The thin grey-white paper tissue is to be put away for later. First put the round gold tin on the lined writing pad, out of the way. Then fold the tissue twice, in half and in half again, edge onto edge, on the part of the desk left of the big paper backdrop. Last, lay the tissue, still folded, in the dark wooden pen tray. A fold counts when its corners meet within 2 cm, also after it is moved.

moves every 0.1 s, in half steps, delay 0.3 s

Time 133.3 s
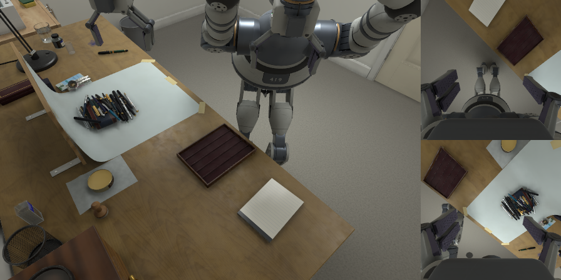C549 R448584400500600500401500512120e509554405 L543588379500600500401500512120e605555391

hold
R500502500
R497508500503500498500
R493518501509502495500e488502497
R487532500515502490500e480502498
R484544500521502488500e471504495
R483554501527500486500e464508493
R480564501530498486500e458510492
R478570497532496485500e454512493
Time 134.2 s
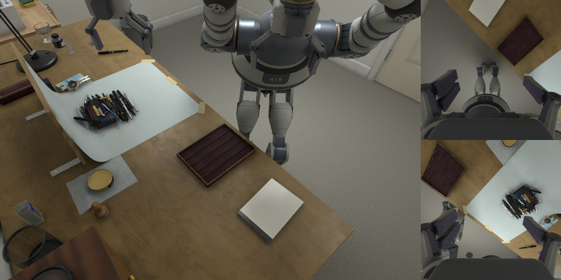C549 R446588400505600508401504513120e505555404 L543588379500600500401500512120e605555391

R477576493533494487500e448516493
R476580489533490489500e447518494
R478584482529486492500e445520498
R479582473522482495500e444520501
R480582465514480499500e443524502
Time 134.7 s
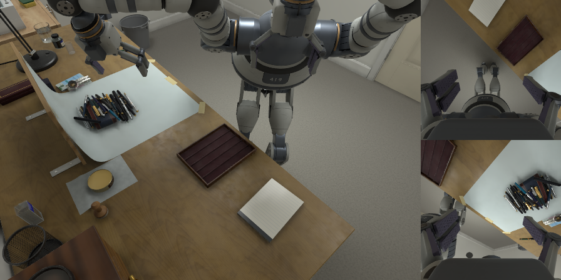C549 R440607399517592537402513512120e492559402 L543588379500600500401500512120e605555391

R484578454506480501500e444522506
R485574443497480502500e445524508
R486568432488480504500e446526510
R489558425481484508500e447524514
R491544421473490508500e452522517
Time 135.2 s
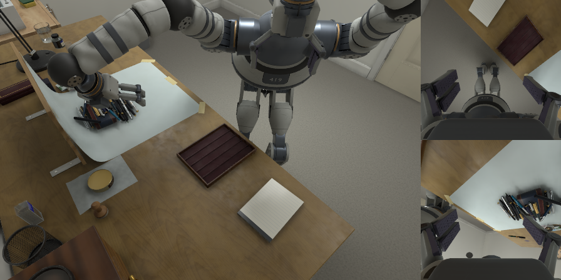C549 R435628390512584553401515499120e477566403 L543588379500600500401500512120e605555391

R489530419468496508500e457520519
R485518420463502509500e456518522
R483504424462506507500e459516522
R481494431464508506500e463516521
R477488436465510505500e471516518
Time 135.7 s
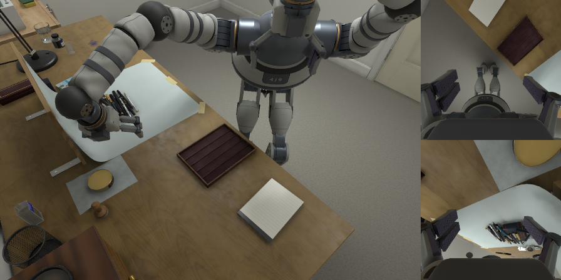C549 R432640370502593537401507487120e464573406 L543588379500600500401500512120e605555391

R471480434467506503500e477518513
R496504495504498499500
hold
R493502501506492498497
hold
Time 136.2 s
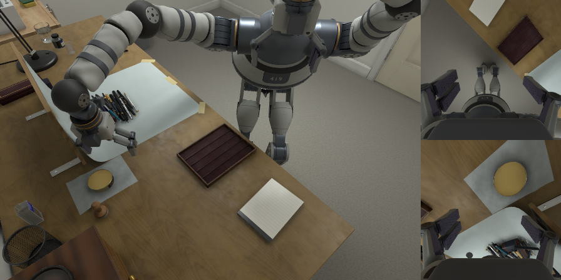C549 R431641361501599516400501498116e458573411 L544587380500600499401500512120e605555391

hold
R479506481497494500500 L523500497
R469512461490494497470 L550500496
R461522447486494498500 L571500490
R462532449491494495500 L574504484e578508492
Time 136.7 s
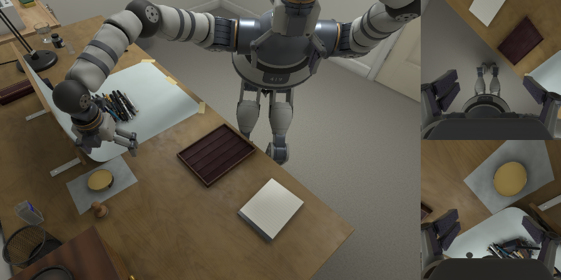C549 R430641361500599516400500499113e459573411 L544588379500600500401500512120e607555391

R473524460486496498500 L587500494e580512495
R481524467484496500500 L595496501e580514501
R484538474490498500500 L590498495
R490542485 L583500492
R498532497 L579500496
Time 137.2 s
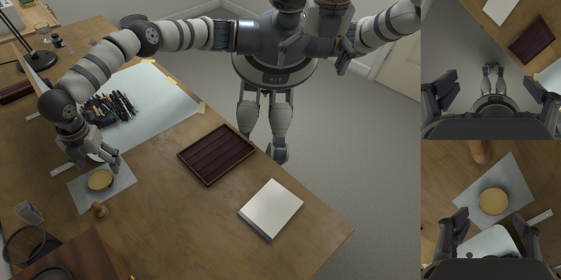C549 R422645349499600503400499499086e458586404 L564588378499600499401499512120e628557390

R500524500 L564500497
R500514500 L537500499
hold
hold
L500500500
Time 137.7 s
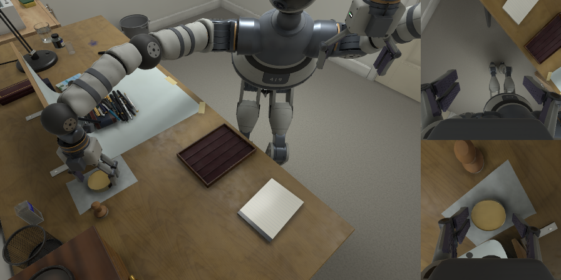C549 R420654346499600500400499498086e458590403 L584588377499600500401499512120e643560393

R502500499500500500472
hold
R500500500
hold
hold
hold
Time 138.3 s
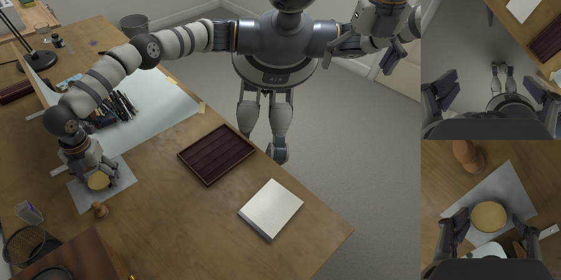C549 R420654346499600500400499498086e458590403 L584588377500600500401500512120e643560393

hold
hold
R500496500
R500468500
R506436498
R529416495
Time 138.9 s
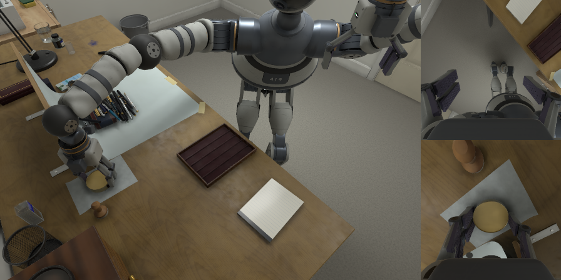C549 R420654346499600500400499498066e458590403 L584588377500600500401500512120e643560393

R559420491
R593446485
R618480481
R629500479
R629506479e538458500
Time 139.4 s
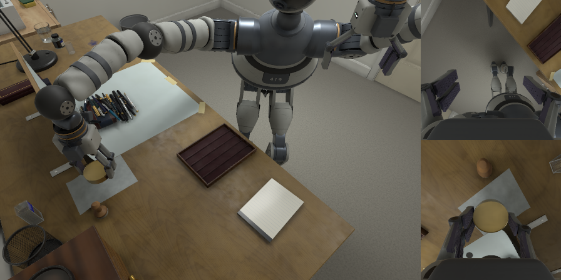C549 R429637345498600499400498498066e462576405 L584588377500600500401500512120e643560393

R632506480e542470492 Le501506494
R631506478
R632508477
R629506476
R632506477
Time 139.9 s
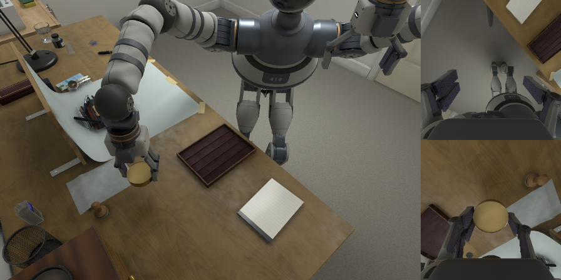C549 R462637339498600500400498498066e474565404 L584588377500600500401500512120e643561392

R631506478
R631508478
R628508478
R629508476
R632506477
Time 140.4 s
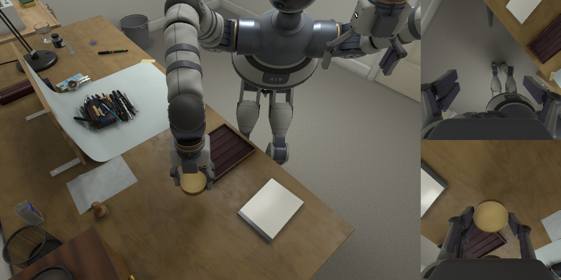C549 R496639333498600500400498498066e493564398 L584588377500600500401500512120e643561392

R626508479
R616516479
R582538484
R547556491
R518552496
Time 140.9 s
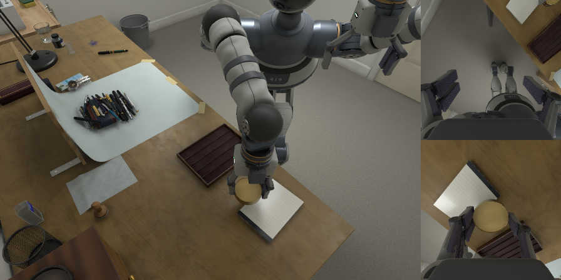C549 R530641328498600500400498498066e514573391 L584588377500600500401500512120e643561392

R504538499
R499520498
hold
hold
hold
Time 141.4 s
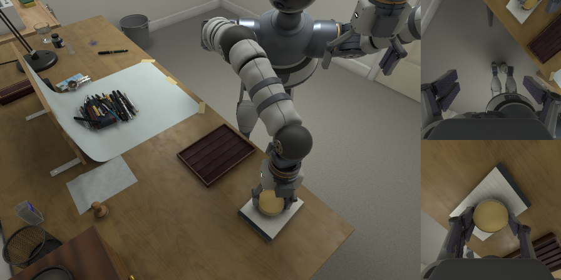C549 R539652326499600500400499498066e518580389 L584588377500600500401500512120e643561392

R500502500500500500518
hold
hold
hold
hold
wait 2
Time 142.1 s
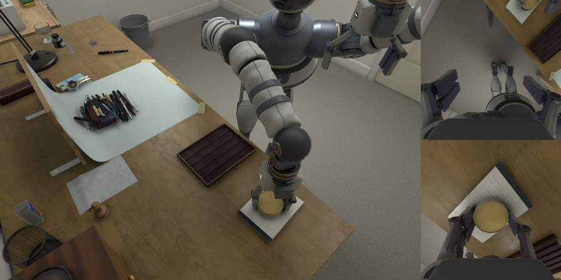C549 R539652326499600500400499498084e518580388 L584588377500600500401500512120e643561392

hold
R500486500
R500464500
R500446500
R500440500
R500452500
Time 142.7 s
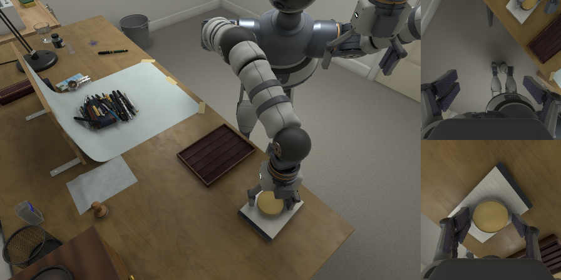C549 R539650326499600500400499498084e518578389 L584588377500600500401500512120e643561392

R500478500
hold
hold
hold
R477496503500518500460
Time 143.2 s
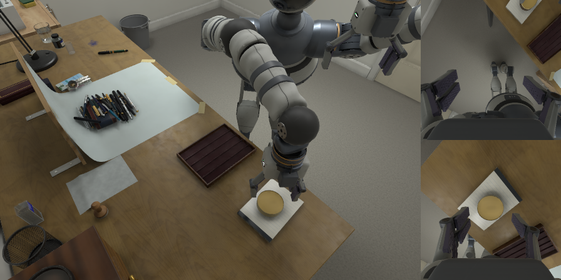C549 R538639326499600500400499498084e518576390 L584588377500600500401500512120e643561392

R451490503500538500460
R427484504499556498460e453466512
R414484507499566498500
R408482509502574499460
R405482509502576499460
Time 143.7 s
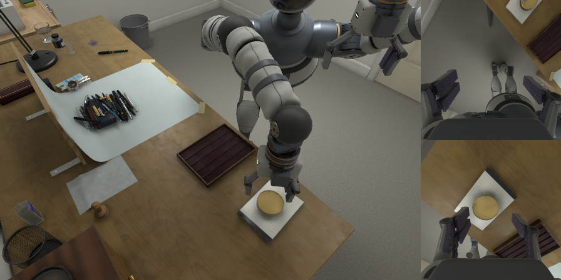C549 R532638327499600500401499516084e513572392 L584588377500600500401500512120e643561392

R401482510502578499481
R398486512502576499500
R399488514500576500500
R400492516501576502500
R396494517501576502500
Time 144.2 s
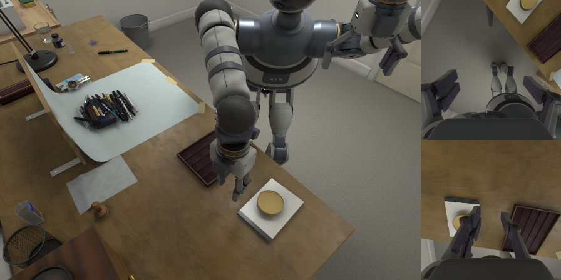C549 R507634329501600500434501575024e500565396 L584588377500600500401500512120e643561392

R390496519502574499500
R382500522500570500500
R375504526501564502500
R370508529501562502500
R370514532501560502500
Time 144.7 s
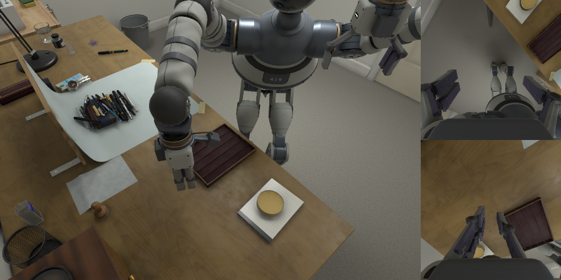C549 R475632334502600499503501600024e489563399 L584588377500600500401500512120e643561392

R371518536500560503500
R375520536500558503500
R384518531500552503500
R402518527501544502500
R425514521500534503500
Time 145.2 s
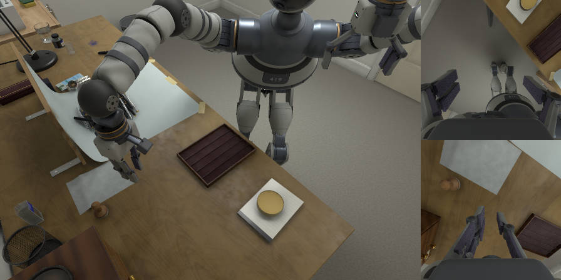C549 R445635342502600499551500586024e474569402 L584588377500600500401500512120e643561392

R446510515500524503500
R471504508500512503500
hold
R500500497500500500500
hold
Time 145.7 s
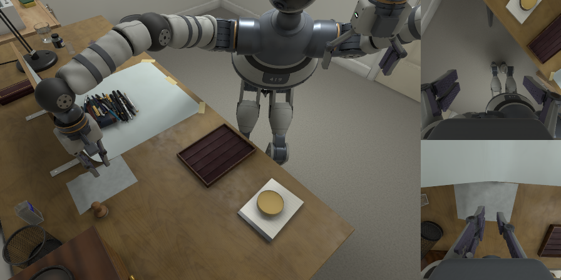C549 R423639348501600498577500564024e465578402 L584588377500600500401500512120e643561392

hold
R494524492
R487546487500502500500
R487556487 L499500498
R491552492
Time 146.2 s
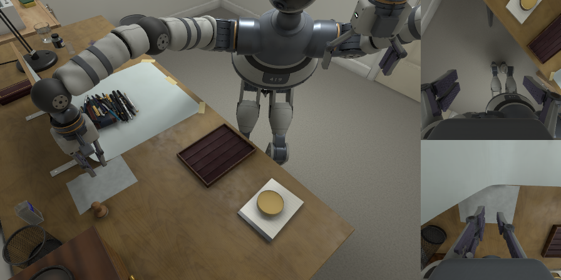C549 R423639348501600498577500564024e464581401 L584588377500600500401500512120e643561392

R496544495
R498536497
R499526498
R500516500
R500508500
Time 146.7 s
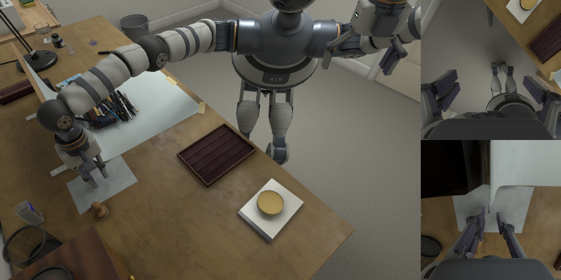C549 R421653345501600499577500563024e463591399 L584588377500600500401500512120e643561392

hold
hold
R500506500500500500490
R500506500500500500490
R500506500500500500490
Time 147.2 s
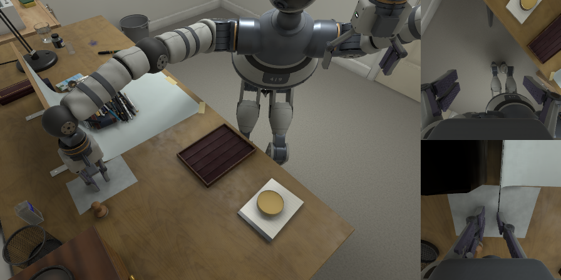C549 R421654345501600498577501563024e463591399 L584588377500600500401500512120e643561392

hold
R500504500500500500491
R500504500500500500493
hold
R498502501500500500495
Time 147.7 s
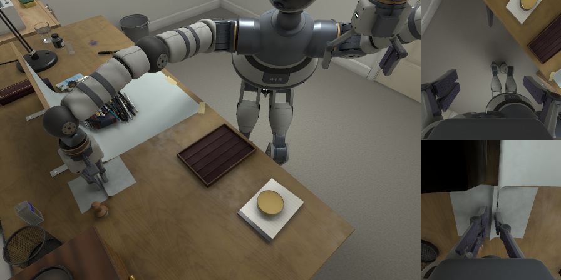C549 R421655345500600498577501563006e463590399 L584588377500600500401500512120e643561392

hold
hold
R500502500
hold
hold
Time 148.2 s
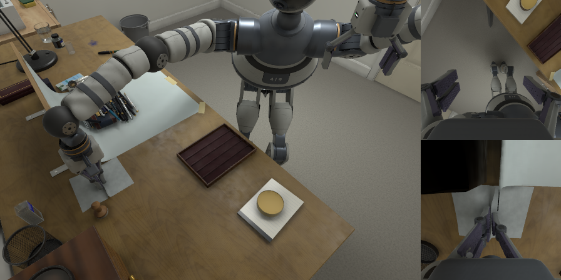C549 R421655345500600498577501563001e463590399 L584588377500600500401500512120e643561392

hold
R500504500
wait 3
R499472498
R500438497496500501500
R515414493495500504500
R536410484495494504500
R559428474497474505500
R575452466495454507500e539438507
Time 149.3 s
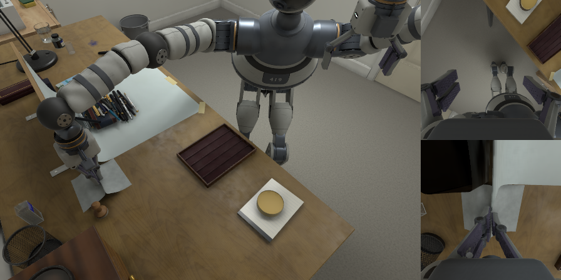C549 R423642344498600495577504564001e464583400 L584588377500600500401500512120e643561392

R590466462495448504500
R597472458495448504500
R600474456495450504500
R600474456495450504500
R598476456495452504500
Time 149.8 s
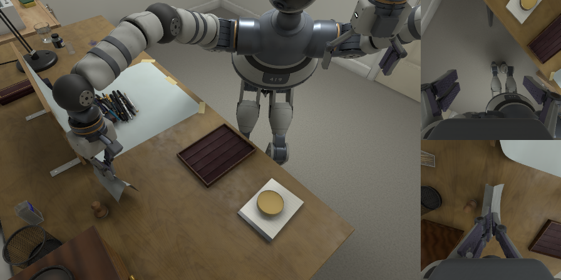C549 R442631336496599491550510586001e475569401 L584588377500600500401500512120e643561392

R598482453494450502500
R597490448486450501500
R599496442478450497500
R595502437472450494500
R591510435469448494500
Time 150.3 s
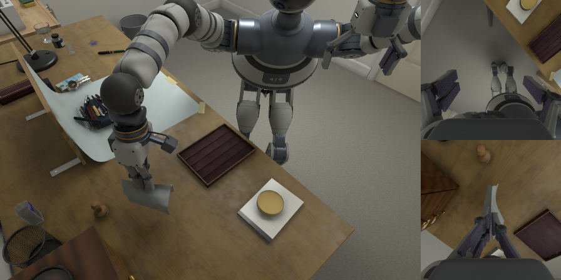C549 R468626323498599483506517598001e487565398 L584588377500600500401500512120e643561392

R590514433468448492500
R592512432467450491500
R589512435467450491500
R584516438466450489500
R558520457462462481500
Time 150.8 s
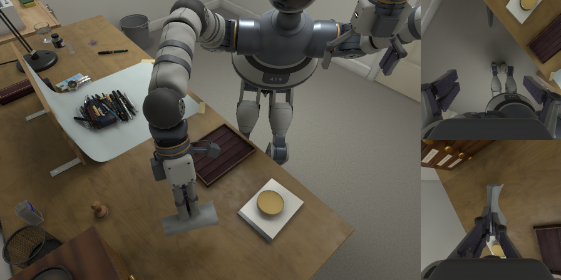C549 R493628307516591462464541584001e490568396 L584588377500600500401500512120e643561392

R533526477456474471500
R508528497455486462500
R493528508455492459500
R487526513462496461500
R483522514467498468500
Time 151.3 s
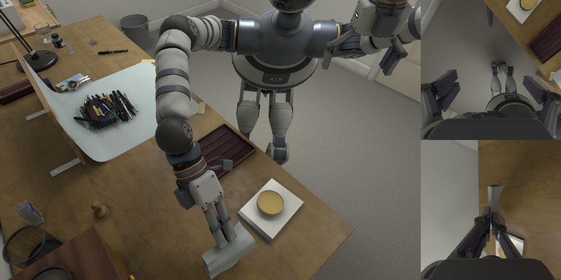C549 R507633297545568442454573550001e477576396 L584588377500600500401500512120e643561392

R476520521473498473500
R466520532474500477500
R461522538481500482500 L500500500
R463524540486500488500
R464526541
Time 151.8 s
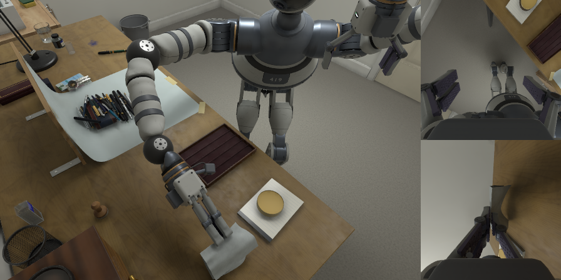C549 R502640303561533428477594523001e453598406 L584588377500600500401500512120e643561392

R464526541502500499500
R466526540504500502500
R467526539505500503500
R467526542509500505500
R466524540513500510500
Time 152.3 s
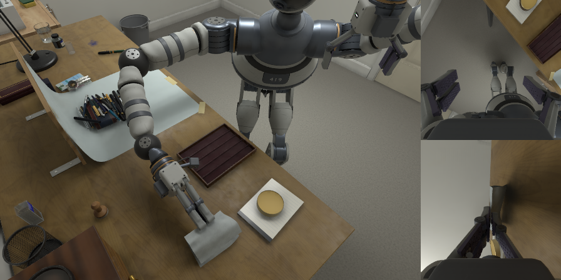C549 R494645313562529427479596520001e443607418 L584588377500600500401500512120e643561392

R470520536514498512500
R475518530513498510500
R484512518509500505500
hold
R500500500501500502500
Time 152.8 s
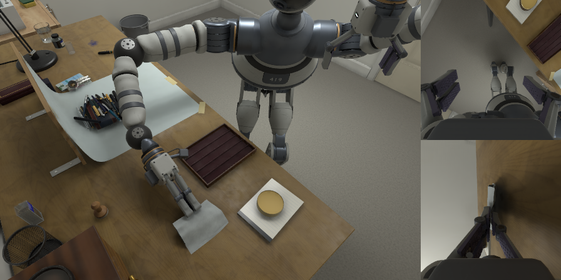C549 R486651323559540430472592529001e440602424 L584588377500600500401500512120e643561392

hold
hold
R500500500500500500511
hold
hold
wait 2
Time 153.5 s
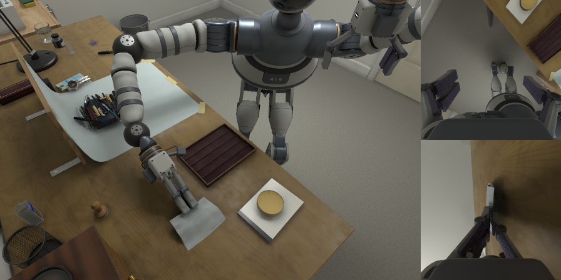C549 R485652324559542431471591530001e440601425 L584588377500600500401500512120e643561392

hold
R498498501
R487490516502500503500
R478482530511502507500
R483478526532512508500e512420506
R492478512552522510500
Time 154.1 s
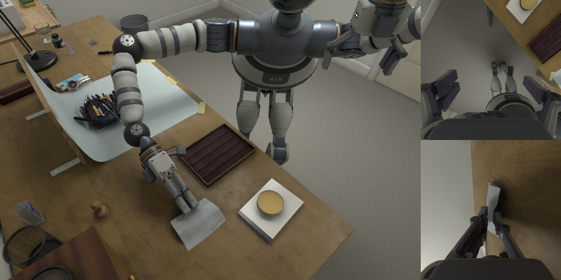C549 R485651324559542431471591531013e439600426 L584588377500600500401500512120e643561392

R496474501560530511500
R495470497564534513500
R499472493564536513500
R504474489561538513500
R509480485553546509500
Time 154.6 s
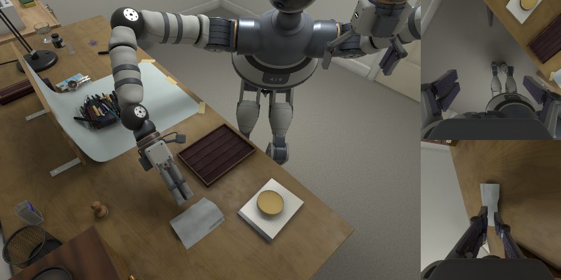C549 R482645329544569443473571565013e453572419 L584588377500600500401500512120e643561392

R512484486543556506500
R512490486535562505500
R512494486531564506500
R513498484529564505500
R513502484529566505500
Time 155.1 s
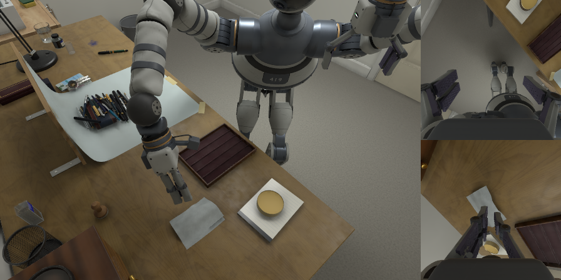C549 R483640326521593470505530595013e482561404 L584588377500600500401500512120e643561392

R513502484528566506500
R513502484527562504500
R512502486522552505500
R508504491517538505500
R506502495508522501500
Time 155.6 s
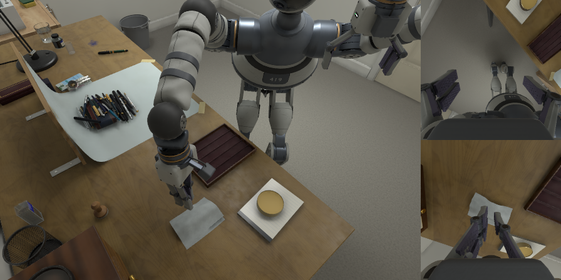C549 R487639322503600491562505578013e498571392 L584588377500600500401500512120e643561392

hold
hold
hold
R503522490500502500535
R508542484498506501500
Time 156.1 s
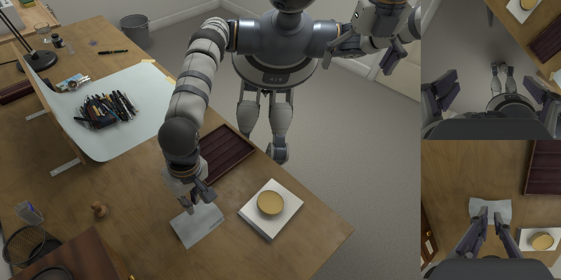C549 R488640320501600498575500566013e499580388 L584588377500600500401500512120e643561392

R509552483498506501500
R506546488
R502540493499502498500
R500532497
R500524500
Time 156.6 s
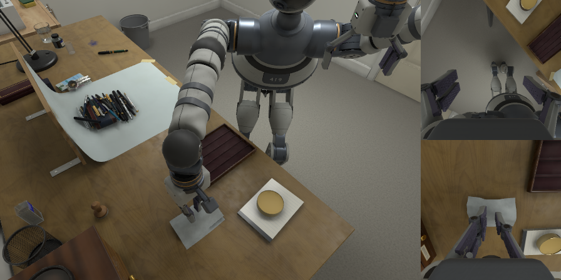C549 R489648318500600498577501563037e500587385 L584588377500600500401500512120e643561392

R500516500
hold
hold
hold
hold
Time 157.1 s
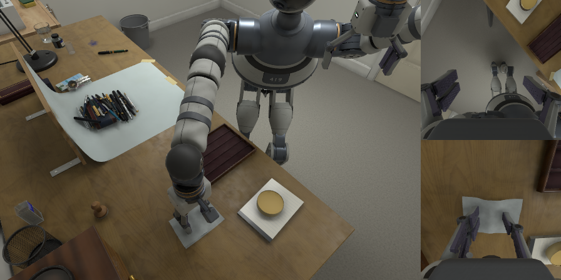C549 R490654317501600497578501563048e500589385 L584588377500600500401500512120e643561392

R500504500500500500490
R500504500500500500490
R500504500500500500490
hold
hold
R499506498501500502490
R499506498501500502490
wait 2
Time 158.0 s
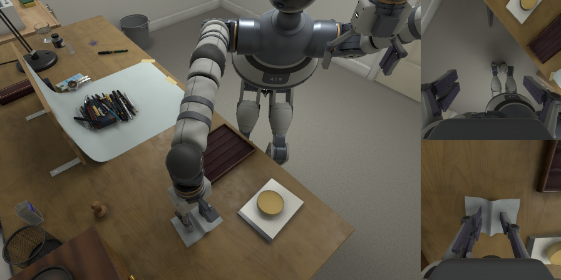C549 R490654317501600497578501563038e500589385 L584588377500600500401500512120e643561392

hold
hold
hold
hold
hold
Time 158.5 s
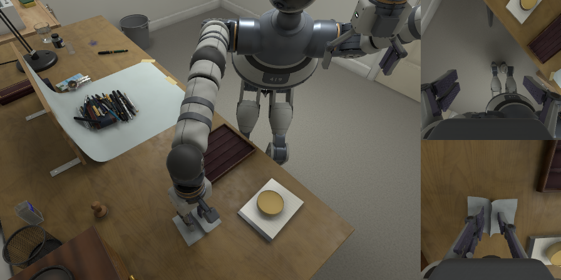C549 R490654317500600498578501563028e500590385 L584588377500600500401500512120e643561392

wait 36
R500504500
R500500500
hold
hold
hold
R499500498
hold
hold
hold
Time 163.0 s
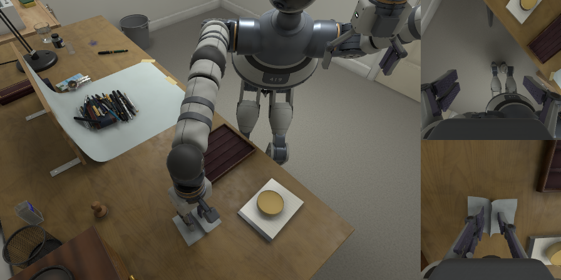C549 R490654317500600498578501563028e500590385 L584588377500600500401500512120e643561392

R498500501500500500490
R498500501500500500490
R500500500500500500490
hold
R500500500500500500491
R500500500500500500491
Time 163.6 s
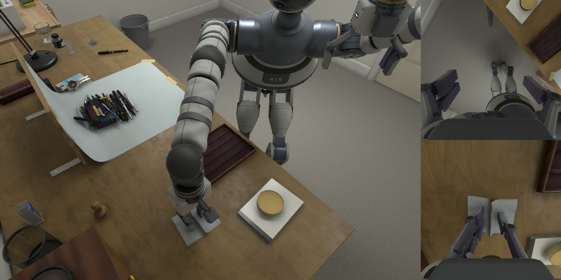C549 R489654317500600498578501563018e500590385 L584588377500600500401500512120e643561392

R500500500499500498495
hold
R500500500500500500500
hold
hold
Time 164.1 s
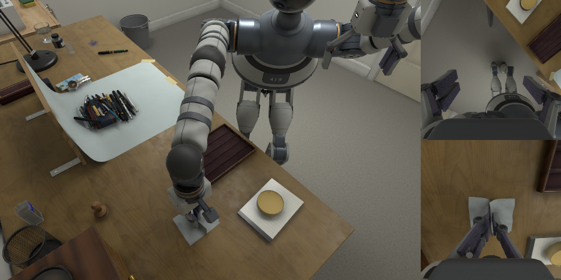C549 R489654317501600497578501563002e499589385 L584588377500600500401500512120e643561392

hold
R497474500498500501500
R496446498496498501500
R502436496492486499500
R507446492489472499500
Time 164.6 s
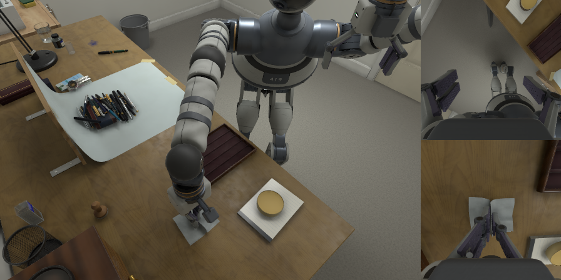C549 R489652317500600497578501563002e500588385 L584588377500600500401500512120e643561392

R510462487485456497500
R510478487482444497500
R513484487479438496500
R516486488479438496500
R517486486479436496500
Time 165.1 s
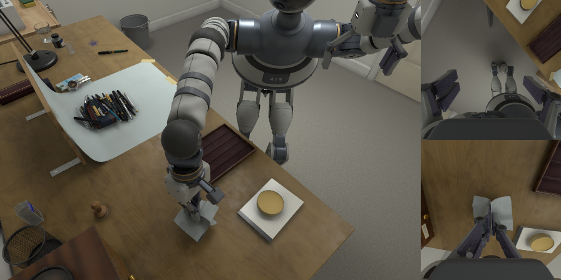C549 R491640315505599486556509583002e499577389 L584588377500600500401500512120e643561392

R516490485479436496500
R514494486476438496500e460492514
R511496488471444495500
R511498488461450496500
R511504488451456496500
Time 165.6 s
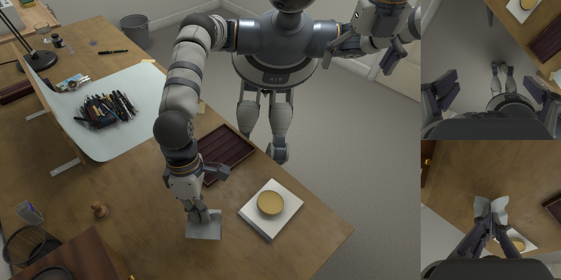C549 R495637311519595474504526597002e492573392 L584588377500600500401500512120e643561392

R510506490445460492500
R508508491445462492500
R507510492445462492500
R508512494446464490500
R505518496444474481500
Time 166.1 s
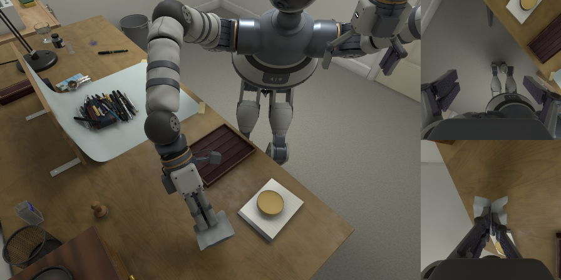C549 R498638308541574446468567567002e474570401 L584588377500600500401500512120e643561392

R500524500446484471500
R492526503452494469500
R487524506461500470500
R488516504477502480500
hold
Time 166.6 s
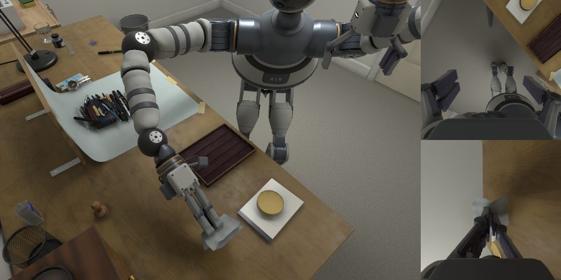C549 R500643307560538430473592528002e450598409 L584588377500600500401500512120e643561392

hold
R500502500500500500500
hold
hold
hold
hold
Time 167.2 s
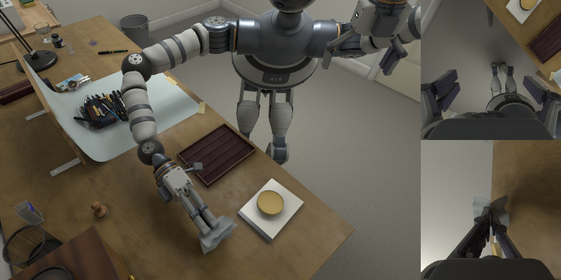C549 R498645308562526426481597518002e447609413 L584588377500600500401500512120e643561392

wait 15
R488512514501500502500
R478522527502500503500
R472526535508500507500
R473524534514498512500
R478520530525498519500
R481518528534498527500
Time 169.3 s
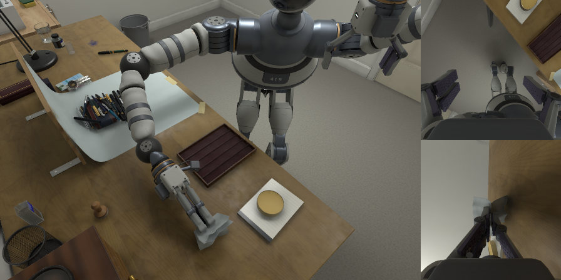C549 R494649313561531427478595521002e444609417 L584588377500600500401500512120e643561392

R480514526540500532500
R477510523540500534500
R480506516541502536500
R486504508540502534500
R489502506540500534500
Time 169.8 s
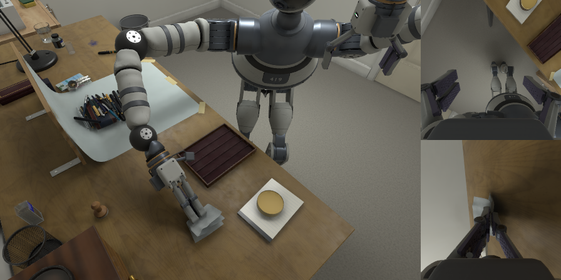C549 R488653320550564442457577547002e449587414 L584588377500600500401500512120e643561392

R492502506540500534500
R494502505540502534500
R495502504540502534500
R497502502540500534500
R498500501539500533500
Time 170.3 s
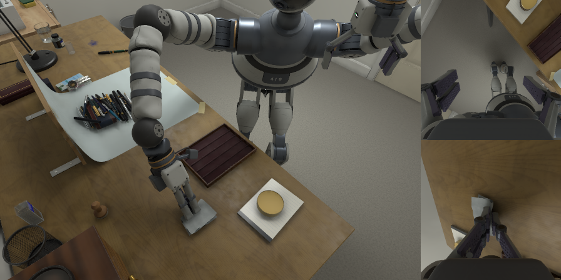C549 R486654322530590467441545567002e471572401 L584588377500600500401500512120e643561392

R500500500535500531500
R502500499528500526500
R503500500517500515500
hold
hold
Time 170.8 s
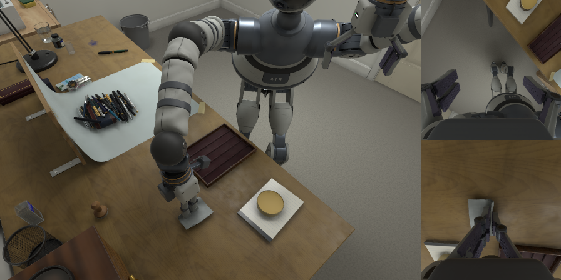C549 R486654323504600498434504575002e491580389 L584588377500600500401500512120e643561392

R502502499
hold
hold
hold
R500500500500500500522
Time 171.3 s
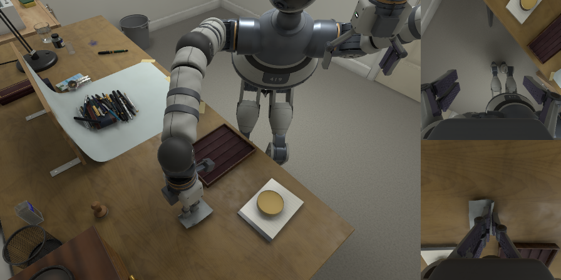C549 R486654323502600501434501576002e492582388 L584588377500600500401500512120e643561392

hold
hold
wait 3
R500498500
R499484498
R495470494
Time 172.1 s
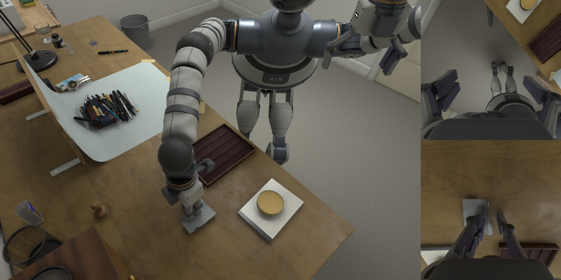C549 R486654323502600501435501576024e492582388 L584588377500600500401500512120e643561392

R484462487
R474462480
R475472481e503596475 Le501500502
R485486491e509582483
hold
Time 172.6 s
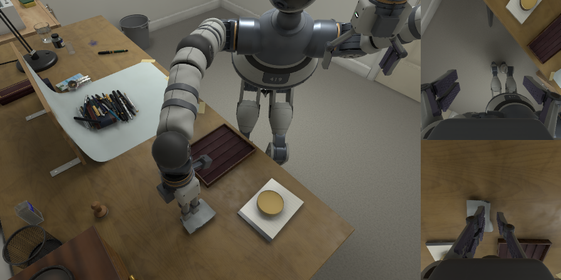C549 R482645319502600500434501576024e492587386 L584588377500600500401500512120e643561392

hold
hold
R500502500
hold
hold
hold
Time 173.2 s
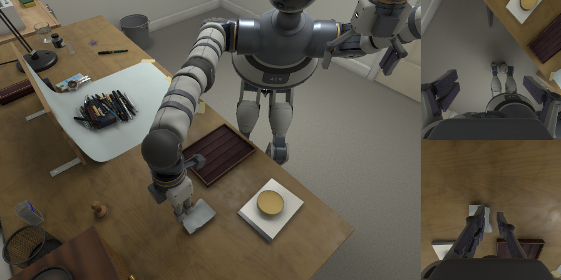C549 R481644319502600501434501576024e493597384 L584588377500600500401500512120e643561393

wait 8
R500500497497500505500e490444513
R508500501493500511500e418454532
R518496506489498512500 Le499502498
R516482495480498516500
R516462482469496519500
R518476493475498517500
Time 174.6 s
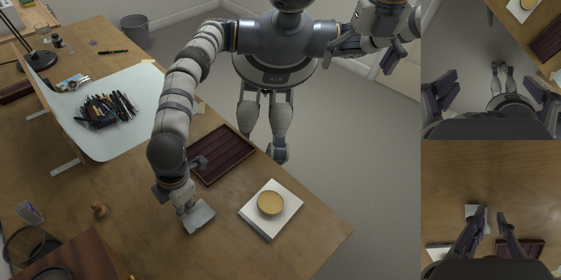C549 R482650322499600505435496576024e486591387 L584588377500600500401500512120e643560393

R526506510480500526500
R535506515472500535500
R542504520468500540500e505456516
R543504522468500541500e518472503
R542504518470500539500e536478494
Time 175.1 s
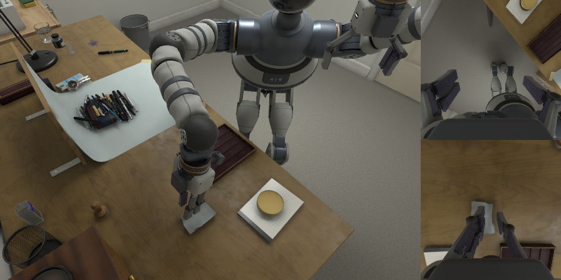C549 R489645322472593477434499576024e475582394 L584588377500600500401500512120e643561392

R542506518467500539500e551482487
R542502518467500539500e565488482
R539502517469500538500
R532502515475500530500
R526502510482500522500
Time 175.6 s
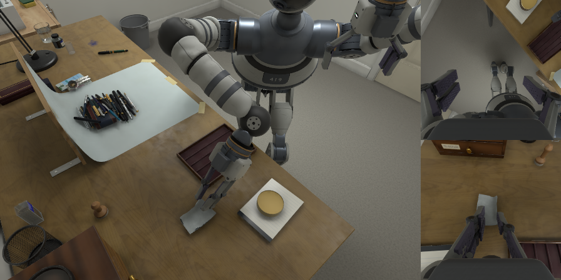C549 R499646327445569454435498576024e485576393 L584588377500600500401500512120e643561392

R512500506490500513500
R504500502
hold
hold
R489500496513502484500
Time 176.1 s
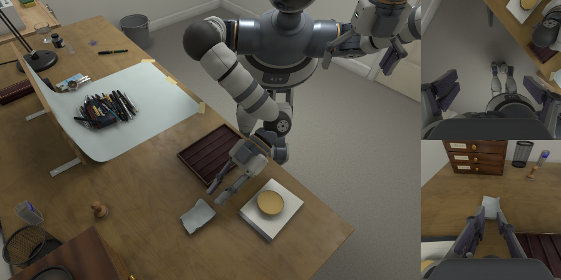C549 R505646329434551445435498576024e497576390 L584588377500600500401500512120e643561392

R475498491526502469500
R467494488532502459500
R468494489535502457500
R468492489536502456500e434516517
R468492489534502455500e443528509
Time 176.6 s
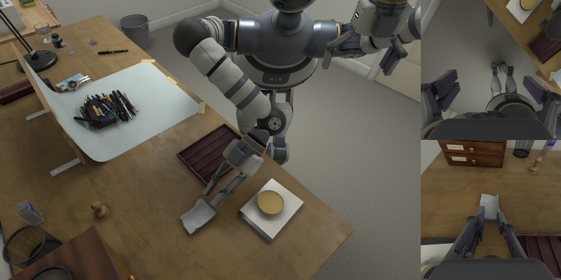C549 R500646328444569455435498576024e487575392 L584588377500600500401500512120e643561392

R468494489534502455500
R470498488535502457500
R469510486533502458500
R469522484530500461500
R476534489522500473500
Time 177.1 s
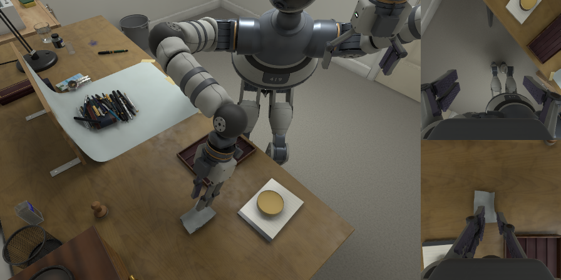C549 R492644325478596483437499577024e475581394 L584588377500600500401500512120e643561392

R484538492513500484500
R492532496
R498524497500500500500
R499514498
hold
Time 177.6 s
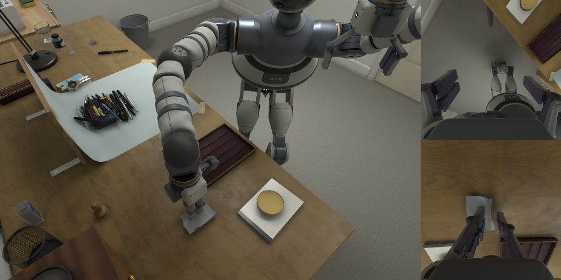C549 R487652322500600501437499577024e479593389 L584588377500600500401500512120e643561392

R500500500500500500500
hold
R500500500
hold
R499500498500500500476
hold
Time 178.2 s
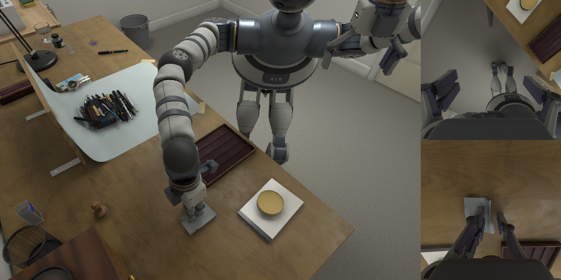C549 R487654322500600501437499577024e479594389 L584588377500600500401500512120e643561392

R500500500
hold
hold
hold
R500496500
R501476502
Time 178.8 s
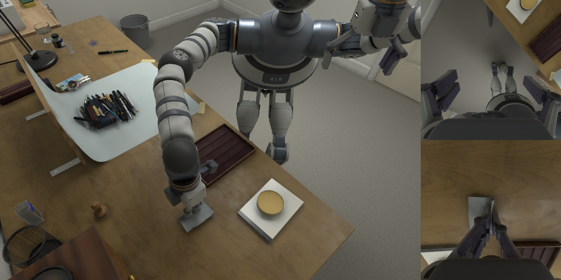C549 R487654322500600501437499577002e479594389 L584588377500600500401500512120e643561392

R504454502498498501500
R503448498498482507500
R502458493498466514500
R501474489496452521500
R503482488496444524500e508488501
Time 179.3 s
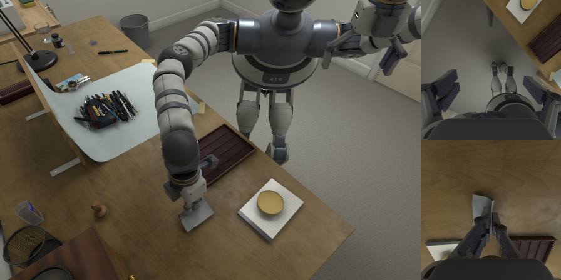C549 R487646322498600500433499574002e480590389 L584588377500600500401500512120e643561392

R500486487494440525500
R499488486494440525500
R499488486494442525500
R502490486496442524500
R499492486496444527500
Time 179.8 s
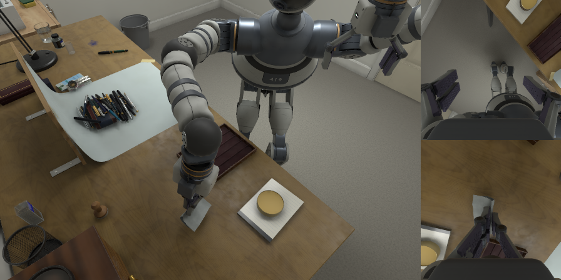C549 R488641319479597490407484534002e482585390 L584588377500600500401500512120e643561392

R498494484498448532500e495492507
R495496484497454541500
R495500484497460548500
R495502484495462552500
R496504485495462552500
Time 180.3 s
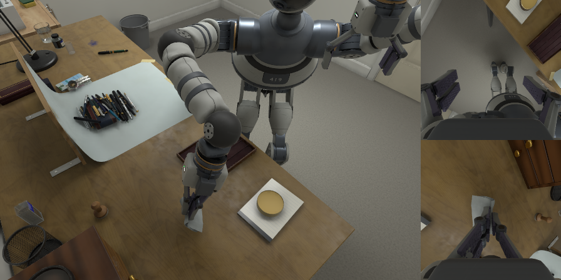C549 R487639315462588474410458489002e481582391 L584588377500600500401500512120e643561392

R496506488495464552500
R496508488494466551500e516500495
R497512490485476552500e524512489
R498518494476488550500
R500520497469496545500
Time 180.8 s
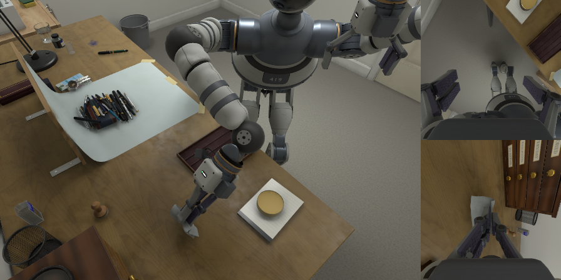C549 R486640311437562453448422467002e487579390 L584588377500600500401500512120e643561392

R503516500472498535500
R503510500483500521500
R501504502493500508500
hold
hold
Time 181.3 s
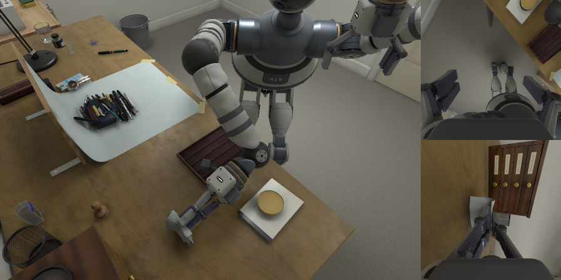C549 R486644310425526439480403483002e496586386 L584588377500600500401500512120e643561392

R507512505498500504500
R514524512495500507500
R525524519497500502500
R530518525502500496500
R532516528511500488500
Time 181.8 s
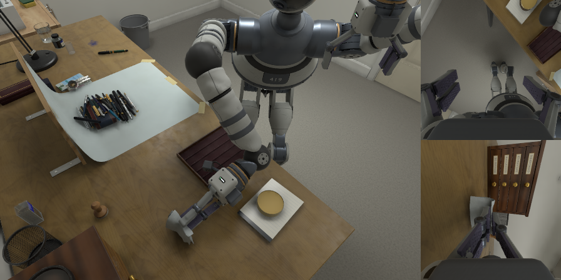C549 R487647312424522439483403486002e498589385 L584588377500600500401500512120e643561392

R530516528516502482500e488488504
R527514524521502475500
R522514521525500470500
R518512516527500466500
R513508510527500466500
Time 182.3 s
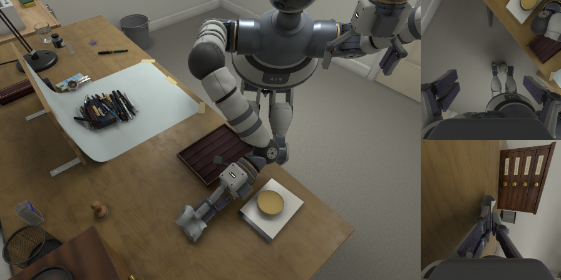C549 R495651318427537442472407476002e498586386 L584588377500600500401500512120e643561392

R508506507526500469500
R505504503526500469500
R505502503523500471500
R502502503519500475500
R501502502512500486500
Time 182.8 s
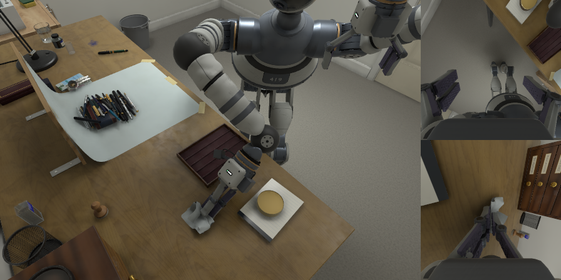C549 R498653321443568455447427457002e489582389 L584588377500600500401500512120e643561392

Re488508502
hold
hold
hold
R496500498490500513500
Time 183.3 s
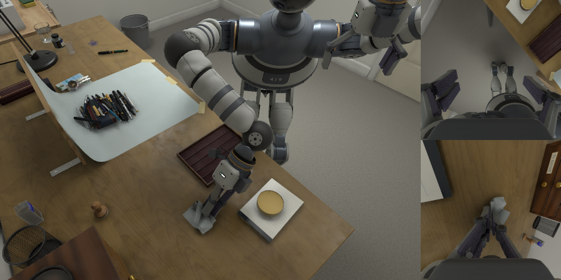C549 R499653322451578461440438450002e484583390 L584588377500600500401500512120e643561392

R495500497478500527500
R493498495472500535500
R492494493469500538500
R488490489469500538500
R482488484469500538500
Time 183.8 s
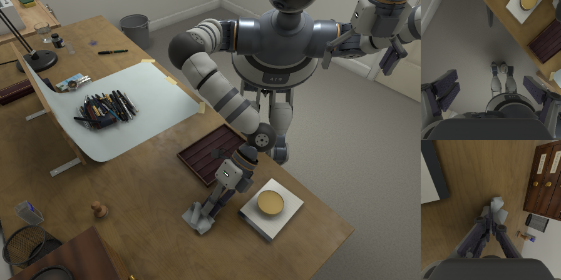C549 R497653321438561451453420462002e490583388 L584588377500600500401500512120e643561392

R474484474472500535500e533530487
R468482469475500530500e520530489
R464480467483500521500e508520494
R464478470492498512500e493508498
R469476476503500498500
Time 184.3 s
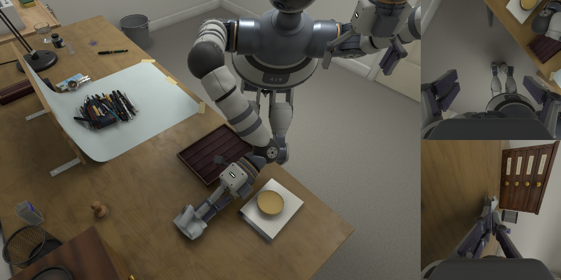C549 R492650316425528440478404483002e499588385 L584588377500600500401500512120e643561392

R476472483510500487500
R488480492510500487500
R498492497
hold
hold
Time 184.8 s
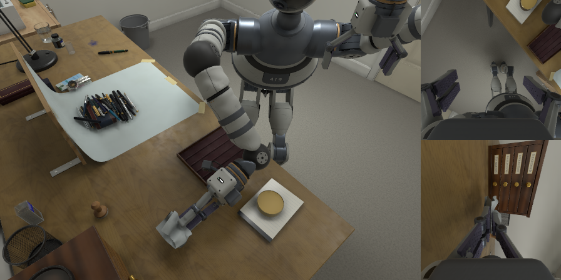C549 R485644310425530441477405481002e495585386 L584588377500600500401500512120e643561392

hold
R502498503495504484500
R507496505493508465500
R507492505489512450500
R508490507488514443500
R508492507487514439500e439482526
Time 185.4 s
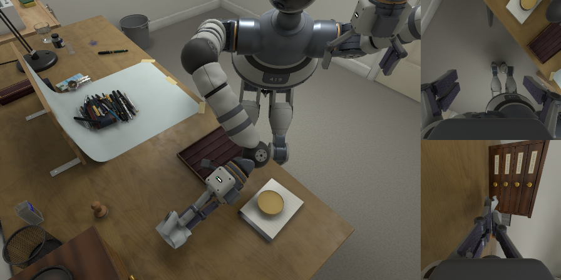C549 R486643310427535441469406483002e493583387 L584588377500600500401500512120e643561392

R509490505487514439500e436492525
R509492505487514439500
R509490505487514439500
R509490505487514439500
R508492507486514437500
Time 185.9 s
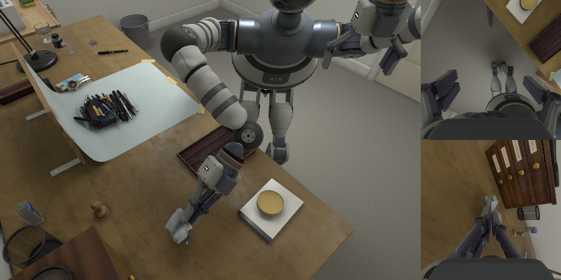C549 R488641312446563444425434499002e478579394 L584588377500600500401500512120e643561392

R508498507491516438500
R505498506497520438500e447526527
R504500505501522440500
R502502506504522441500
R504504505507522441500
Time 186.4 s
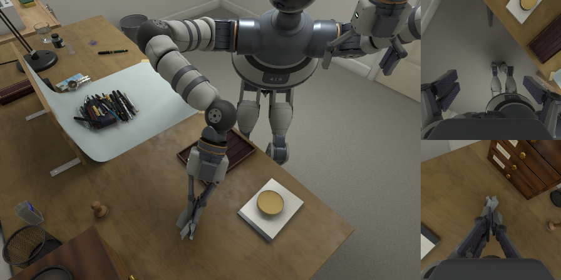C549 R491639314478578442403485517002e463582401 L584588377500600500401500512120e643561392

R504502505507522441500
R502504506507522438500
R502504506507522438500
R502504506507522441500
R502502503506522444500e470544524
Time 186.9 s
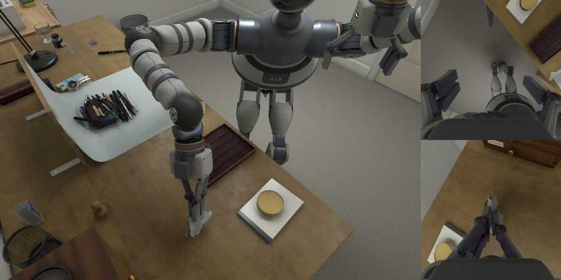C549 R491639315515584447417540539002e454589407 L584588377500600500401500512120e643561392

R501502504506520449500
R500502503505514461500
R500500500503508478500
R500500500
hold
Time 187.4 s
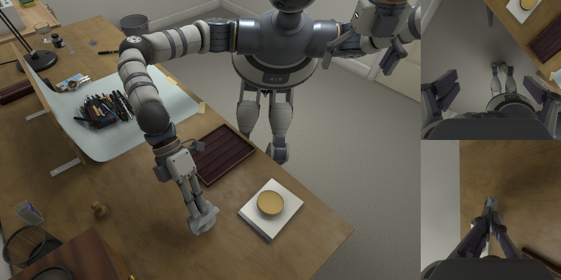C549 R492640316541574446449567554002e448598412 L584588377500600500401500512120e643561392

hold
hold
hold
R503502500
hold
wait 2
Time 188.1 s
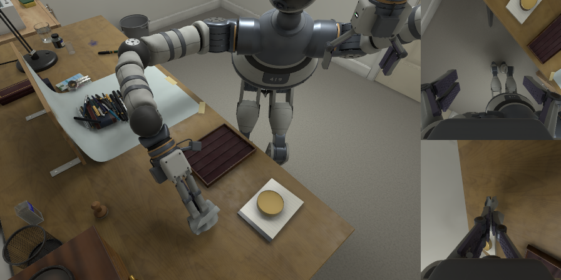C549 R492640316545571446455570555002e447598412 L584588377500600500401500512120e643561392

R505498506502486506500
R512496511506470513500
R515494516507456522500
R519492518510450525500
R519490518510446528500
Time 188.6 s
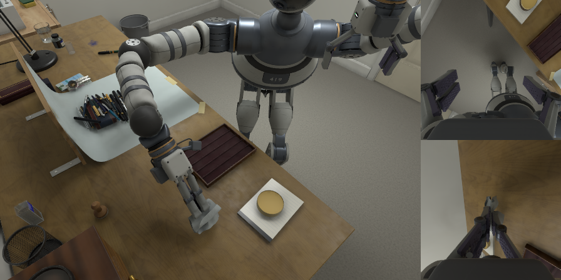C549 R493640318547574452446567551002e449598410 L584588377500600500401500512120e643561392

R519490518510446528500
R518492519510446528500
R518492519511446530500
R518490519511446530500
R518490516510446528500
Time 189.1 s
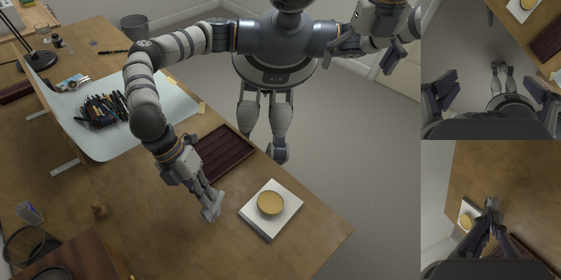C549 R498638323543588481414547521002e461593400 L584588377500600500401500512120e643561392

R516492518510446528500
R516492518510448528500e570492470
R514492514507456525500
R510494510508466519500
R505496506504480512500
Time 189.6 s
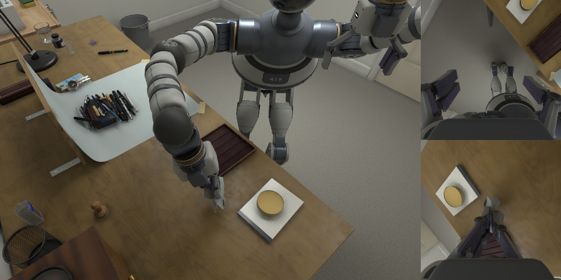C549 R502635327523597506405524479002e478589390 L584588377500600500401500512120e643561392

hold
hold
hold
hold
hold
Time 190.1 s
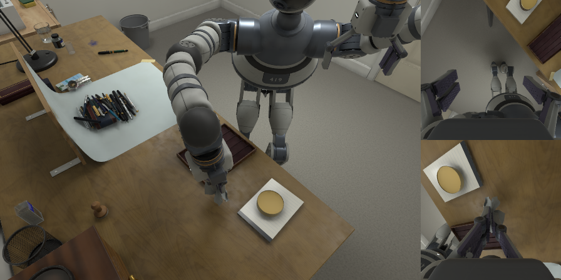C549 R504634329512599512408516465002e485588388 L584588377500600500401500512120e643561392

hold
R497500500
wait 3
R499494498498514494500 L500500500500500500460
R495486497494530487500 L500500500500500500460
R489480496492544481500 L500500500500500500460
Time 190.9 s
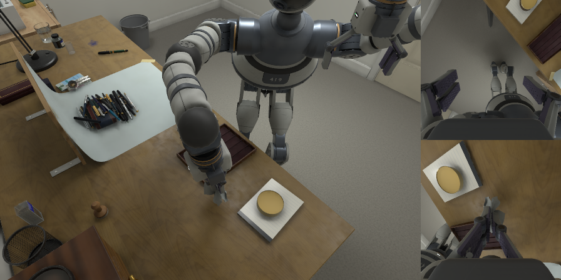C549 R503634329512599511408516465002e485588388 L584588377500600500401500512120e643561392

R488478494491550476500
R488478494491554476500 L500500500500500500460
R486476496491554476500e430504540 L500500500500500500460
R486476496490554475500 L500500500500500500460
R485476494490554475500 L500500500500500500460
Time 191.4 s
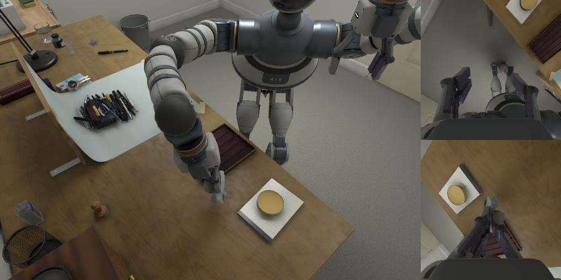C549 R501630327530595497405530500002e471586395 L584588377500600500401500512080e643561392

R487476493493554475500 L500500500500500500460
R488476494493554475500 L500500500500500500460
R486478496491554476500 L500500500500500500481
R485476494491552476500e458508546
R488480494494544479500
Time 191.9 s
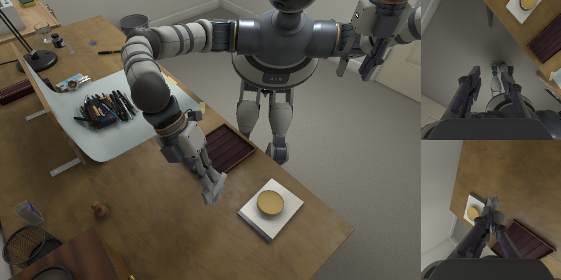C549 R498623326542586471424551540002e455587407 L584588377500600500401500512027e643561392

R491486495495534484500
R494492499495520491500
hold
hold
hold
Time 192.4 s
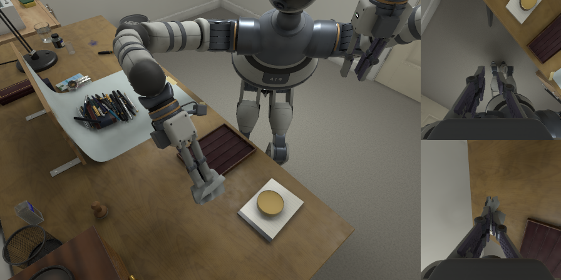C549 R495619325541577451451564559002e448587415 L584588377500600500401500512024e643561392

L498500501
L491504502500506503500
L480510501501514507500
L464516500503522513500e498504494
L448524503506530521500e496504495
L434528507506538526500e497506492
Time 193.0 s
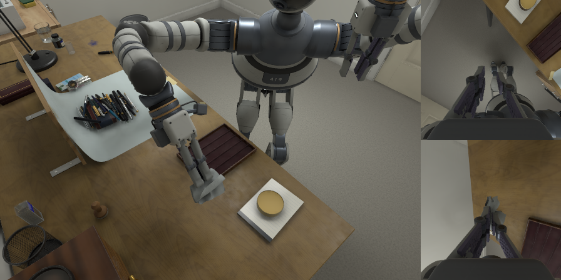C549 R495619325541577451451564559002e448587416 L583589377498600500401498515024e643561392

L422530508503546533500e496512488
L408530512502552542500e497514487
L400530516500556548500e496516485
L394526518495556555500e498518484
L391520517490554562500e500520484
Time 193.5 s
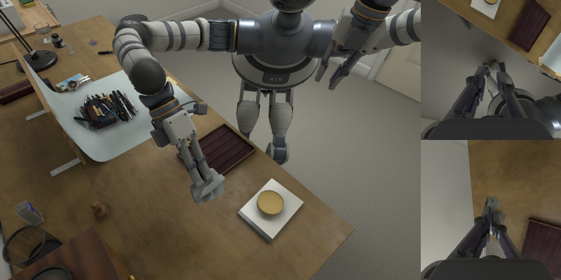C549 R495619325541577451451564559002e448587416 L567596378478597508414477546024e641563389

L388514517485552568500e498524481
L392504512478546571500e498526481
L397498505470538575500e498528481
L407492495464528574500e496526482
L418488483459516571500e496526482
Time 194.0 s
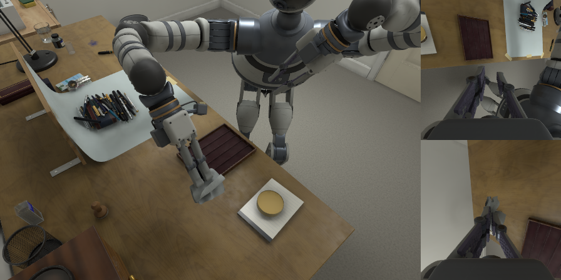C549 R495619325541577451451564559002e448587416 L538601383439577521466451580024e638568385

L432488469454504567500e496528482
L449492459450492560500e498528484
L462498446445480554500
L479504438444470542500e496528485
L495510433445464531500e493524488
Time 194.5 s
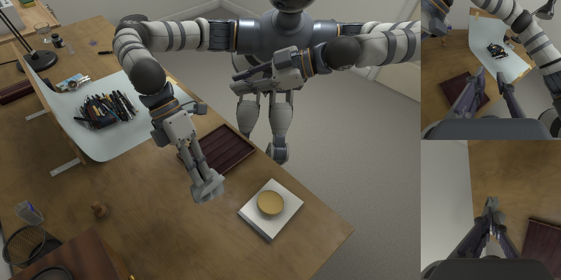C549 R495619325541577451451564559002e448587416 L516599379408535515507477597024e636575380

L510520429448458518500e491522489
L519526431449456510500e494520489
L529530436453456499500e493520491
L535532444458458492500e495520491
L539534449463460489500e494518492
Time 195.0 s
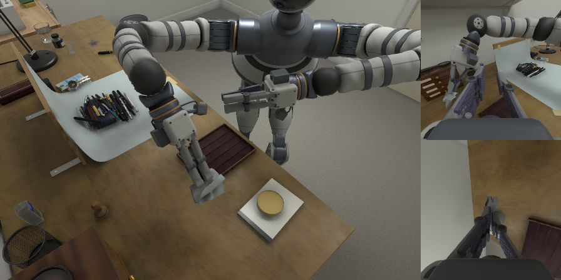C549 R495619325541577451451564559002e448587416 L514602362403505477479525595024e635582376

L538532457472464487500e492514493
L535528467476470486500e493510495
L530522476482476487500e495506497
L520516484488484489500e498510497
L513510490492490493500e496506498
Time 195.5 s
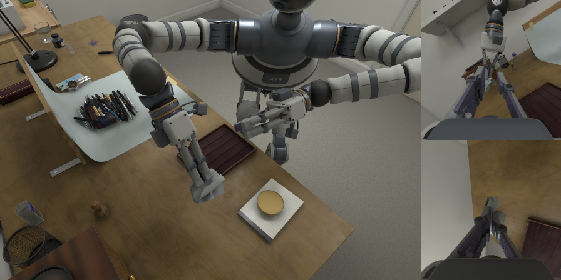C549 R495619325541577451451564559002e448587416 L523610350416500445454556569024e634586374

Le497500500
hold
hold
hold
L479500483
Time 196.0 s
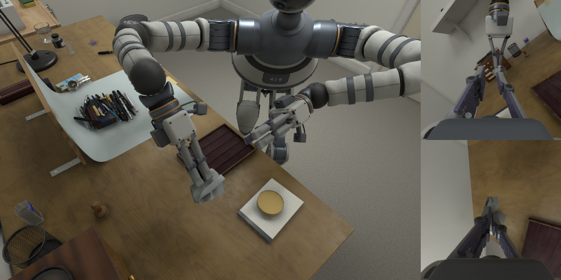C549 R495619325541577451451564559002e448587416 L527613347422500437452565559024e633587374

L458500467
R499500498 L445500460502498499500
L448500460
L450500460
L453502460
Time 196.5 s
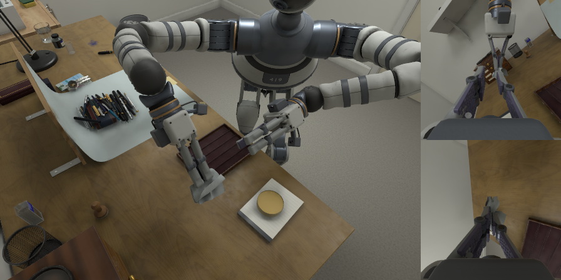C549 R495619325541577451451564559002e448587415 L519613341423500437452565559024e626587373

L460504466e464520493
L466504471e472520494
L477502477e478510497
L483502485e484502500
L491502492
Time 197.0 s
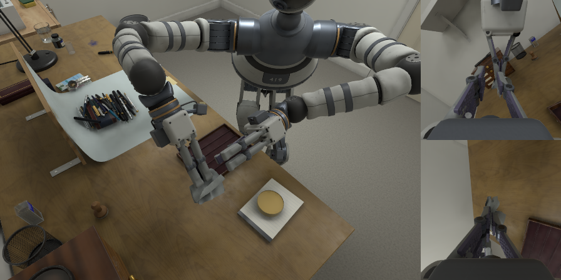C549 R495619325541577451451564559002e448587415 L508613331423500436451564559024e616590371

hold
hold
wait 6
L503506495
L505512491
L506516488
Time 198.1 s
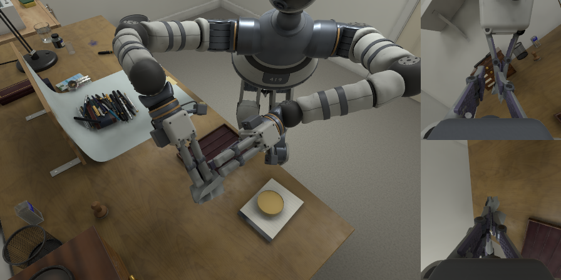C549 R495619325541577451451564559002e448587415 L506613329423500436451564559024e613590371

L507516489
L507514489
L507510492
hold
L502502499
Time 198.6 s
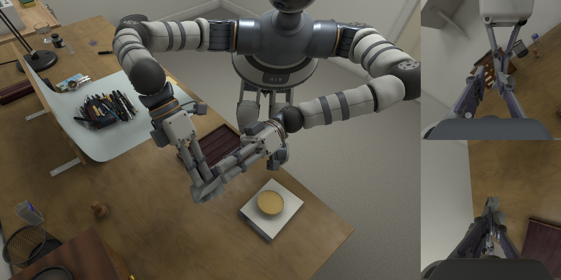C549 R495619325541577451451564559002e448587415 L507617327423500436451564559024e615593370

hold
hold
hold
hold
hold
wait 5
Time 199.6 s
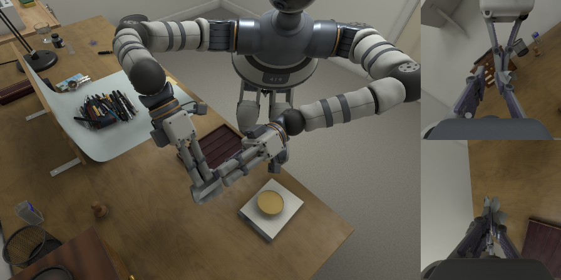C549 R495619325541577451451564559002e448587415 L508618326423500436451564559024e615594370

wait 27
L497494502514500512500
L497488505526500523500
L498488504532500528500
L500492500532500528500
L500494500531500526500
L502496499525500521500
L502498499514500512500
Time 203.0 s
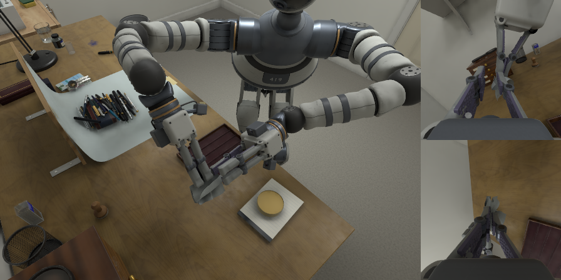C549 R495619325541577451451564559002e448587415 L507616327423500436441537572024e616597370

hold
hold
L502504499509500508500
L503510495517500515500
L505514493514500512500e509534498
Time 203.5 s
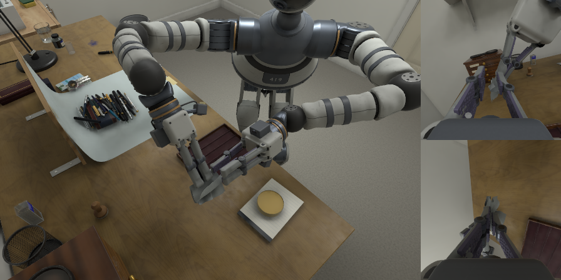C549 R495619325541577451451564559002e448587415 L507615327423500436438526574024e617600369

L505516496507500505500e507526499
L503514498502500503500
L502512499
hold
hold
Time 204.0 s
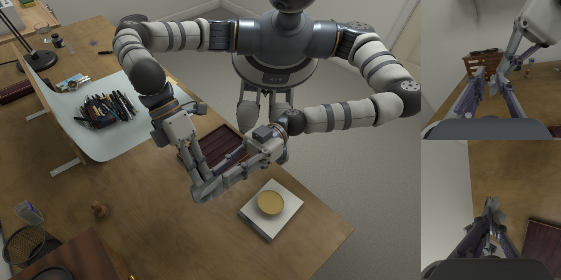C549 R495619325541577451451564559002e448587415 L508619326423500436437513576024e619606369

hold
L500504497
L502508496
L502506499
hold
hold
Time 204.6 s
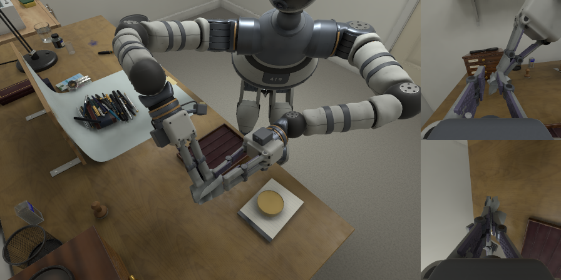C549 R495619325541577451451564559002e448587415 L508620325423500436437514576024e619607369

hold
L500500500500500500476
hold
hold
hold
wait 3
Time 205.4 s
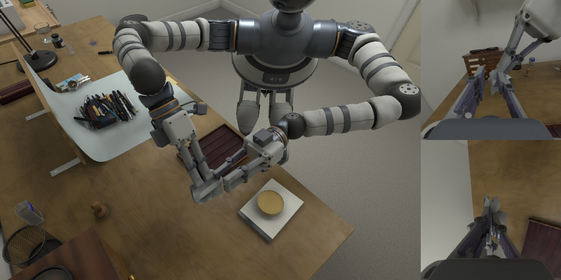C549 R495619325541577451451564559002e448587415 L509620325423500436437514576018e619608369

hold
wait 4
L503500498513500510500
L503500495529500523500
L505498493538500531500
L505498493540500534500
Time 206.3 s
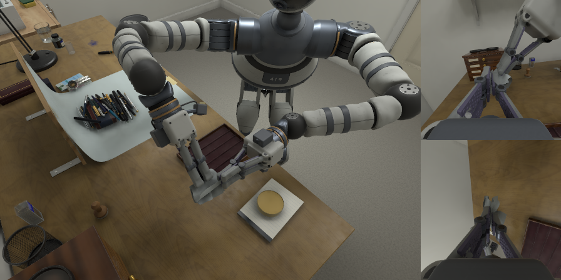C549 R495619325541577451451564559002e448587415 L509620325423500436436510577001e619608369

L505498493541500536500
L505500493543500535500
L508500494543500535500
L508502494541500536500e506544508
L505502493541500536500e502546509
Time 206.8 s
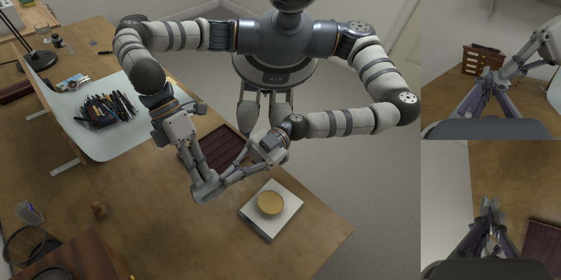C549 R495619325541577451451564559002e448587415 L510620324423500436440468573001e621616370

L505502493541500536500e500542510
L505502496543500535500e497538510
L505504496543498535500
L503504495541498536500
L503504495540500534500
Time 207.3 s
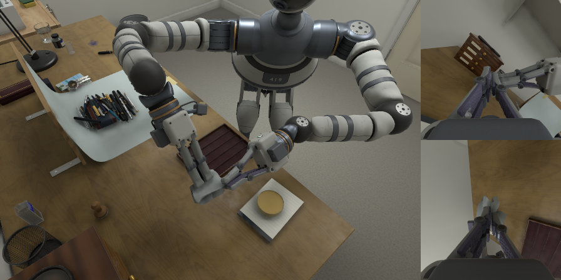C549 R495619325541577451451564559002e448587415 L511620322423500437458426552001e622626372

L505504496540500534500
L503504498541500536500
L502504499543498535500
L502506499541498532500
L503504500534500529500
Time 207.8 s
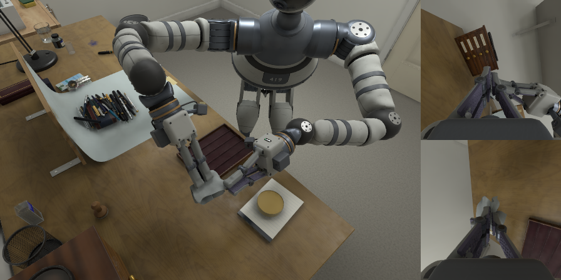C549 R495619325541577451451564559002e448587415 L512621321423500436485403517001e620636375

L502502499526500523500
L502500499513500513500
hold
hold
hold
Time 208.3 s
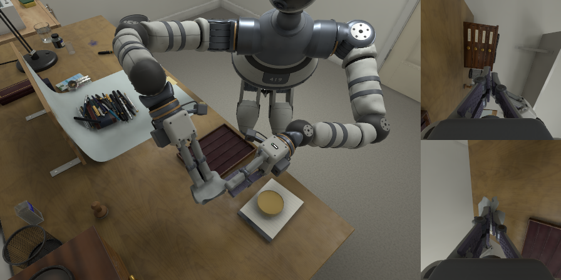C549 R495619325541576451451564559002e448587415 L512622321423500437511402486001e618641378

L500500500500500500500
hold
hold
hold
L500500500499500498513
hold
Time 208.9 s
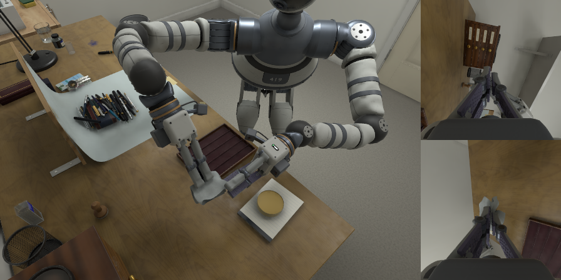C549 R495619325541577451451564559002e448587415 L512623321422500437512402485001e618641378

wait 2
L501498502
hold
L504498502
L513498507496498498500
L523498513493498495500
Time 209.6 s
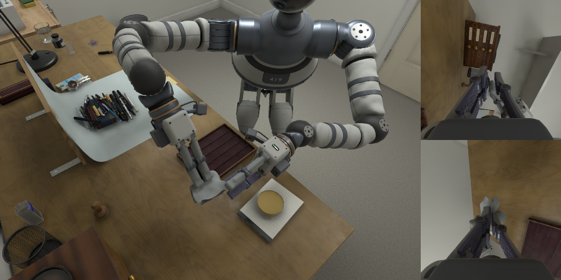C549 R495619325541577451451564559002e448587415 L512622321423500437511402486014e618641378

L526496517492500493500
L526496517492500493500
L522496515493500495500
L517498512496500495500
hold
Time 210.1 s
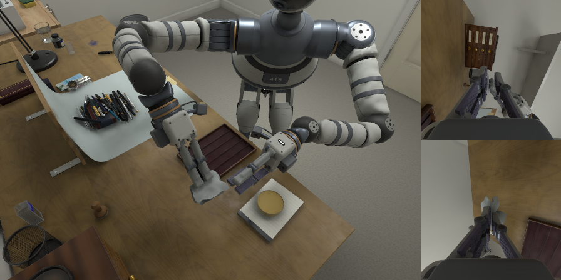C549 R495619325541577451451564559002e448587415 L518621325423500436507401492014e624641378

hold
L500500500
hold
L508498501505500506500
L528492503522500521500
L548486505538500531500
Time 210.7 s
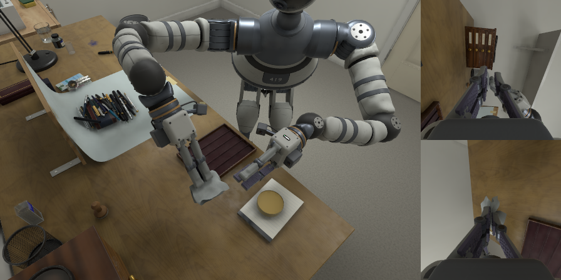C549 R495619325541577451451564559002e448587415 L520621326423501436505400493014e627641378

L558484505545500538500
L562482504551500541500e538522526
L562482504551500541500e541516523
L562482504549500543500e552496517
L561482506548500541500e561478513
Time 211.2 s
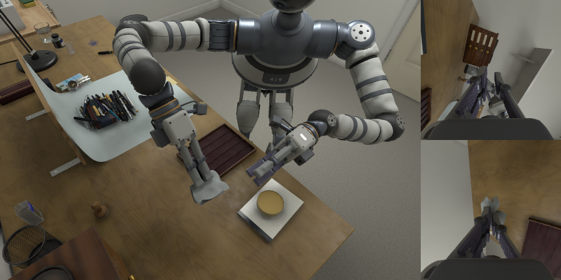C549 R495619325541577451451564559002e448587415 L532618327423500436531413462014e635645383

L558482505547500540500e561470513
L547486504538500531500e548474513
L532490502527500522500e534482511
L516496500514500512500e517490505
hold
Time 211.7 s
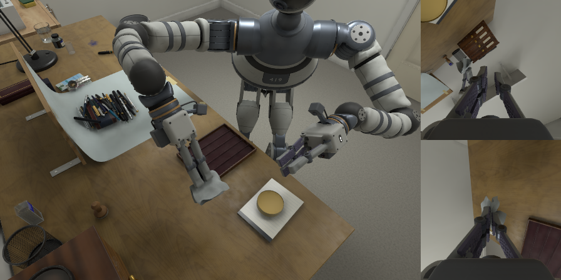C549 R495619325541577451451564559002e448587415 L546614328423500436554448434014e650640387

hold
hold
R514520492494502487500
R529540482486504473500
R535554477481504467500
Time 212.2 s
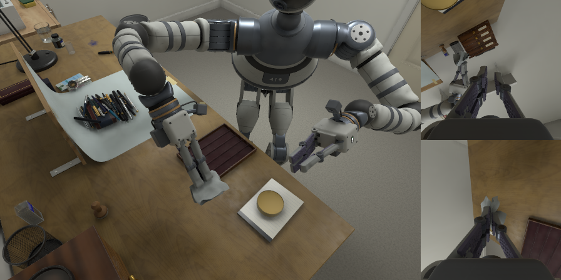C549 R495619325541577451451564559002e448587415 L549613329423500436558458430014e652639388

R537554476479504463500
R538552477479502461500
R535554480477502462500
R528556483478504466500
R523558487479506471500
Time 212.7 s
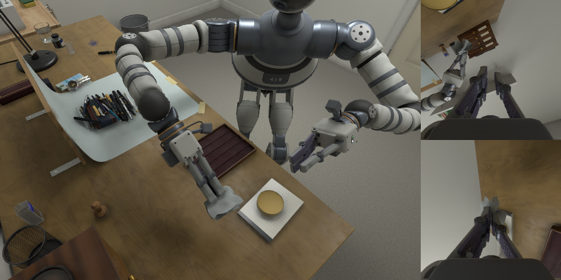C549 R504631319558554440473583549002e444600416 L549613329423500436558458430014e652639388

R515552490481506477500
R508546494485506481500
R488530497491504489500
R471520502
R461514505500500500500
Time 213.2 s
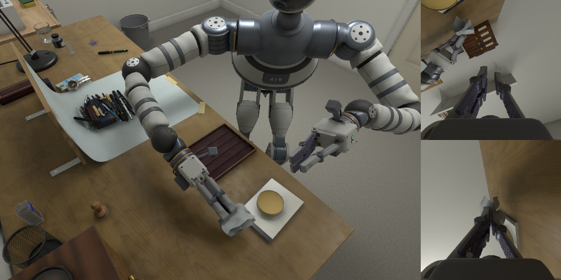C549 R509645316566529430496594535002e445619418 L549613329423500436558458430014e652639387

R459514507502500503500
R459514507502500509500
R461514508502498516500e492492512
R462512507503498520500
R467510506502498519500
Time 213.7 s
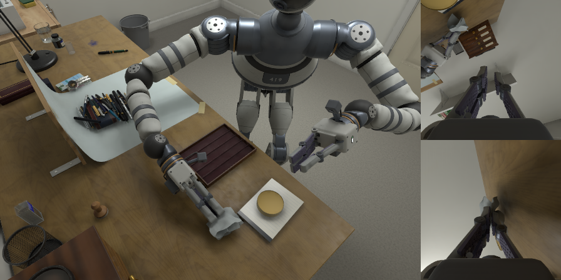C549 R500649317565529430495594534002e443623422 L549613329423500436558458430014e652639388

R480506503502498512500
hold
hold
hold
hold
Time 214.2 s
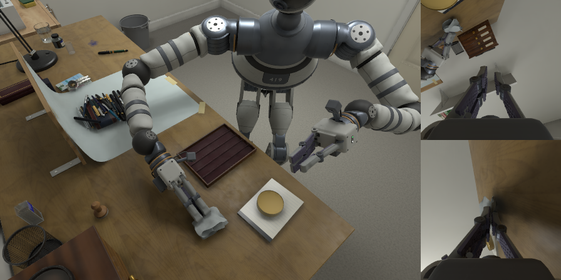C549 R493651319562538432483592536002e442620423 L549613329423500436558458430014e652639387

hold
hold
R503498500
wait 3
R497480502501500504500
R495458507505500509500
R496440511510498515500
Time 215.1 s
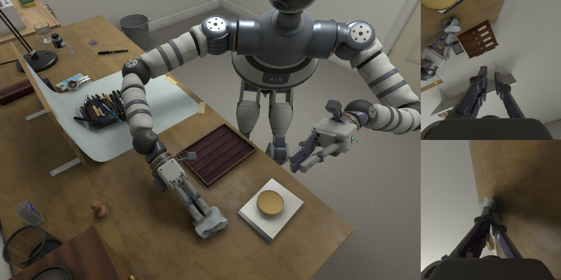C549 R493651319562538432483592536002e442620423 L549613329423500436558458430014e652639387

R499434511516498520500
R503428513521498527500
R507428515525498529500e514438476
R508428514526498530500e521442468
R508430514525498529500
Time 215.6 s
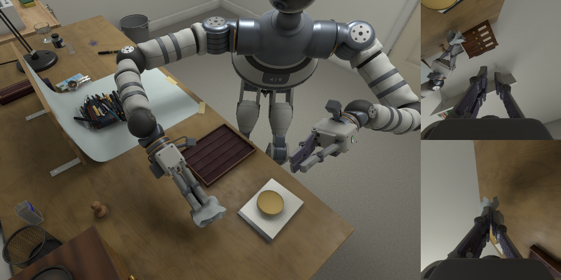C549 R493636321556554437469584544002e441606422 L549613329423500436558458430014e652639387

R507442512521500524500
R507456509516500518500
R505476506
hold
hold
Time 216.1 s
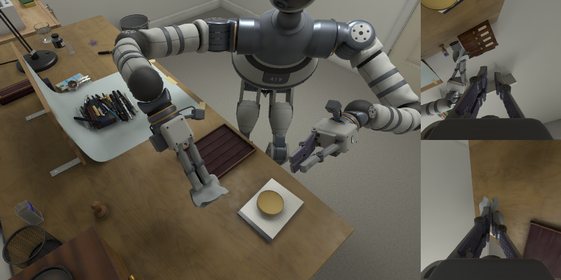C549 R495620325542576450453565559002e447592415 L549613329423500436558458430014e652639388

hold
R502500499
R502500499501500502500
L494502502499500498506
R500500500 L485508504
L473514508496500498500
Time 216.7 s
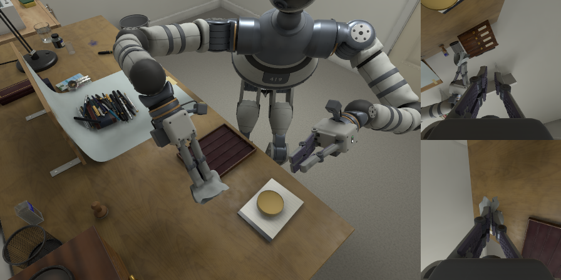C549 R495619325541577451451564560002e448591414 L549613329423500436558458430014e652639388

L465520510495500497500
L460522511493500495500
L456524512492500493500
L454524513492500493500
L457524514493500495500
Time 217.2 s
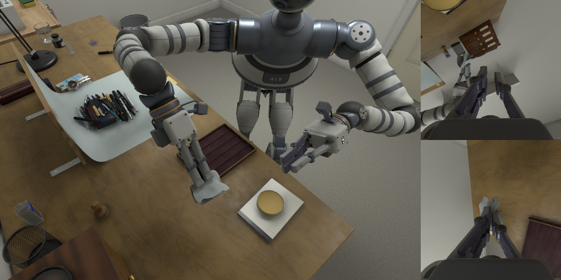C549 R495619325541577451451564560002e448591414 L543616330423500436557455431021e646643387

L454526513495500494500
L454524513495500494500
L454524513493500495500
L456524512493500495500
L454524513493500495500
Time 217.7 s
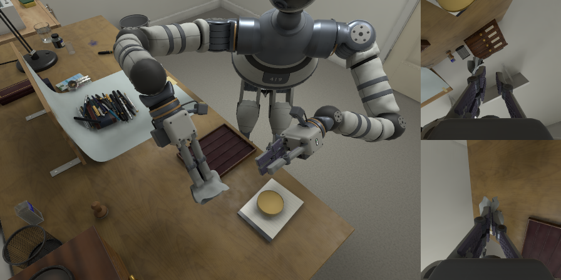C549 R495619325541577451451564560002e448591414 L531623334423500436554447434020e635649386

L454526513495500494500
L456524512495500494500e458520508
L455522508493500495500
L455518498493500495500
L456510484493502495500
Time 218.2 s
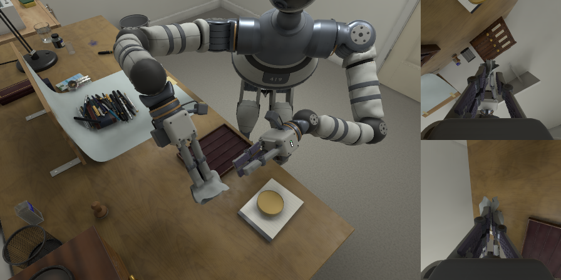C549 R495619325541577451451564560002e448591414 L519629337423501436551441437020e624654387

L460504473496502495500
L466502471498500497500
L473500476
L479498483
L488498489
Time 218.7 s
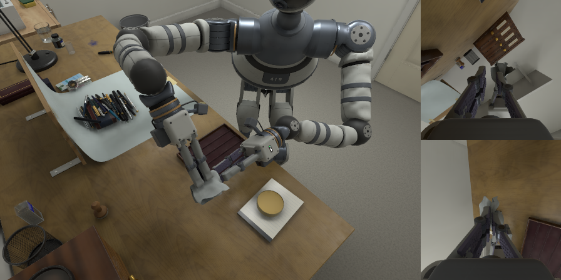C549 R495619325541577451451564560002e448591414 L507632334423501437548436440020e613653386

hold
hold
hold
L494500492
L486498486
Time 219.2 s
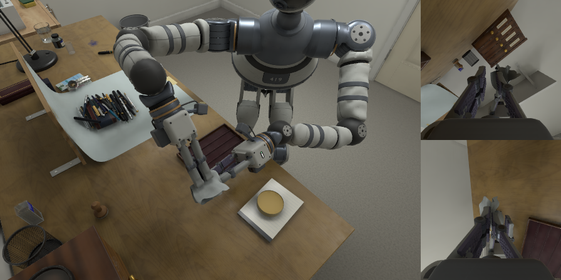C549 R495619325541577451451564560002e448591414 L503632331423501436548436441020e610652385

L482496484
L486498486
L493500491
hold
hold
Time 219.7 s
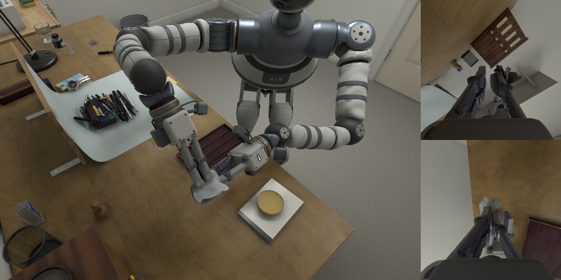C549 R495619325541577451451564560002e448591414 L500632327423501436548436441020e607650384

hold
hold
L500500500500500500480
hold
hold
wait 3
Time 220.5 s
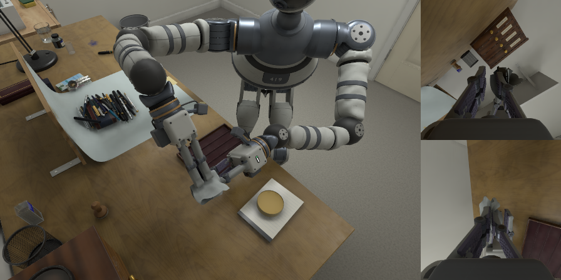C549 R495619325541577451451564560002e448591414 L500632327423501436548436441015e607649383

hold
hold
L507500502
L514502502
L518502501
L519502498
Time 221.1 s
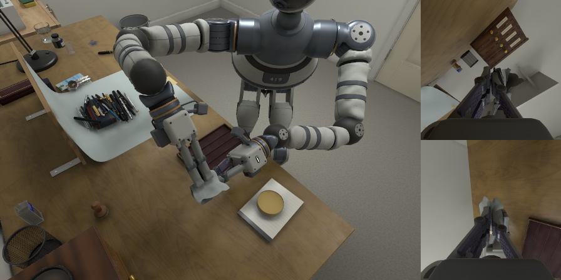C549 R495619325541577451451564560002e448591414 L501632327423501436548436441001e607650383

L518498496
L516496495
L515496496
L513496497
L508498497
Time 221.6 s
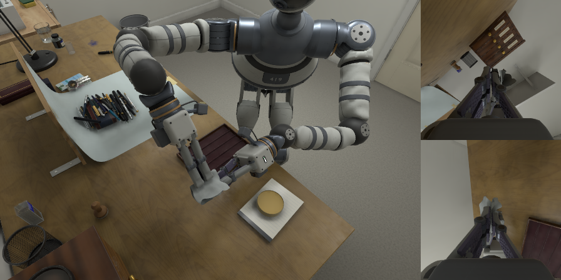C549 R495619325541577451451564560002e448591414 L506632327423501436548436441001e612649383

hold
L500500500
hold
L502500499
L506498495
L511494491
L513492490493500495500
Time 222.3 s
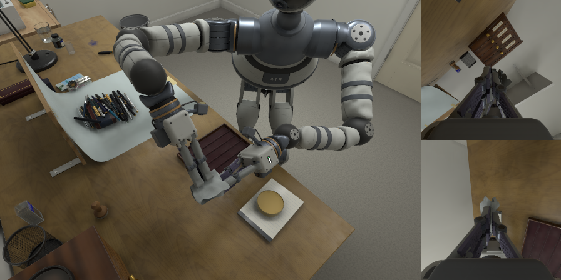C549 R495619325541577451451564560002e448591414 L507631326423501436548436441001e614649383

L511492491486500488500
L509490493478500482500
L508488494474500477500
L507490492471500477500
L505488493470500475500
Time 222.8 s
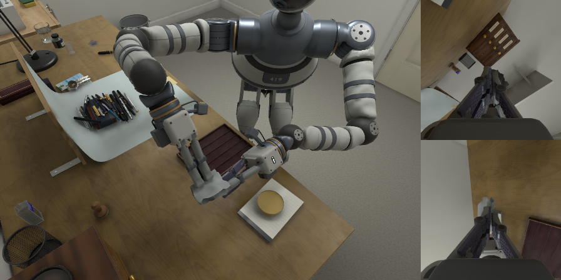C549 R495619325541577451451564560002e448591414 L509629324423500436545429445001e617645380

L505490493473500476500
L505490496477500480500
L503494498487500490500
hold
hold
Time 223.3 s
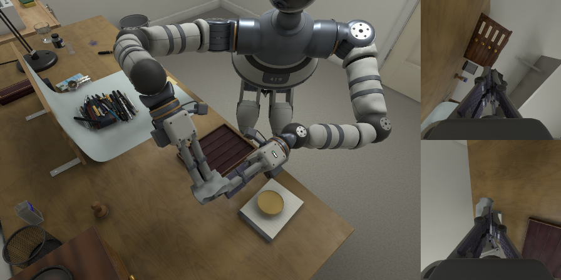C549 R495619325541577451451564560002e448591414 L511626322423501436527410466001e620637376

L500500500500500500500
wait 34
L500500500500500500512
hold
hold
hold
L501500502
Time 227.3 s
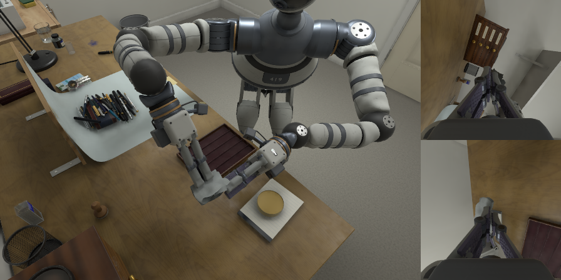C549 R495619325541577451451564560002e448591414 L511626322423500436525408469008e620637376

hold
hold
hold
L508504507505500503500e505514506
L517504515511500507500
L522504521509500508500
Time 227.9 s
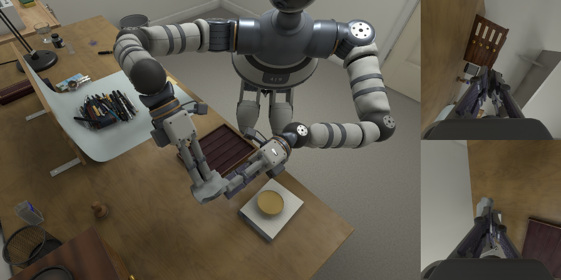C549 R495619325541577451451564560002e448591414 L511626322423500436525408469013e620637376

L520502522507500505500
L518500519502500503500
L512498516
hold
hold
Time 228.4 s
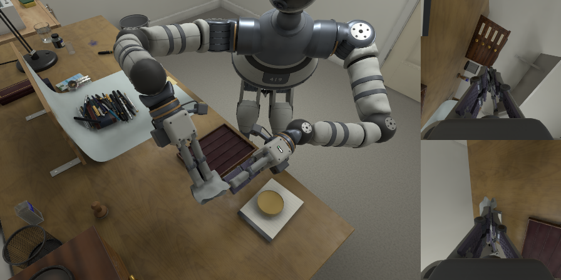C549 R495619325541577451451564560002e448591414 L515627327423501436529412464013e625641378

L500500500
hold
hold
L493494508505500503533
L485488517508500507500
L479484522510500510500
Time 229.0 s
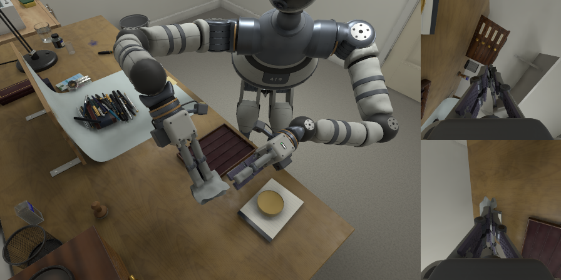C549 R495619325541577451451564560002e448591414 L517627328423500436529412464013e626641378

L479484522512500508500
L475486517512500508500
L472488510508500507500
L471494495504500505500
L473496486
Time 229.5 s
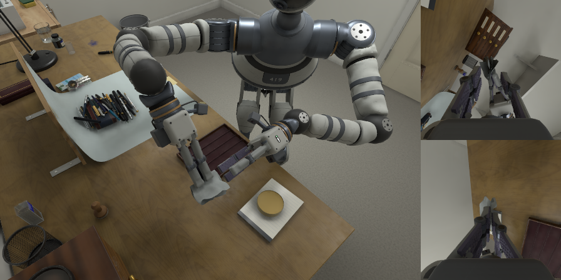C549 R495619325541577451451564560002e448591414 L512623333423501437535418456046e620642378

L478500482
L483500485
L489500493
hold
hold
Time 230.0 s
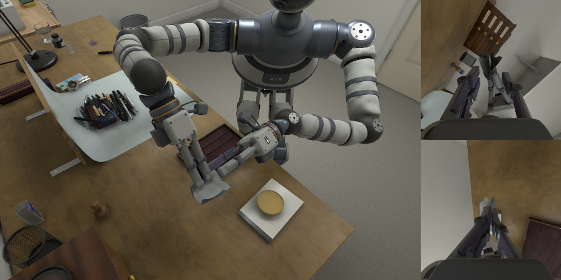C549 R495619325541577451451564560002e448591414 L505622330423500437537419454046e614641377

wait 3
L500500500500500500460
L500500500500500500460
L500500500500500500460
hold
hold
L500500500500500500460
L500500500500500500476
hold
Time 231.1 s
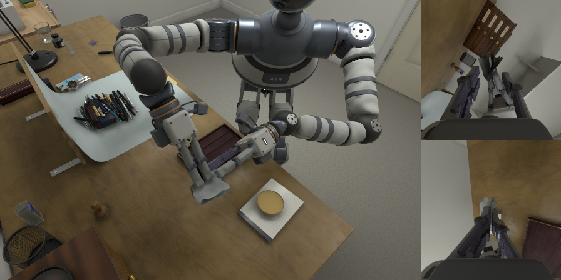C549 R495619325541577451451564560002e448591414 L505622330423500437537419454024e613641377

hold
hold
hold
hold
hold
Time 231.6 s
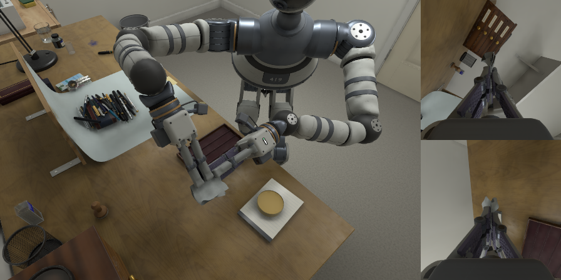C549 R495619325541577451451564560002e448591414 L505622330423500437537419454002e613641377

hold
L500500500500500500524
hold
hold
hold
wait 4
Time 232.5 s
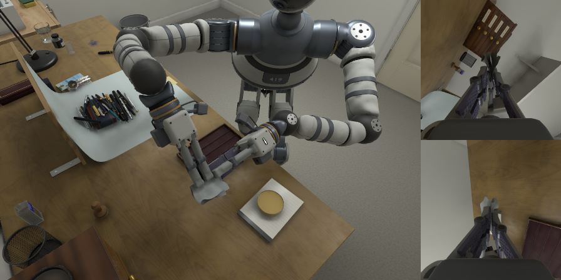C549 R495619325541577451451564560002e448591414 L505622330423500437537419454026e613641377

L507500505
L520500515
L531504516499500498500
L533508509498500497500
L534512498493500495500
L537516491492500493500
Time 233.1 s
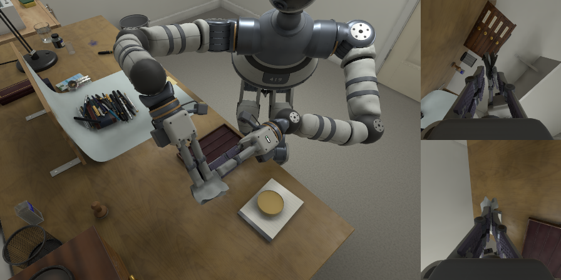C549 R495619325541577451451564560002e448591414 L508622332423500437537419454026e617642378

L536518487492500493500
L528516488492500493500
L520512489493500495500e519504505
Le508506504
hold
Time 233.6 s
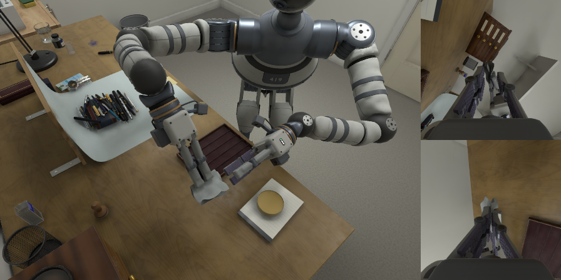C549 R495619325541577451451564560002e448591414 L517626330423501436532414460026e626642379

L500500500
hold
L499500498501500502528
L493500498505500503500
L488502497508500507500
L485502497512500508500
L483502495513500510500
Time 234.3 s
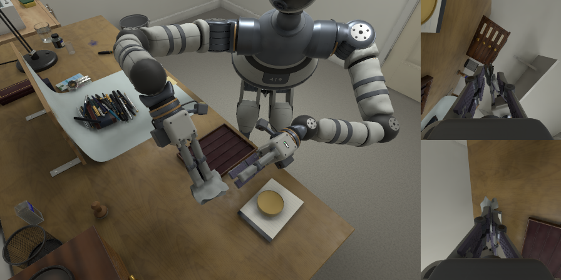C549 R495619325541577451451564560002e448591414 L518627330423500436532414460026e627643379

L482500494513500510500
L480500491509500508500
L479502486
L478500485
L479500483
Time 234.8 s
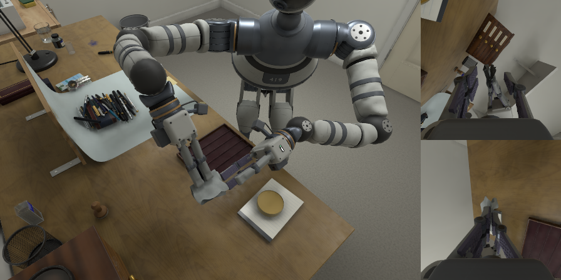C549 R495619325541577451451564560002e448591414 L514627328423501437539422452054e621644379

L482500484
L483500485
L486500488
L487500490
L491500492
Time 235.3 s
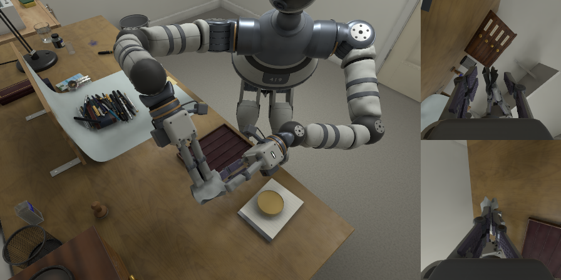C549 R495619325541577451451564560002e448591414 L508627324423501436540422451054e616643378

hold
L500500500
hold
hold
L500500500500500500460
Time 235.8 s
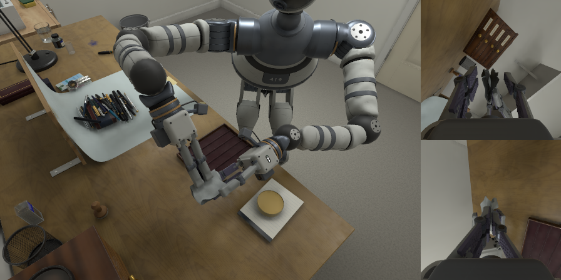C549 R495619325541577451451564560002e448591414 L506627322423501436539422451054e613642378

L500500500500500500460
L500500500500500500460
hold
L500500500500500500460
L500500500500500500465
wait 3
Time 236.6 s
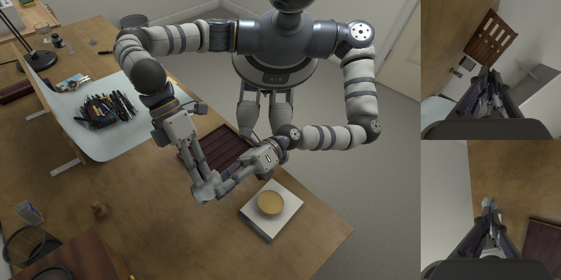C549 R495619325541577451451564560002e448591414 L506627322423501436539422451002e613642378

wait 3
L502496499489500493500
L503492498479500483500
L505490496475500479500
L505490496474500477500
L503488495471500477500
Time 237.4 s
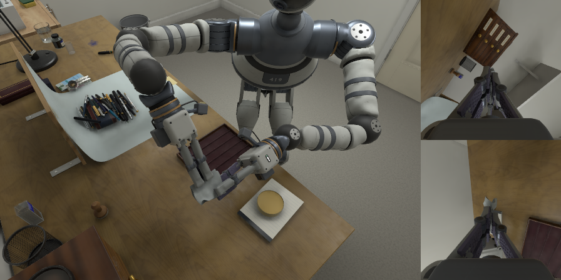C549 R495619325541577451451564560002e448591414 L506627322423500436536418455002e614640377

L502488496471500477500
L503488498471500477500
L503488498473500478500
L502488499473500478500
L502488499473500478500
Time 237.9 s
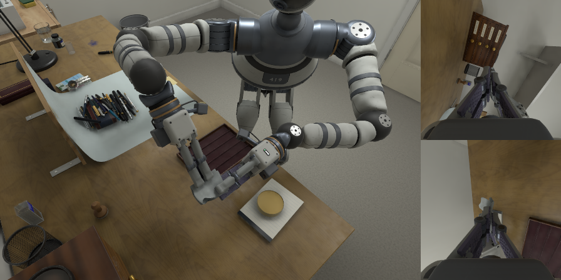C549 R495618325541577451452564560002e448591414 L507624321423501436517404478002e616632374

L502488499477500480500
L502490499482500484500e502482496
L500492500488500492500
hold
hold
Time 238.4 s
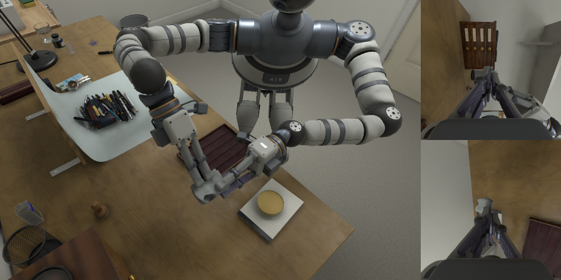C549 R495618325541577451452564560002e448591414 L507622321423501436498400501002e617625371

hold
L500502500513500510500
L500508500525500521500
L500510500532500528500
L500510500534500529500
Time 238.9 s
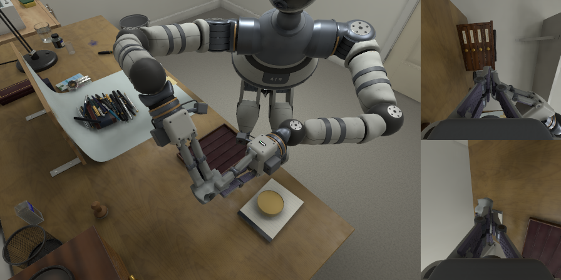C549 R495618325541577451452564559002e448591414 L507622321423501436495400504002e617626372

L500510503534500529500
L500510503532498528500
L498510504532498528500
L498512504534500529500
L497510505532500528500
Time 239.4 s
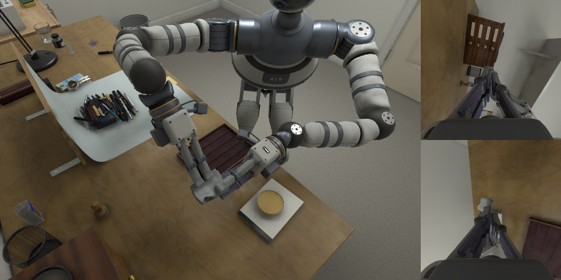C549 R495618325541577451452564560002e448591414 L507625321423501437519405475002e616635375

L497510505532500528500
L495510507532500528500
L495508507532498528500
L495508507530498525500
L497506505525500521500
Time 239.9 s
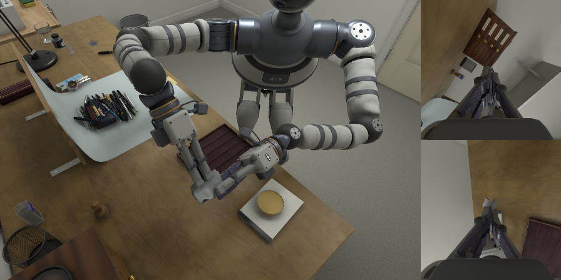C549 R495619325541577451451564560002e448591414 L506627322423501437541424449002e613643379

L497502502514500512500
hold
L500500500501500502500
hold
hold
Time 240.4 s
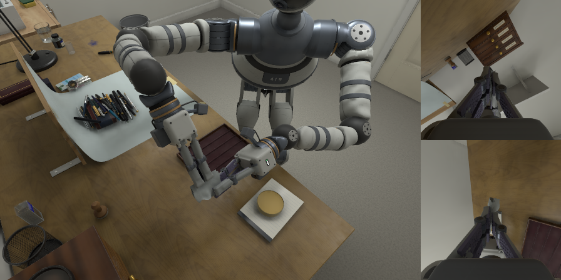C549 R495619325541577451451564560002e448591414 L505629323423501436552444436002e610647382

hold
L500500500500500500532
hold
hold
hold
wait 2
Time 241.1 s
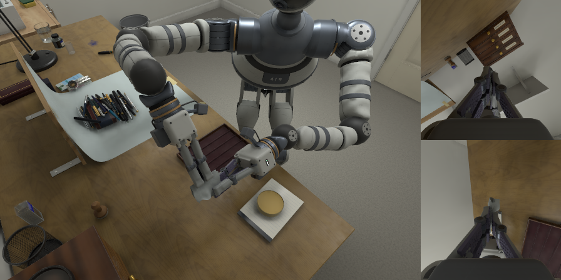C549 R495619325541577451451564560002e448591414 L505629323423501437552444436014e610647382

L501500502498500497500
L507496499484500487500
L516492500471500477500
L525492509471500477500
L532496518478500482500
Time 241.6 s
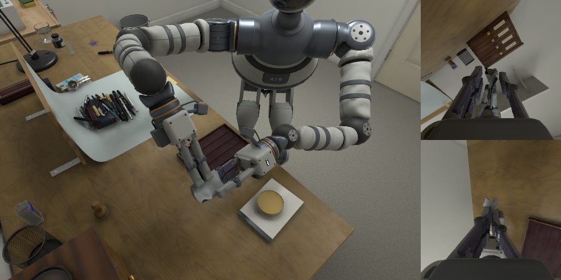C549 R495619325541577451451564560002e448591414 L505629324423501436550439438034e611646381

L534498524487500490500e539504505
L536500525492500493500e539508507
L534500524495500497500e536508507
L530500522496500495500e533504507
L517498512
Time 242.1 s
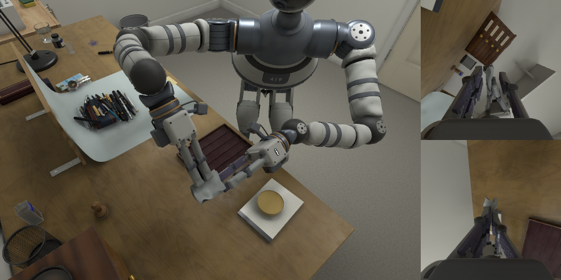C549 R495619325541577451451564560002e448591414 L513627328423501436540423451034e621645380

hold
L500502500
hold
hold
hold
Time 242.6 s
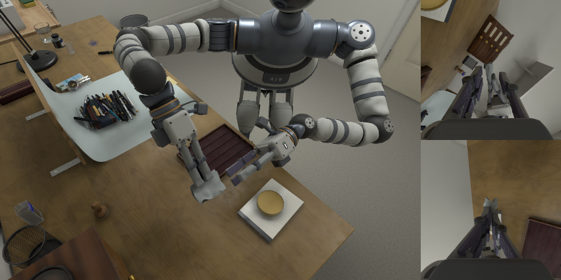C549 R495619325541577451451564560002e448591414 L517627331423501436539421452034e626645381

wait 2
R502518496493500495500 L506498501
R504538492486500488500 L513498500
R503552490479500483500 L517498499
R503556490477500480500 L517498499
R504558489475500479500 L520498499
R504562489475500479500 L522498498
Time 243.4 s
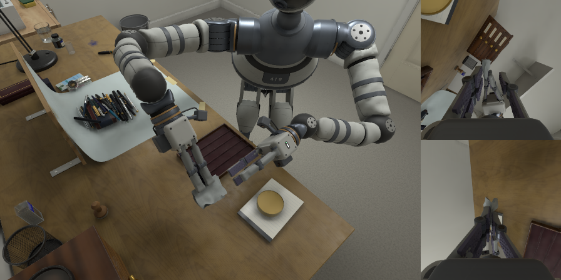C549 R496625323546570445456572554002e445596417 L520627331423501436539421452034e628645381

R499562493480500485500e488552520 L523500500
R495562497487500490500 L523498500
R491562502 L524498501
R487558506500500500500 L524498499
R483546511512500511500 L524498499
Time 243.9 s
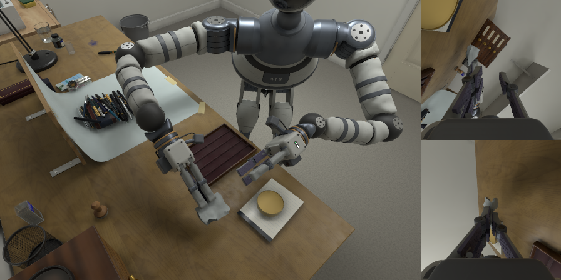C549 R496641321555551434467586540002e441609422 L525627331423501436539421452034e633644382

R486532514525500521500 L523498500
R488520514531500526500 L526498500
R490514513534500527500 L526498500
R491510507531500526500 L523498500
R495506504529500523500 L522498498
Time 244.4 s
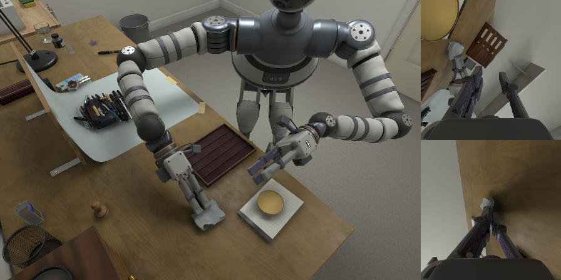C549 R493652324549565442458576550002e442608421 L532626331423501436539421452034e640642384

R497502502525500521500 L520498499
R498500504519500518500e522488470 L520498499
R498500504516502513500 L517500499
R498502501510500510500 L514498499
R500498500507500505500
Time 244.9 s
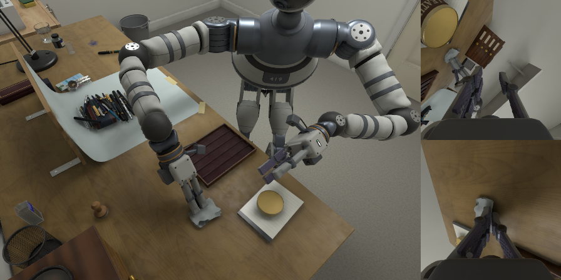C549 R491654326534585460446552566002e448601412 L538626331423501436539421452034e645641385

L503500500
R500500500500500500500
hold
hold
R500500500500500500512
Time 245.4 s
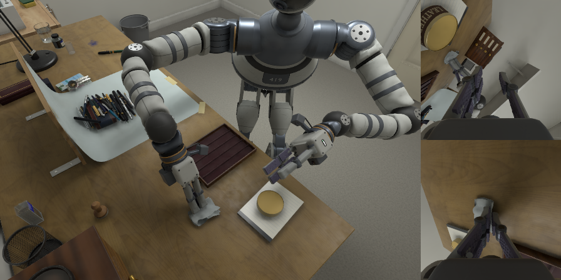C549 R491654326530589465444546569002e450600409 L540625331423501436539421452034e647640386

hold
hold
hold
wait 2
R498500501
R497488505
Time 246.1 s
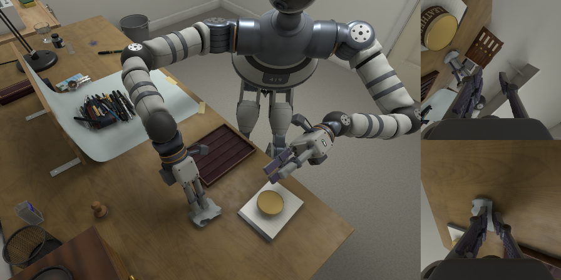C549 R491654326530589464444547568014e449600409 L540625331423501436539421452034e647640386

R493476508501500502500
R495470507507500505500
R498474504513500510500
R501478502520500515500
R504482499522500518500
R503484498522500518500
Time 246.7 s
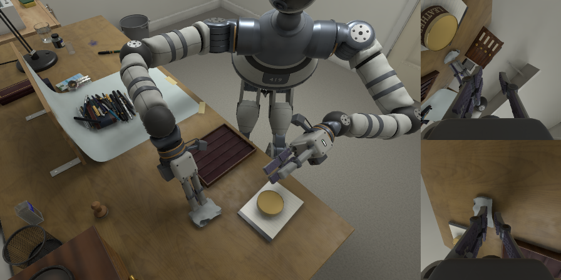C549 R490649327528590467443543570014e451597409 L540625331423501436539421452034e647641386

R503486498518500516500
R503492498512500511500
R502498499
hold
hold
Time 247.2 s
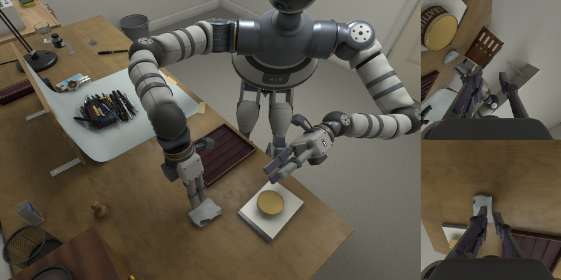C549 R491644327514598484438521575014e461591400 L540625331423501436539421452034e647641386

R500506500492500493504
R500512503484500487500
R497518502479500483500
R500518500478500482500
R502520499481500482500
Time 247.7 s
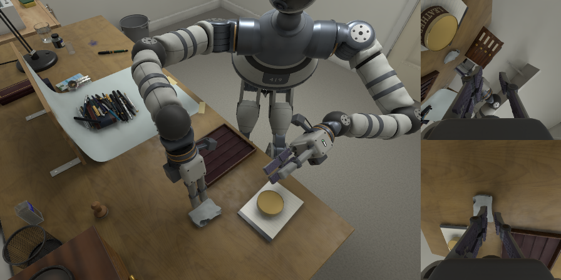C549 R491646327517596480439526575016e458593402 L540625331423501436539421452034e647640386

R502520499486500486500
R503518498491500492500
R505518496
R505516493e503512495
R503512495e504514492
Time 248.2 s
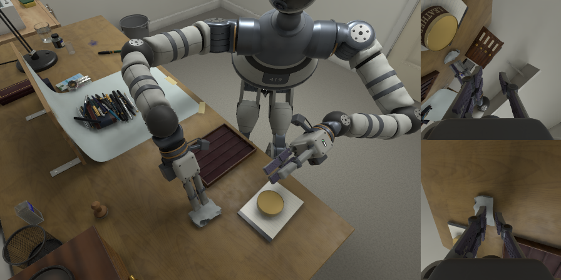C549 R491651327529589466443545569018e450598409 L540625331423501436539421452034e647640386

Re502506496
R500502500
hold
hold
R500502500500500500494
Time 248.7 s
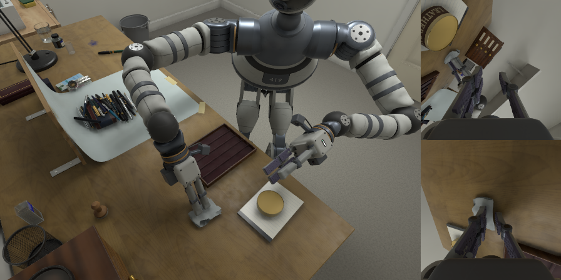C549 R492653326529589466443545569018e450600409 L540625331423501436539421452034e647640386

hold
hold
hold
hold
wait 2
R502500499
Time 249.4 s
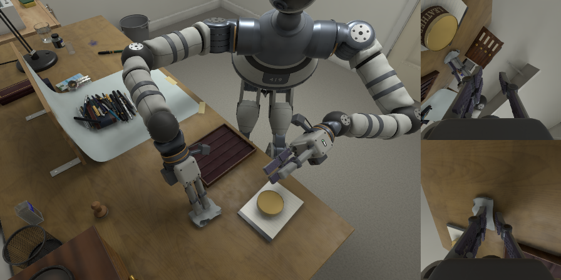C549 R492653326529589466443545569012e450600409 L540625331423501436539421452034e647640386

R503502498
hold
R500502500
hold
hold
R500502500500500500488
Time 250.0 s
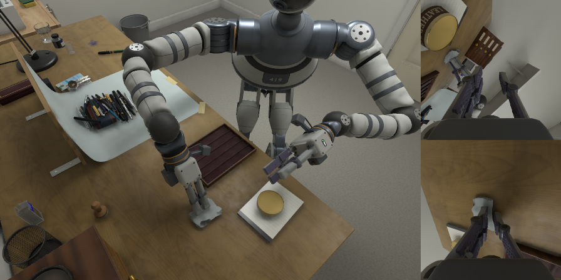C549 R492654326529589465443545569012e451600408 L540625331423501436539421452034e647640386

R500504500
hold
R500506500
hold
hold
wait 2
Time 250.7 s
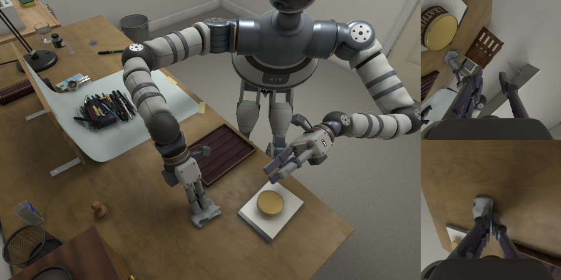C549 R492654326529589465443545569002e450600408 L540625331423501436539421452034e647640386

R498484504498500497500
R497468510492500493500
R498450517487500490500
R501444527484500487500
R506446546482500484500
R513456561481498482500
R519472575482498484500
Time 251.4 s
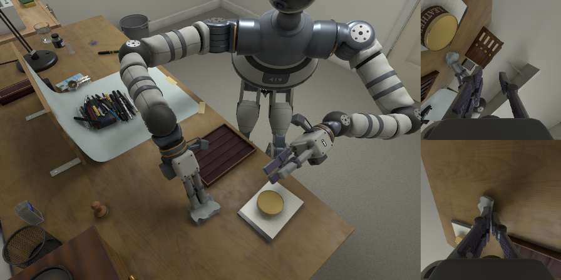C549 R492647328533585459446553566002e445598416 L540625331423501436539421452034e647640386

R523484577485498484500
R525490580485498484500
R522490579486498486500
R523492581484498487500
R521496578483498485500
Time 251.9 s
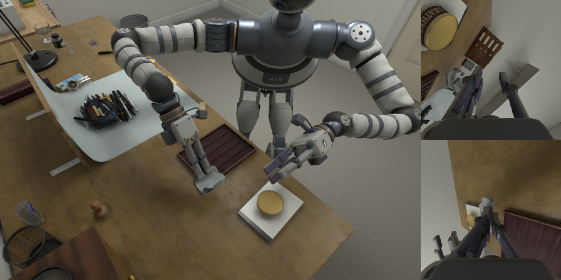C549 R496638346544572446454570555002e435601437 L540625331423501436539421452034e647640386

R517508573485498484500
R513520564486498486500
R509526549488498489500
R506524536491500492500e504508550
R502516519496500495500e503500526
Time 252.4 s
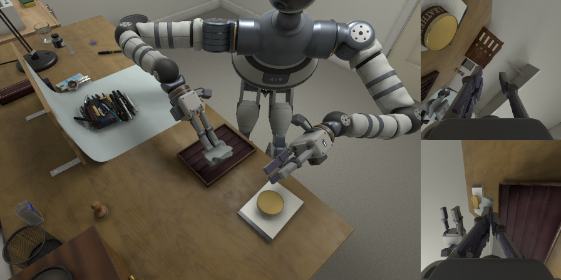C549 R501638366552557436464582544002e433608460 L540625331423501436539421452034e647640386

hold
R500502500
hold
hold
hold
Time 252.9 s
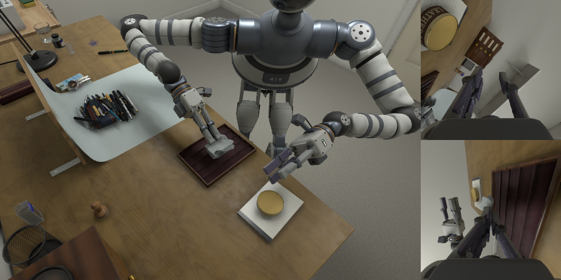C549 R502642372555551434468586540002e434609467 L540625331423501436539421452034e647640386

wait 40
R500514500499500498500
R503526500
R500534503
R495532507502500503500
R492528512509500508500
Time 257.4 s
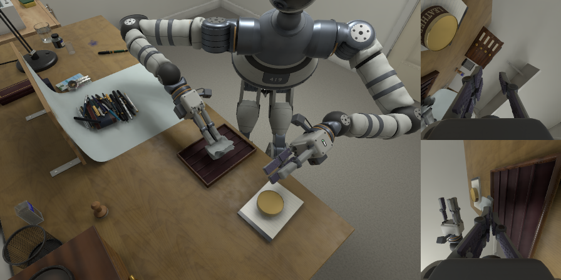C549 R502645372555550434468587539002e434609467 L540625331423501436539421452034e647640386

R488522514514500512500
R490516513514500512500
R493510508510500510500
R498504504507500505500
hold
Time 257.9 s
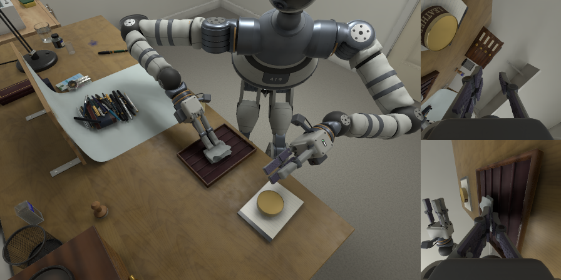C549 R500651375551560438462580546002e434609467 L540625331423501436539421452034e647640386

R500500500
hold
R500500500500500500510
R500498500
R500496500
hold
R498498501
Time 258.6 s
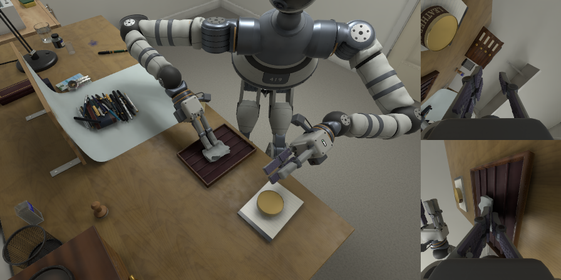C549 R499652375550562440461579548002e434609466 L540625331423501436539421452034e647640386

R492490512
R485482520
R490486516
hold
hold
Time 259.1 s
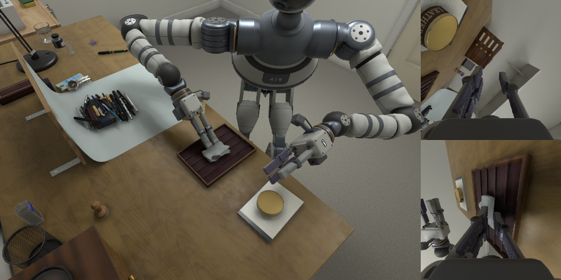C549 R498649378550562440461579548012e434609470 L540625331423501436539421452034e647640386

hold
hold
R505480493514500512518
R510462490529500523500
R514462486538500531500
R516476488540500534500
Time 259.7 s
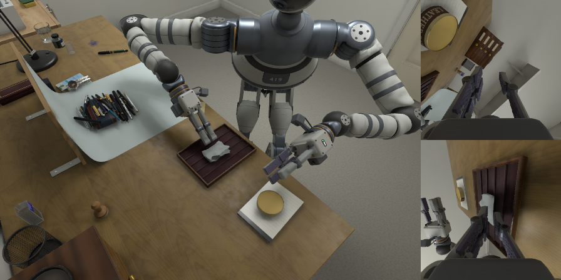C549 R498646378547568444457573553012e434609469 L540625331423501436539421452034e647640386

R520484489541500536500
R521488488541502536500
R524492489540502534500
R524498489540500534500
R526502487540500534500e575466382
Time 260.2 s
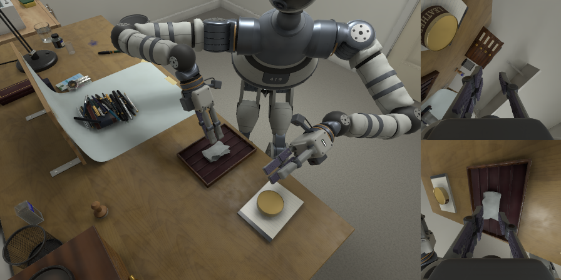C549 R502641375525592471442538572030e436598434 L540625331423501436539421452034e647640386

R526506487540500534500
R524508491536500530500
R518506493527500524500
R509502495514500514500
R503502498
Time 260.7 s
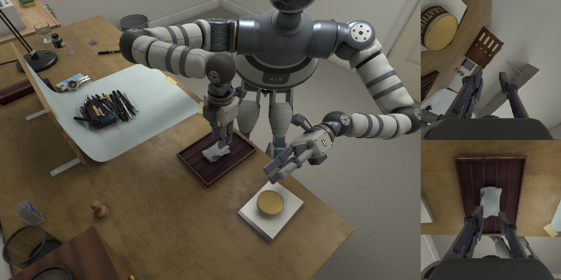C549 R508642372495600507437491577030e455589406 L540625331423501436539421452034e647640386

R500500500500500500500
hold
R500500500
hold
hold
hold
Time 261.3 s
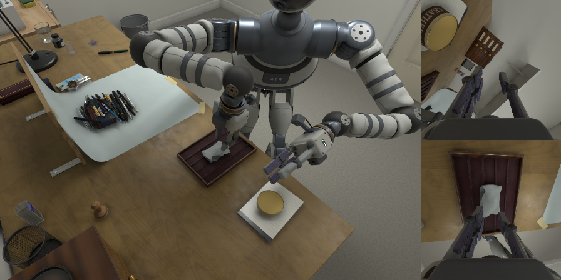C549 R510642371489598514438482576030e460588401 L540625331423501436539421452034e647640386

R497502500
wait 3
R501510502509500508500
R501520502520500515500e537486476
R501526502518500513500e537484479
R500524500509500508500e520490489
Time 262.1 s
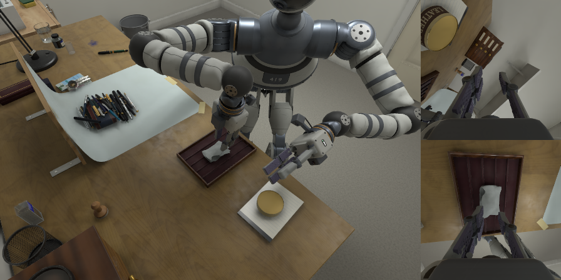C549 R509643372487598516438479576030e461588401 L540625331423501436539421452034e647640386

R500522500e511496494
R502518499e506494498
R503514498e503502498
R502512496
R502510496
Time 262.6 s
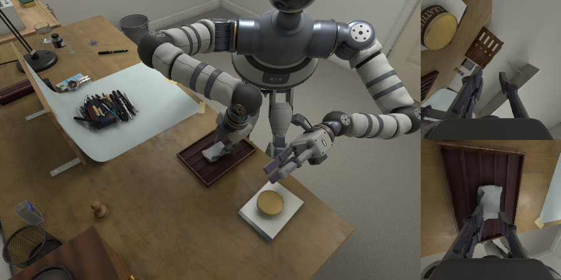C549 R510649372480595525440468574030e467586397 L540625331423501436539421452034e647640386

R503508498
hold
hold
hold
R498502501
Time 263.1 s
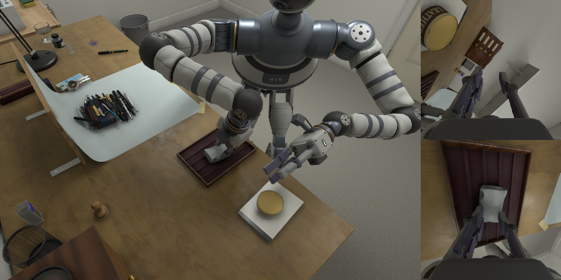C549 R510651371480595524440469574030e468587396 L540625331423501436539421452034e647640386

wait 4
R500490500
R498478501
R497464502499500498500
R494458502493500495500
R489464506480500485500
R486474508469500474500
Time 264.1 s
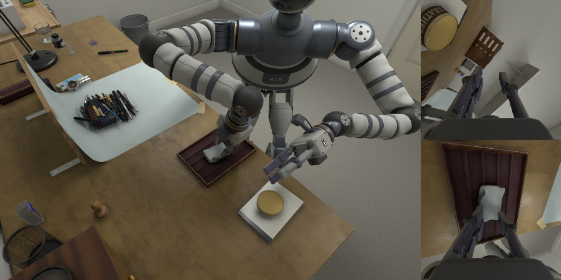C549 R510646371481595523440470574030e467584398 L540625331423501436539421452034e647640386

R483480511462500469500e413516577
R480480511461500467500
R477484510461500467500
R477490510461500467500
R479494509461500467500
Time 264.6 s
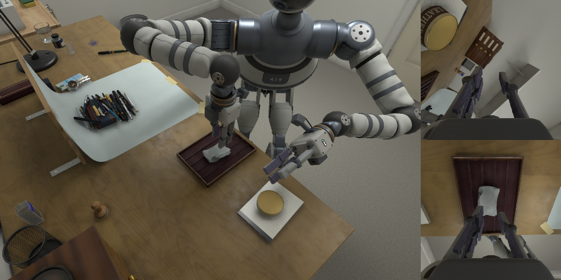C549 R506639373506600493437509577030e450585414 L540625331423501436539421452034e647640386

R479498509461500467500
R478500507462500469500
R478500507466500471500
R481502505473500476500
R485502504478500482500
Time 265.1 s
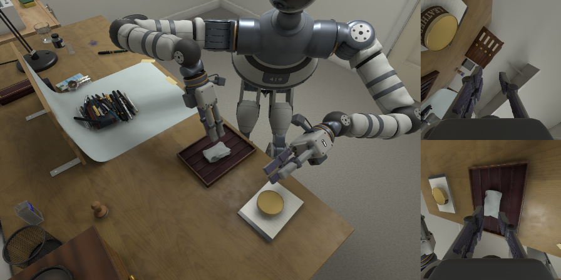C549 R501638376531587462445549567030e434598443 L540625331423501436539421452034e647640386

R491500502487500490500
R498500501
hold
hold
L492506512490516500500
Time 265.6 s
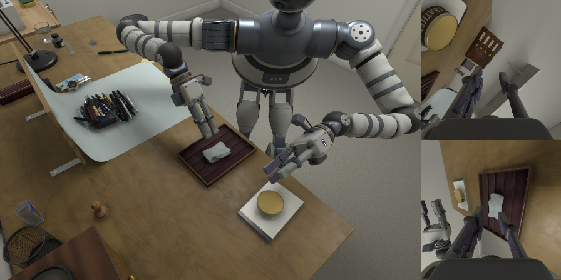C549 R498638377542574448453567557030e433606459 L540625331423501436539421452034e647640386

L483514521482532499500
L480518526478540497500
L478518530476544496500
L479518532473546496500
L481520531475546497500
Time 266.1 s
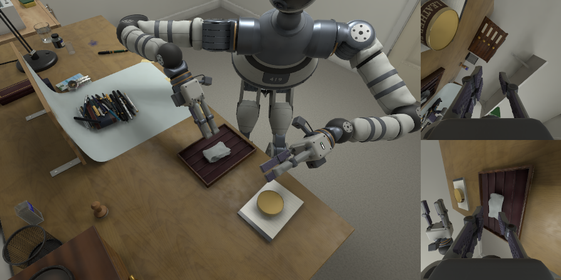C549 R498638376542575448453567558030e433606459 L537628334413496451530416454034e650639386

L479520532475546497500
L478520533476546496500
L479520532475544494500
L479520532473544496500
L481520531475544497500
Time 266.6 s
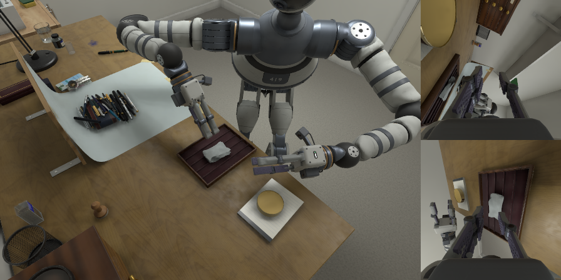C549 R498638376542575448453567558030e433606459 L531633343401491492511406467034e647632381

L481520531476544496500
L484516528479538496500
L486512524482532497500
L491508515490518497500
L497504505496506498500
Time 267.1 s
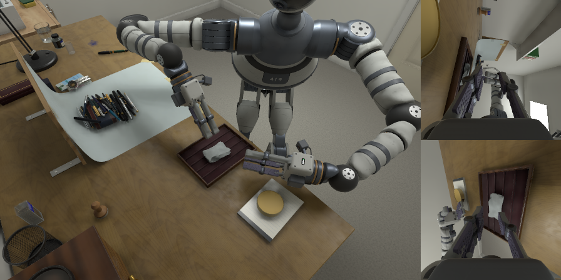C549 R498638376542575448453566558030e433606459 L526638351406498534498401489034e633628375

hold
hold
R488480502501500502500 L509482493
R480458503504500502500 L522464485
R474438506505500503500 L531452481
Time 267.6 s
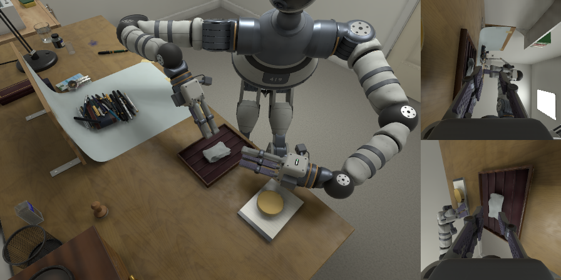C549 R498638376542575448453567558030e433606459 L525639352408500539497400492034e629627373

R468428508507500505500 L535448477
R467426506508500507500 L535448477
R468428508507500505500 L535446477
R474442506507500505500 L532452479
R481456505 L526458482
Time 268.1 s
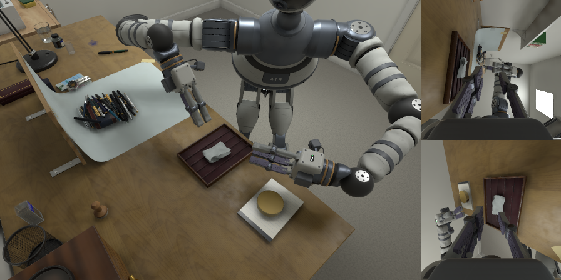C549 R490623378539578452451562561030e433603458 L533627347408500539496400492034e634620373

R491476502 L515476490
R496490501501500502500
hold
hold
hold
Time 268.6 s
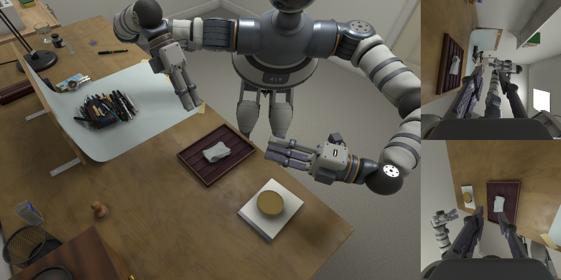C549 R486613379537581455449559563030e433600455 L539619344408500539496400492034e636615373

hold
hold
hold
hold
hold
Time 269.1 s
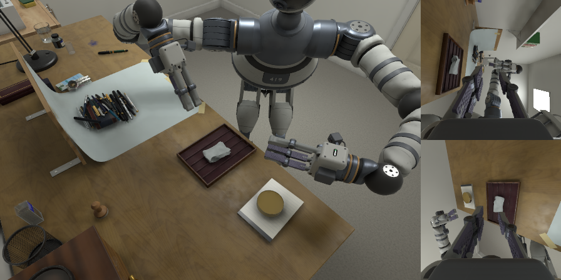C549 R486613379537581455449559563030e433600455 L539619344408500539497400492034e636615373

hold
hold
hold
hold
hold
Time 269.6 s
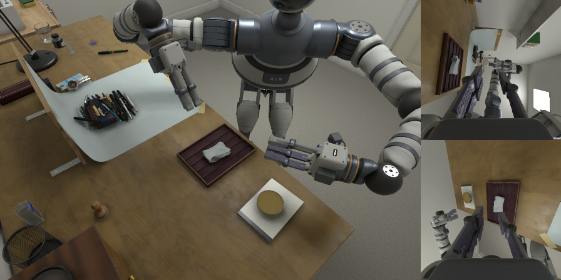C549 R486613379537581455449559563030e433600455 L539619344408500539497400492034e636615373

done
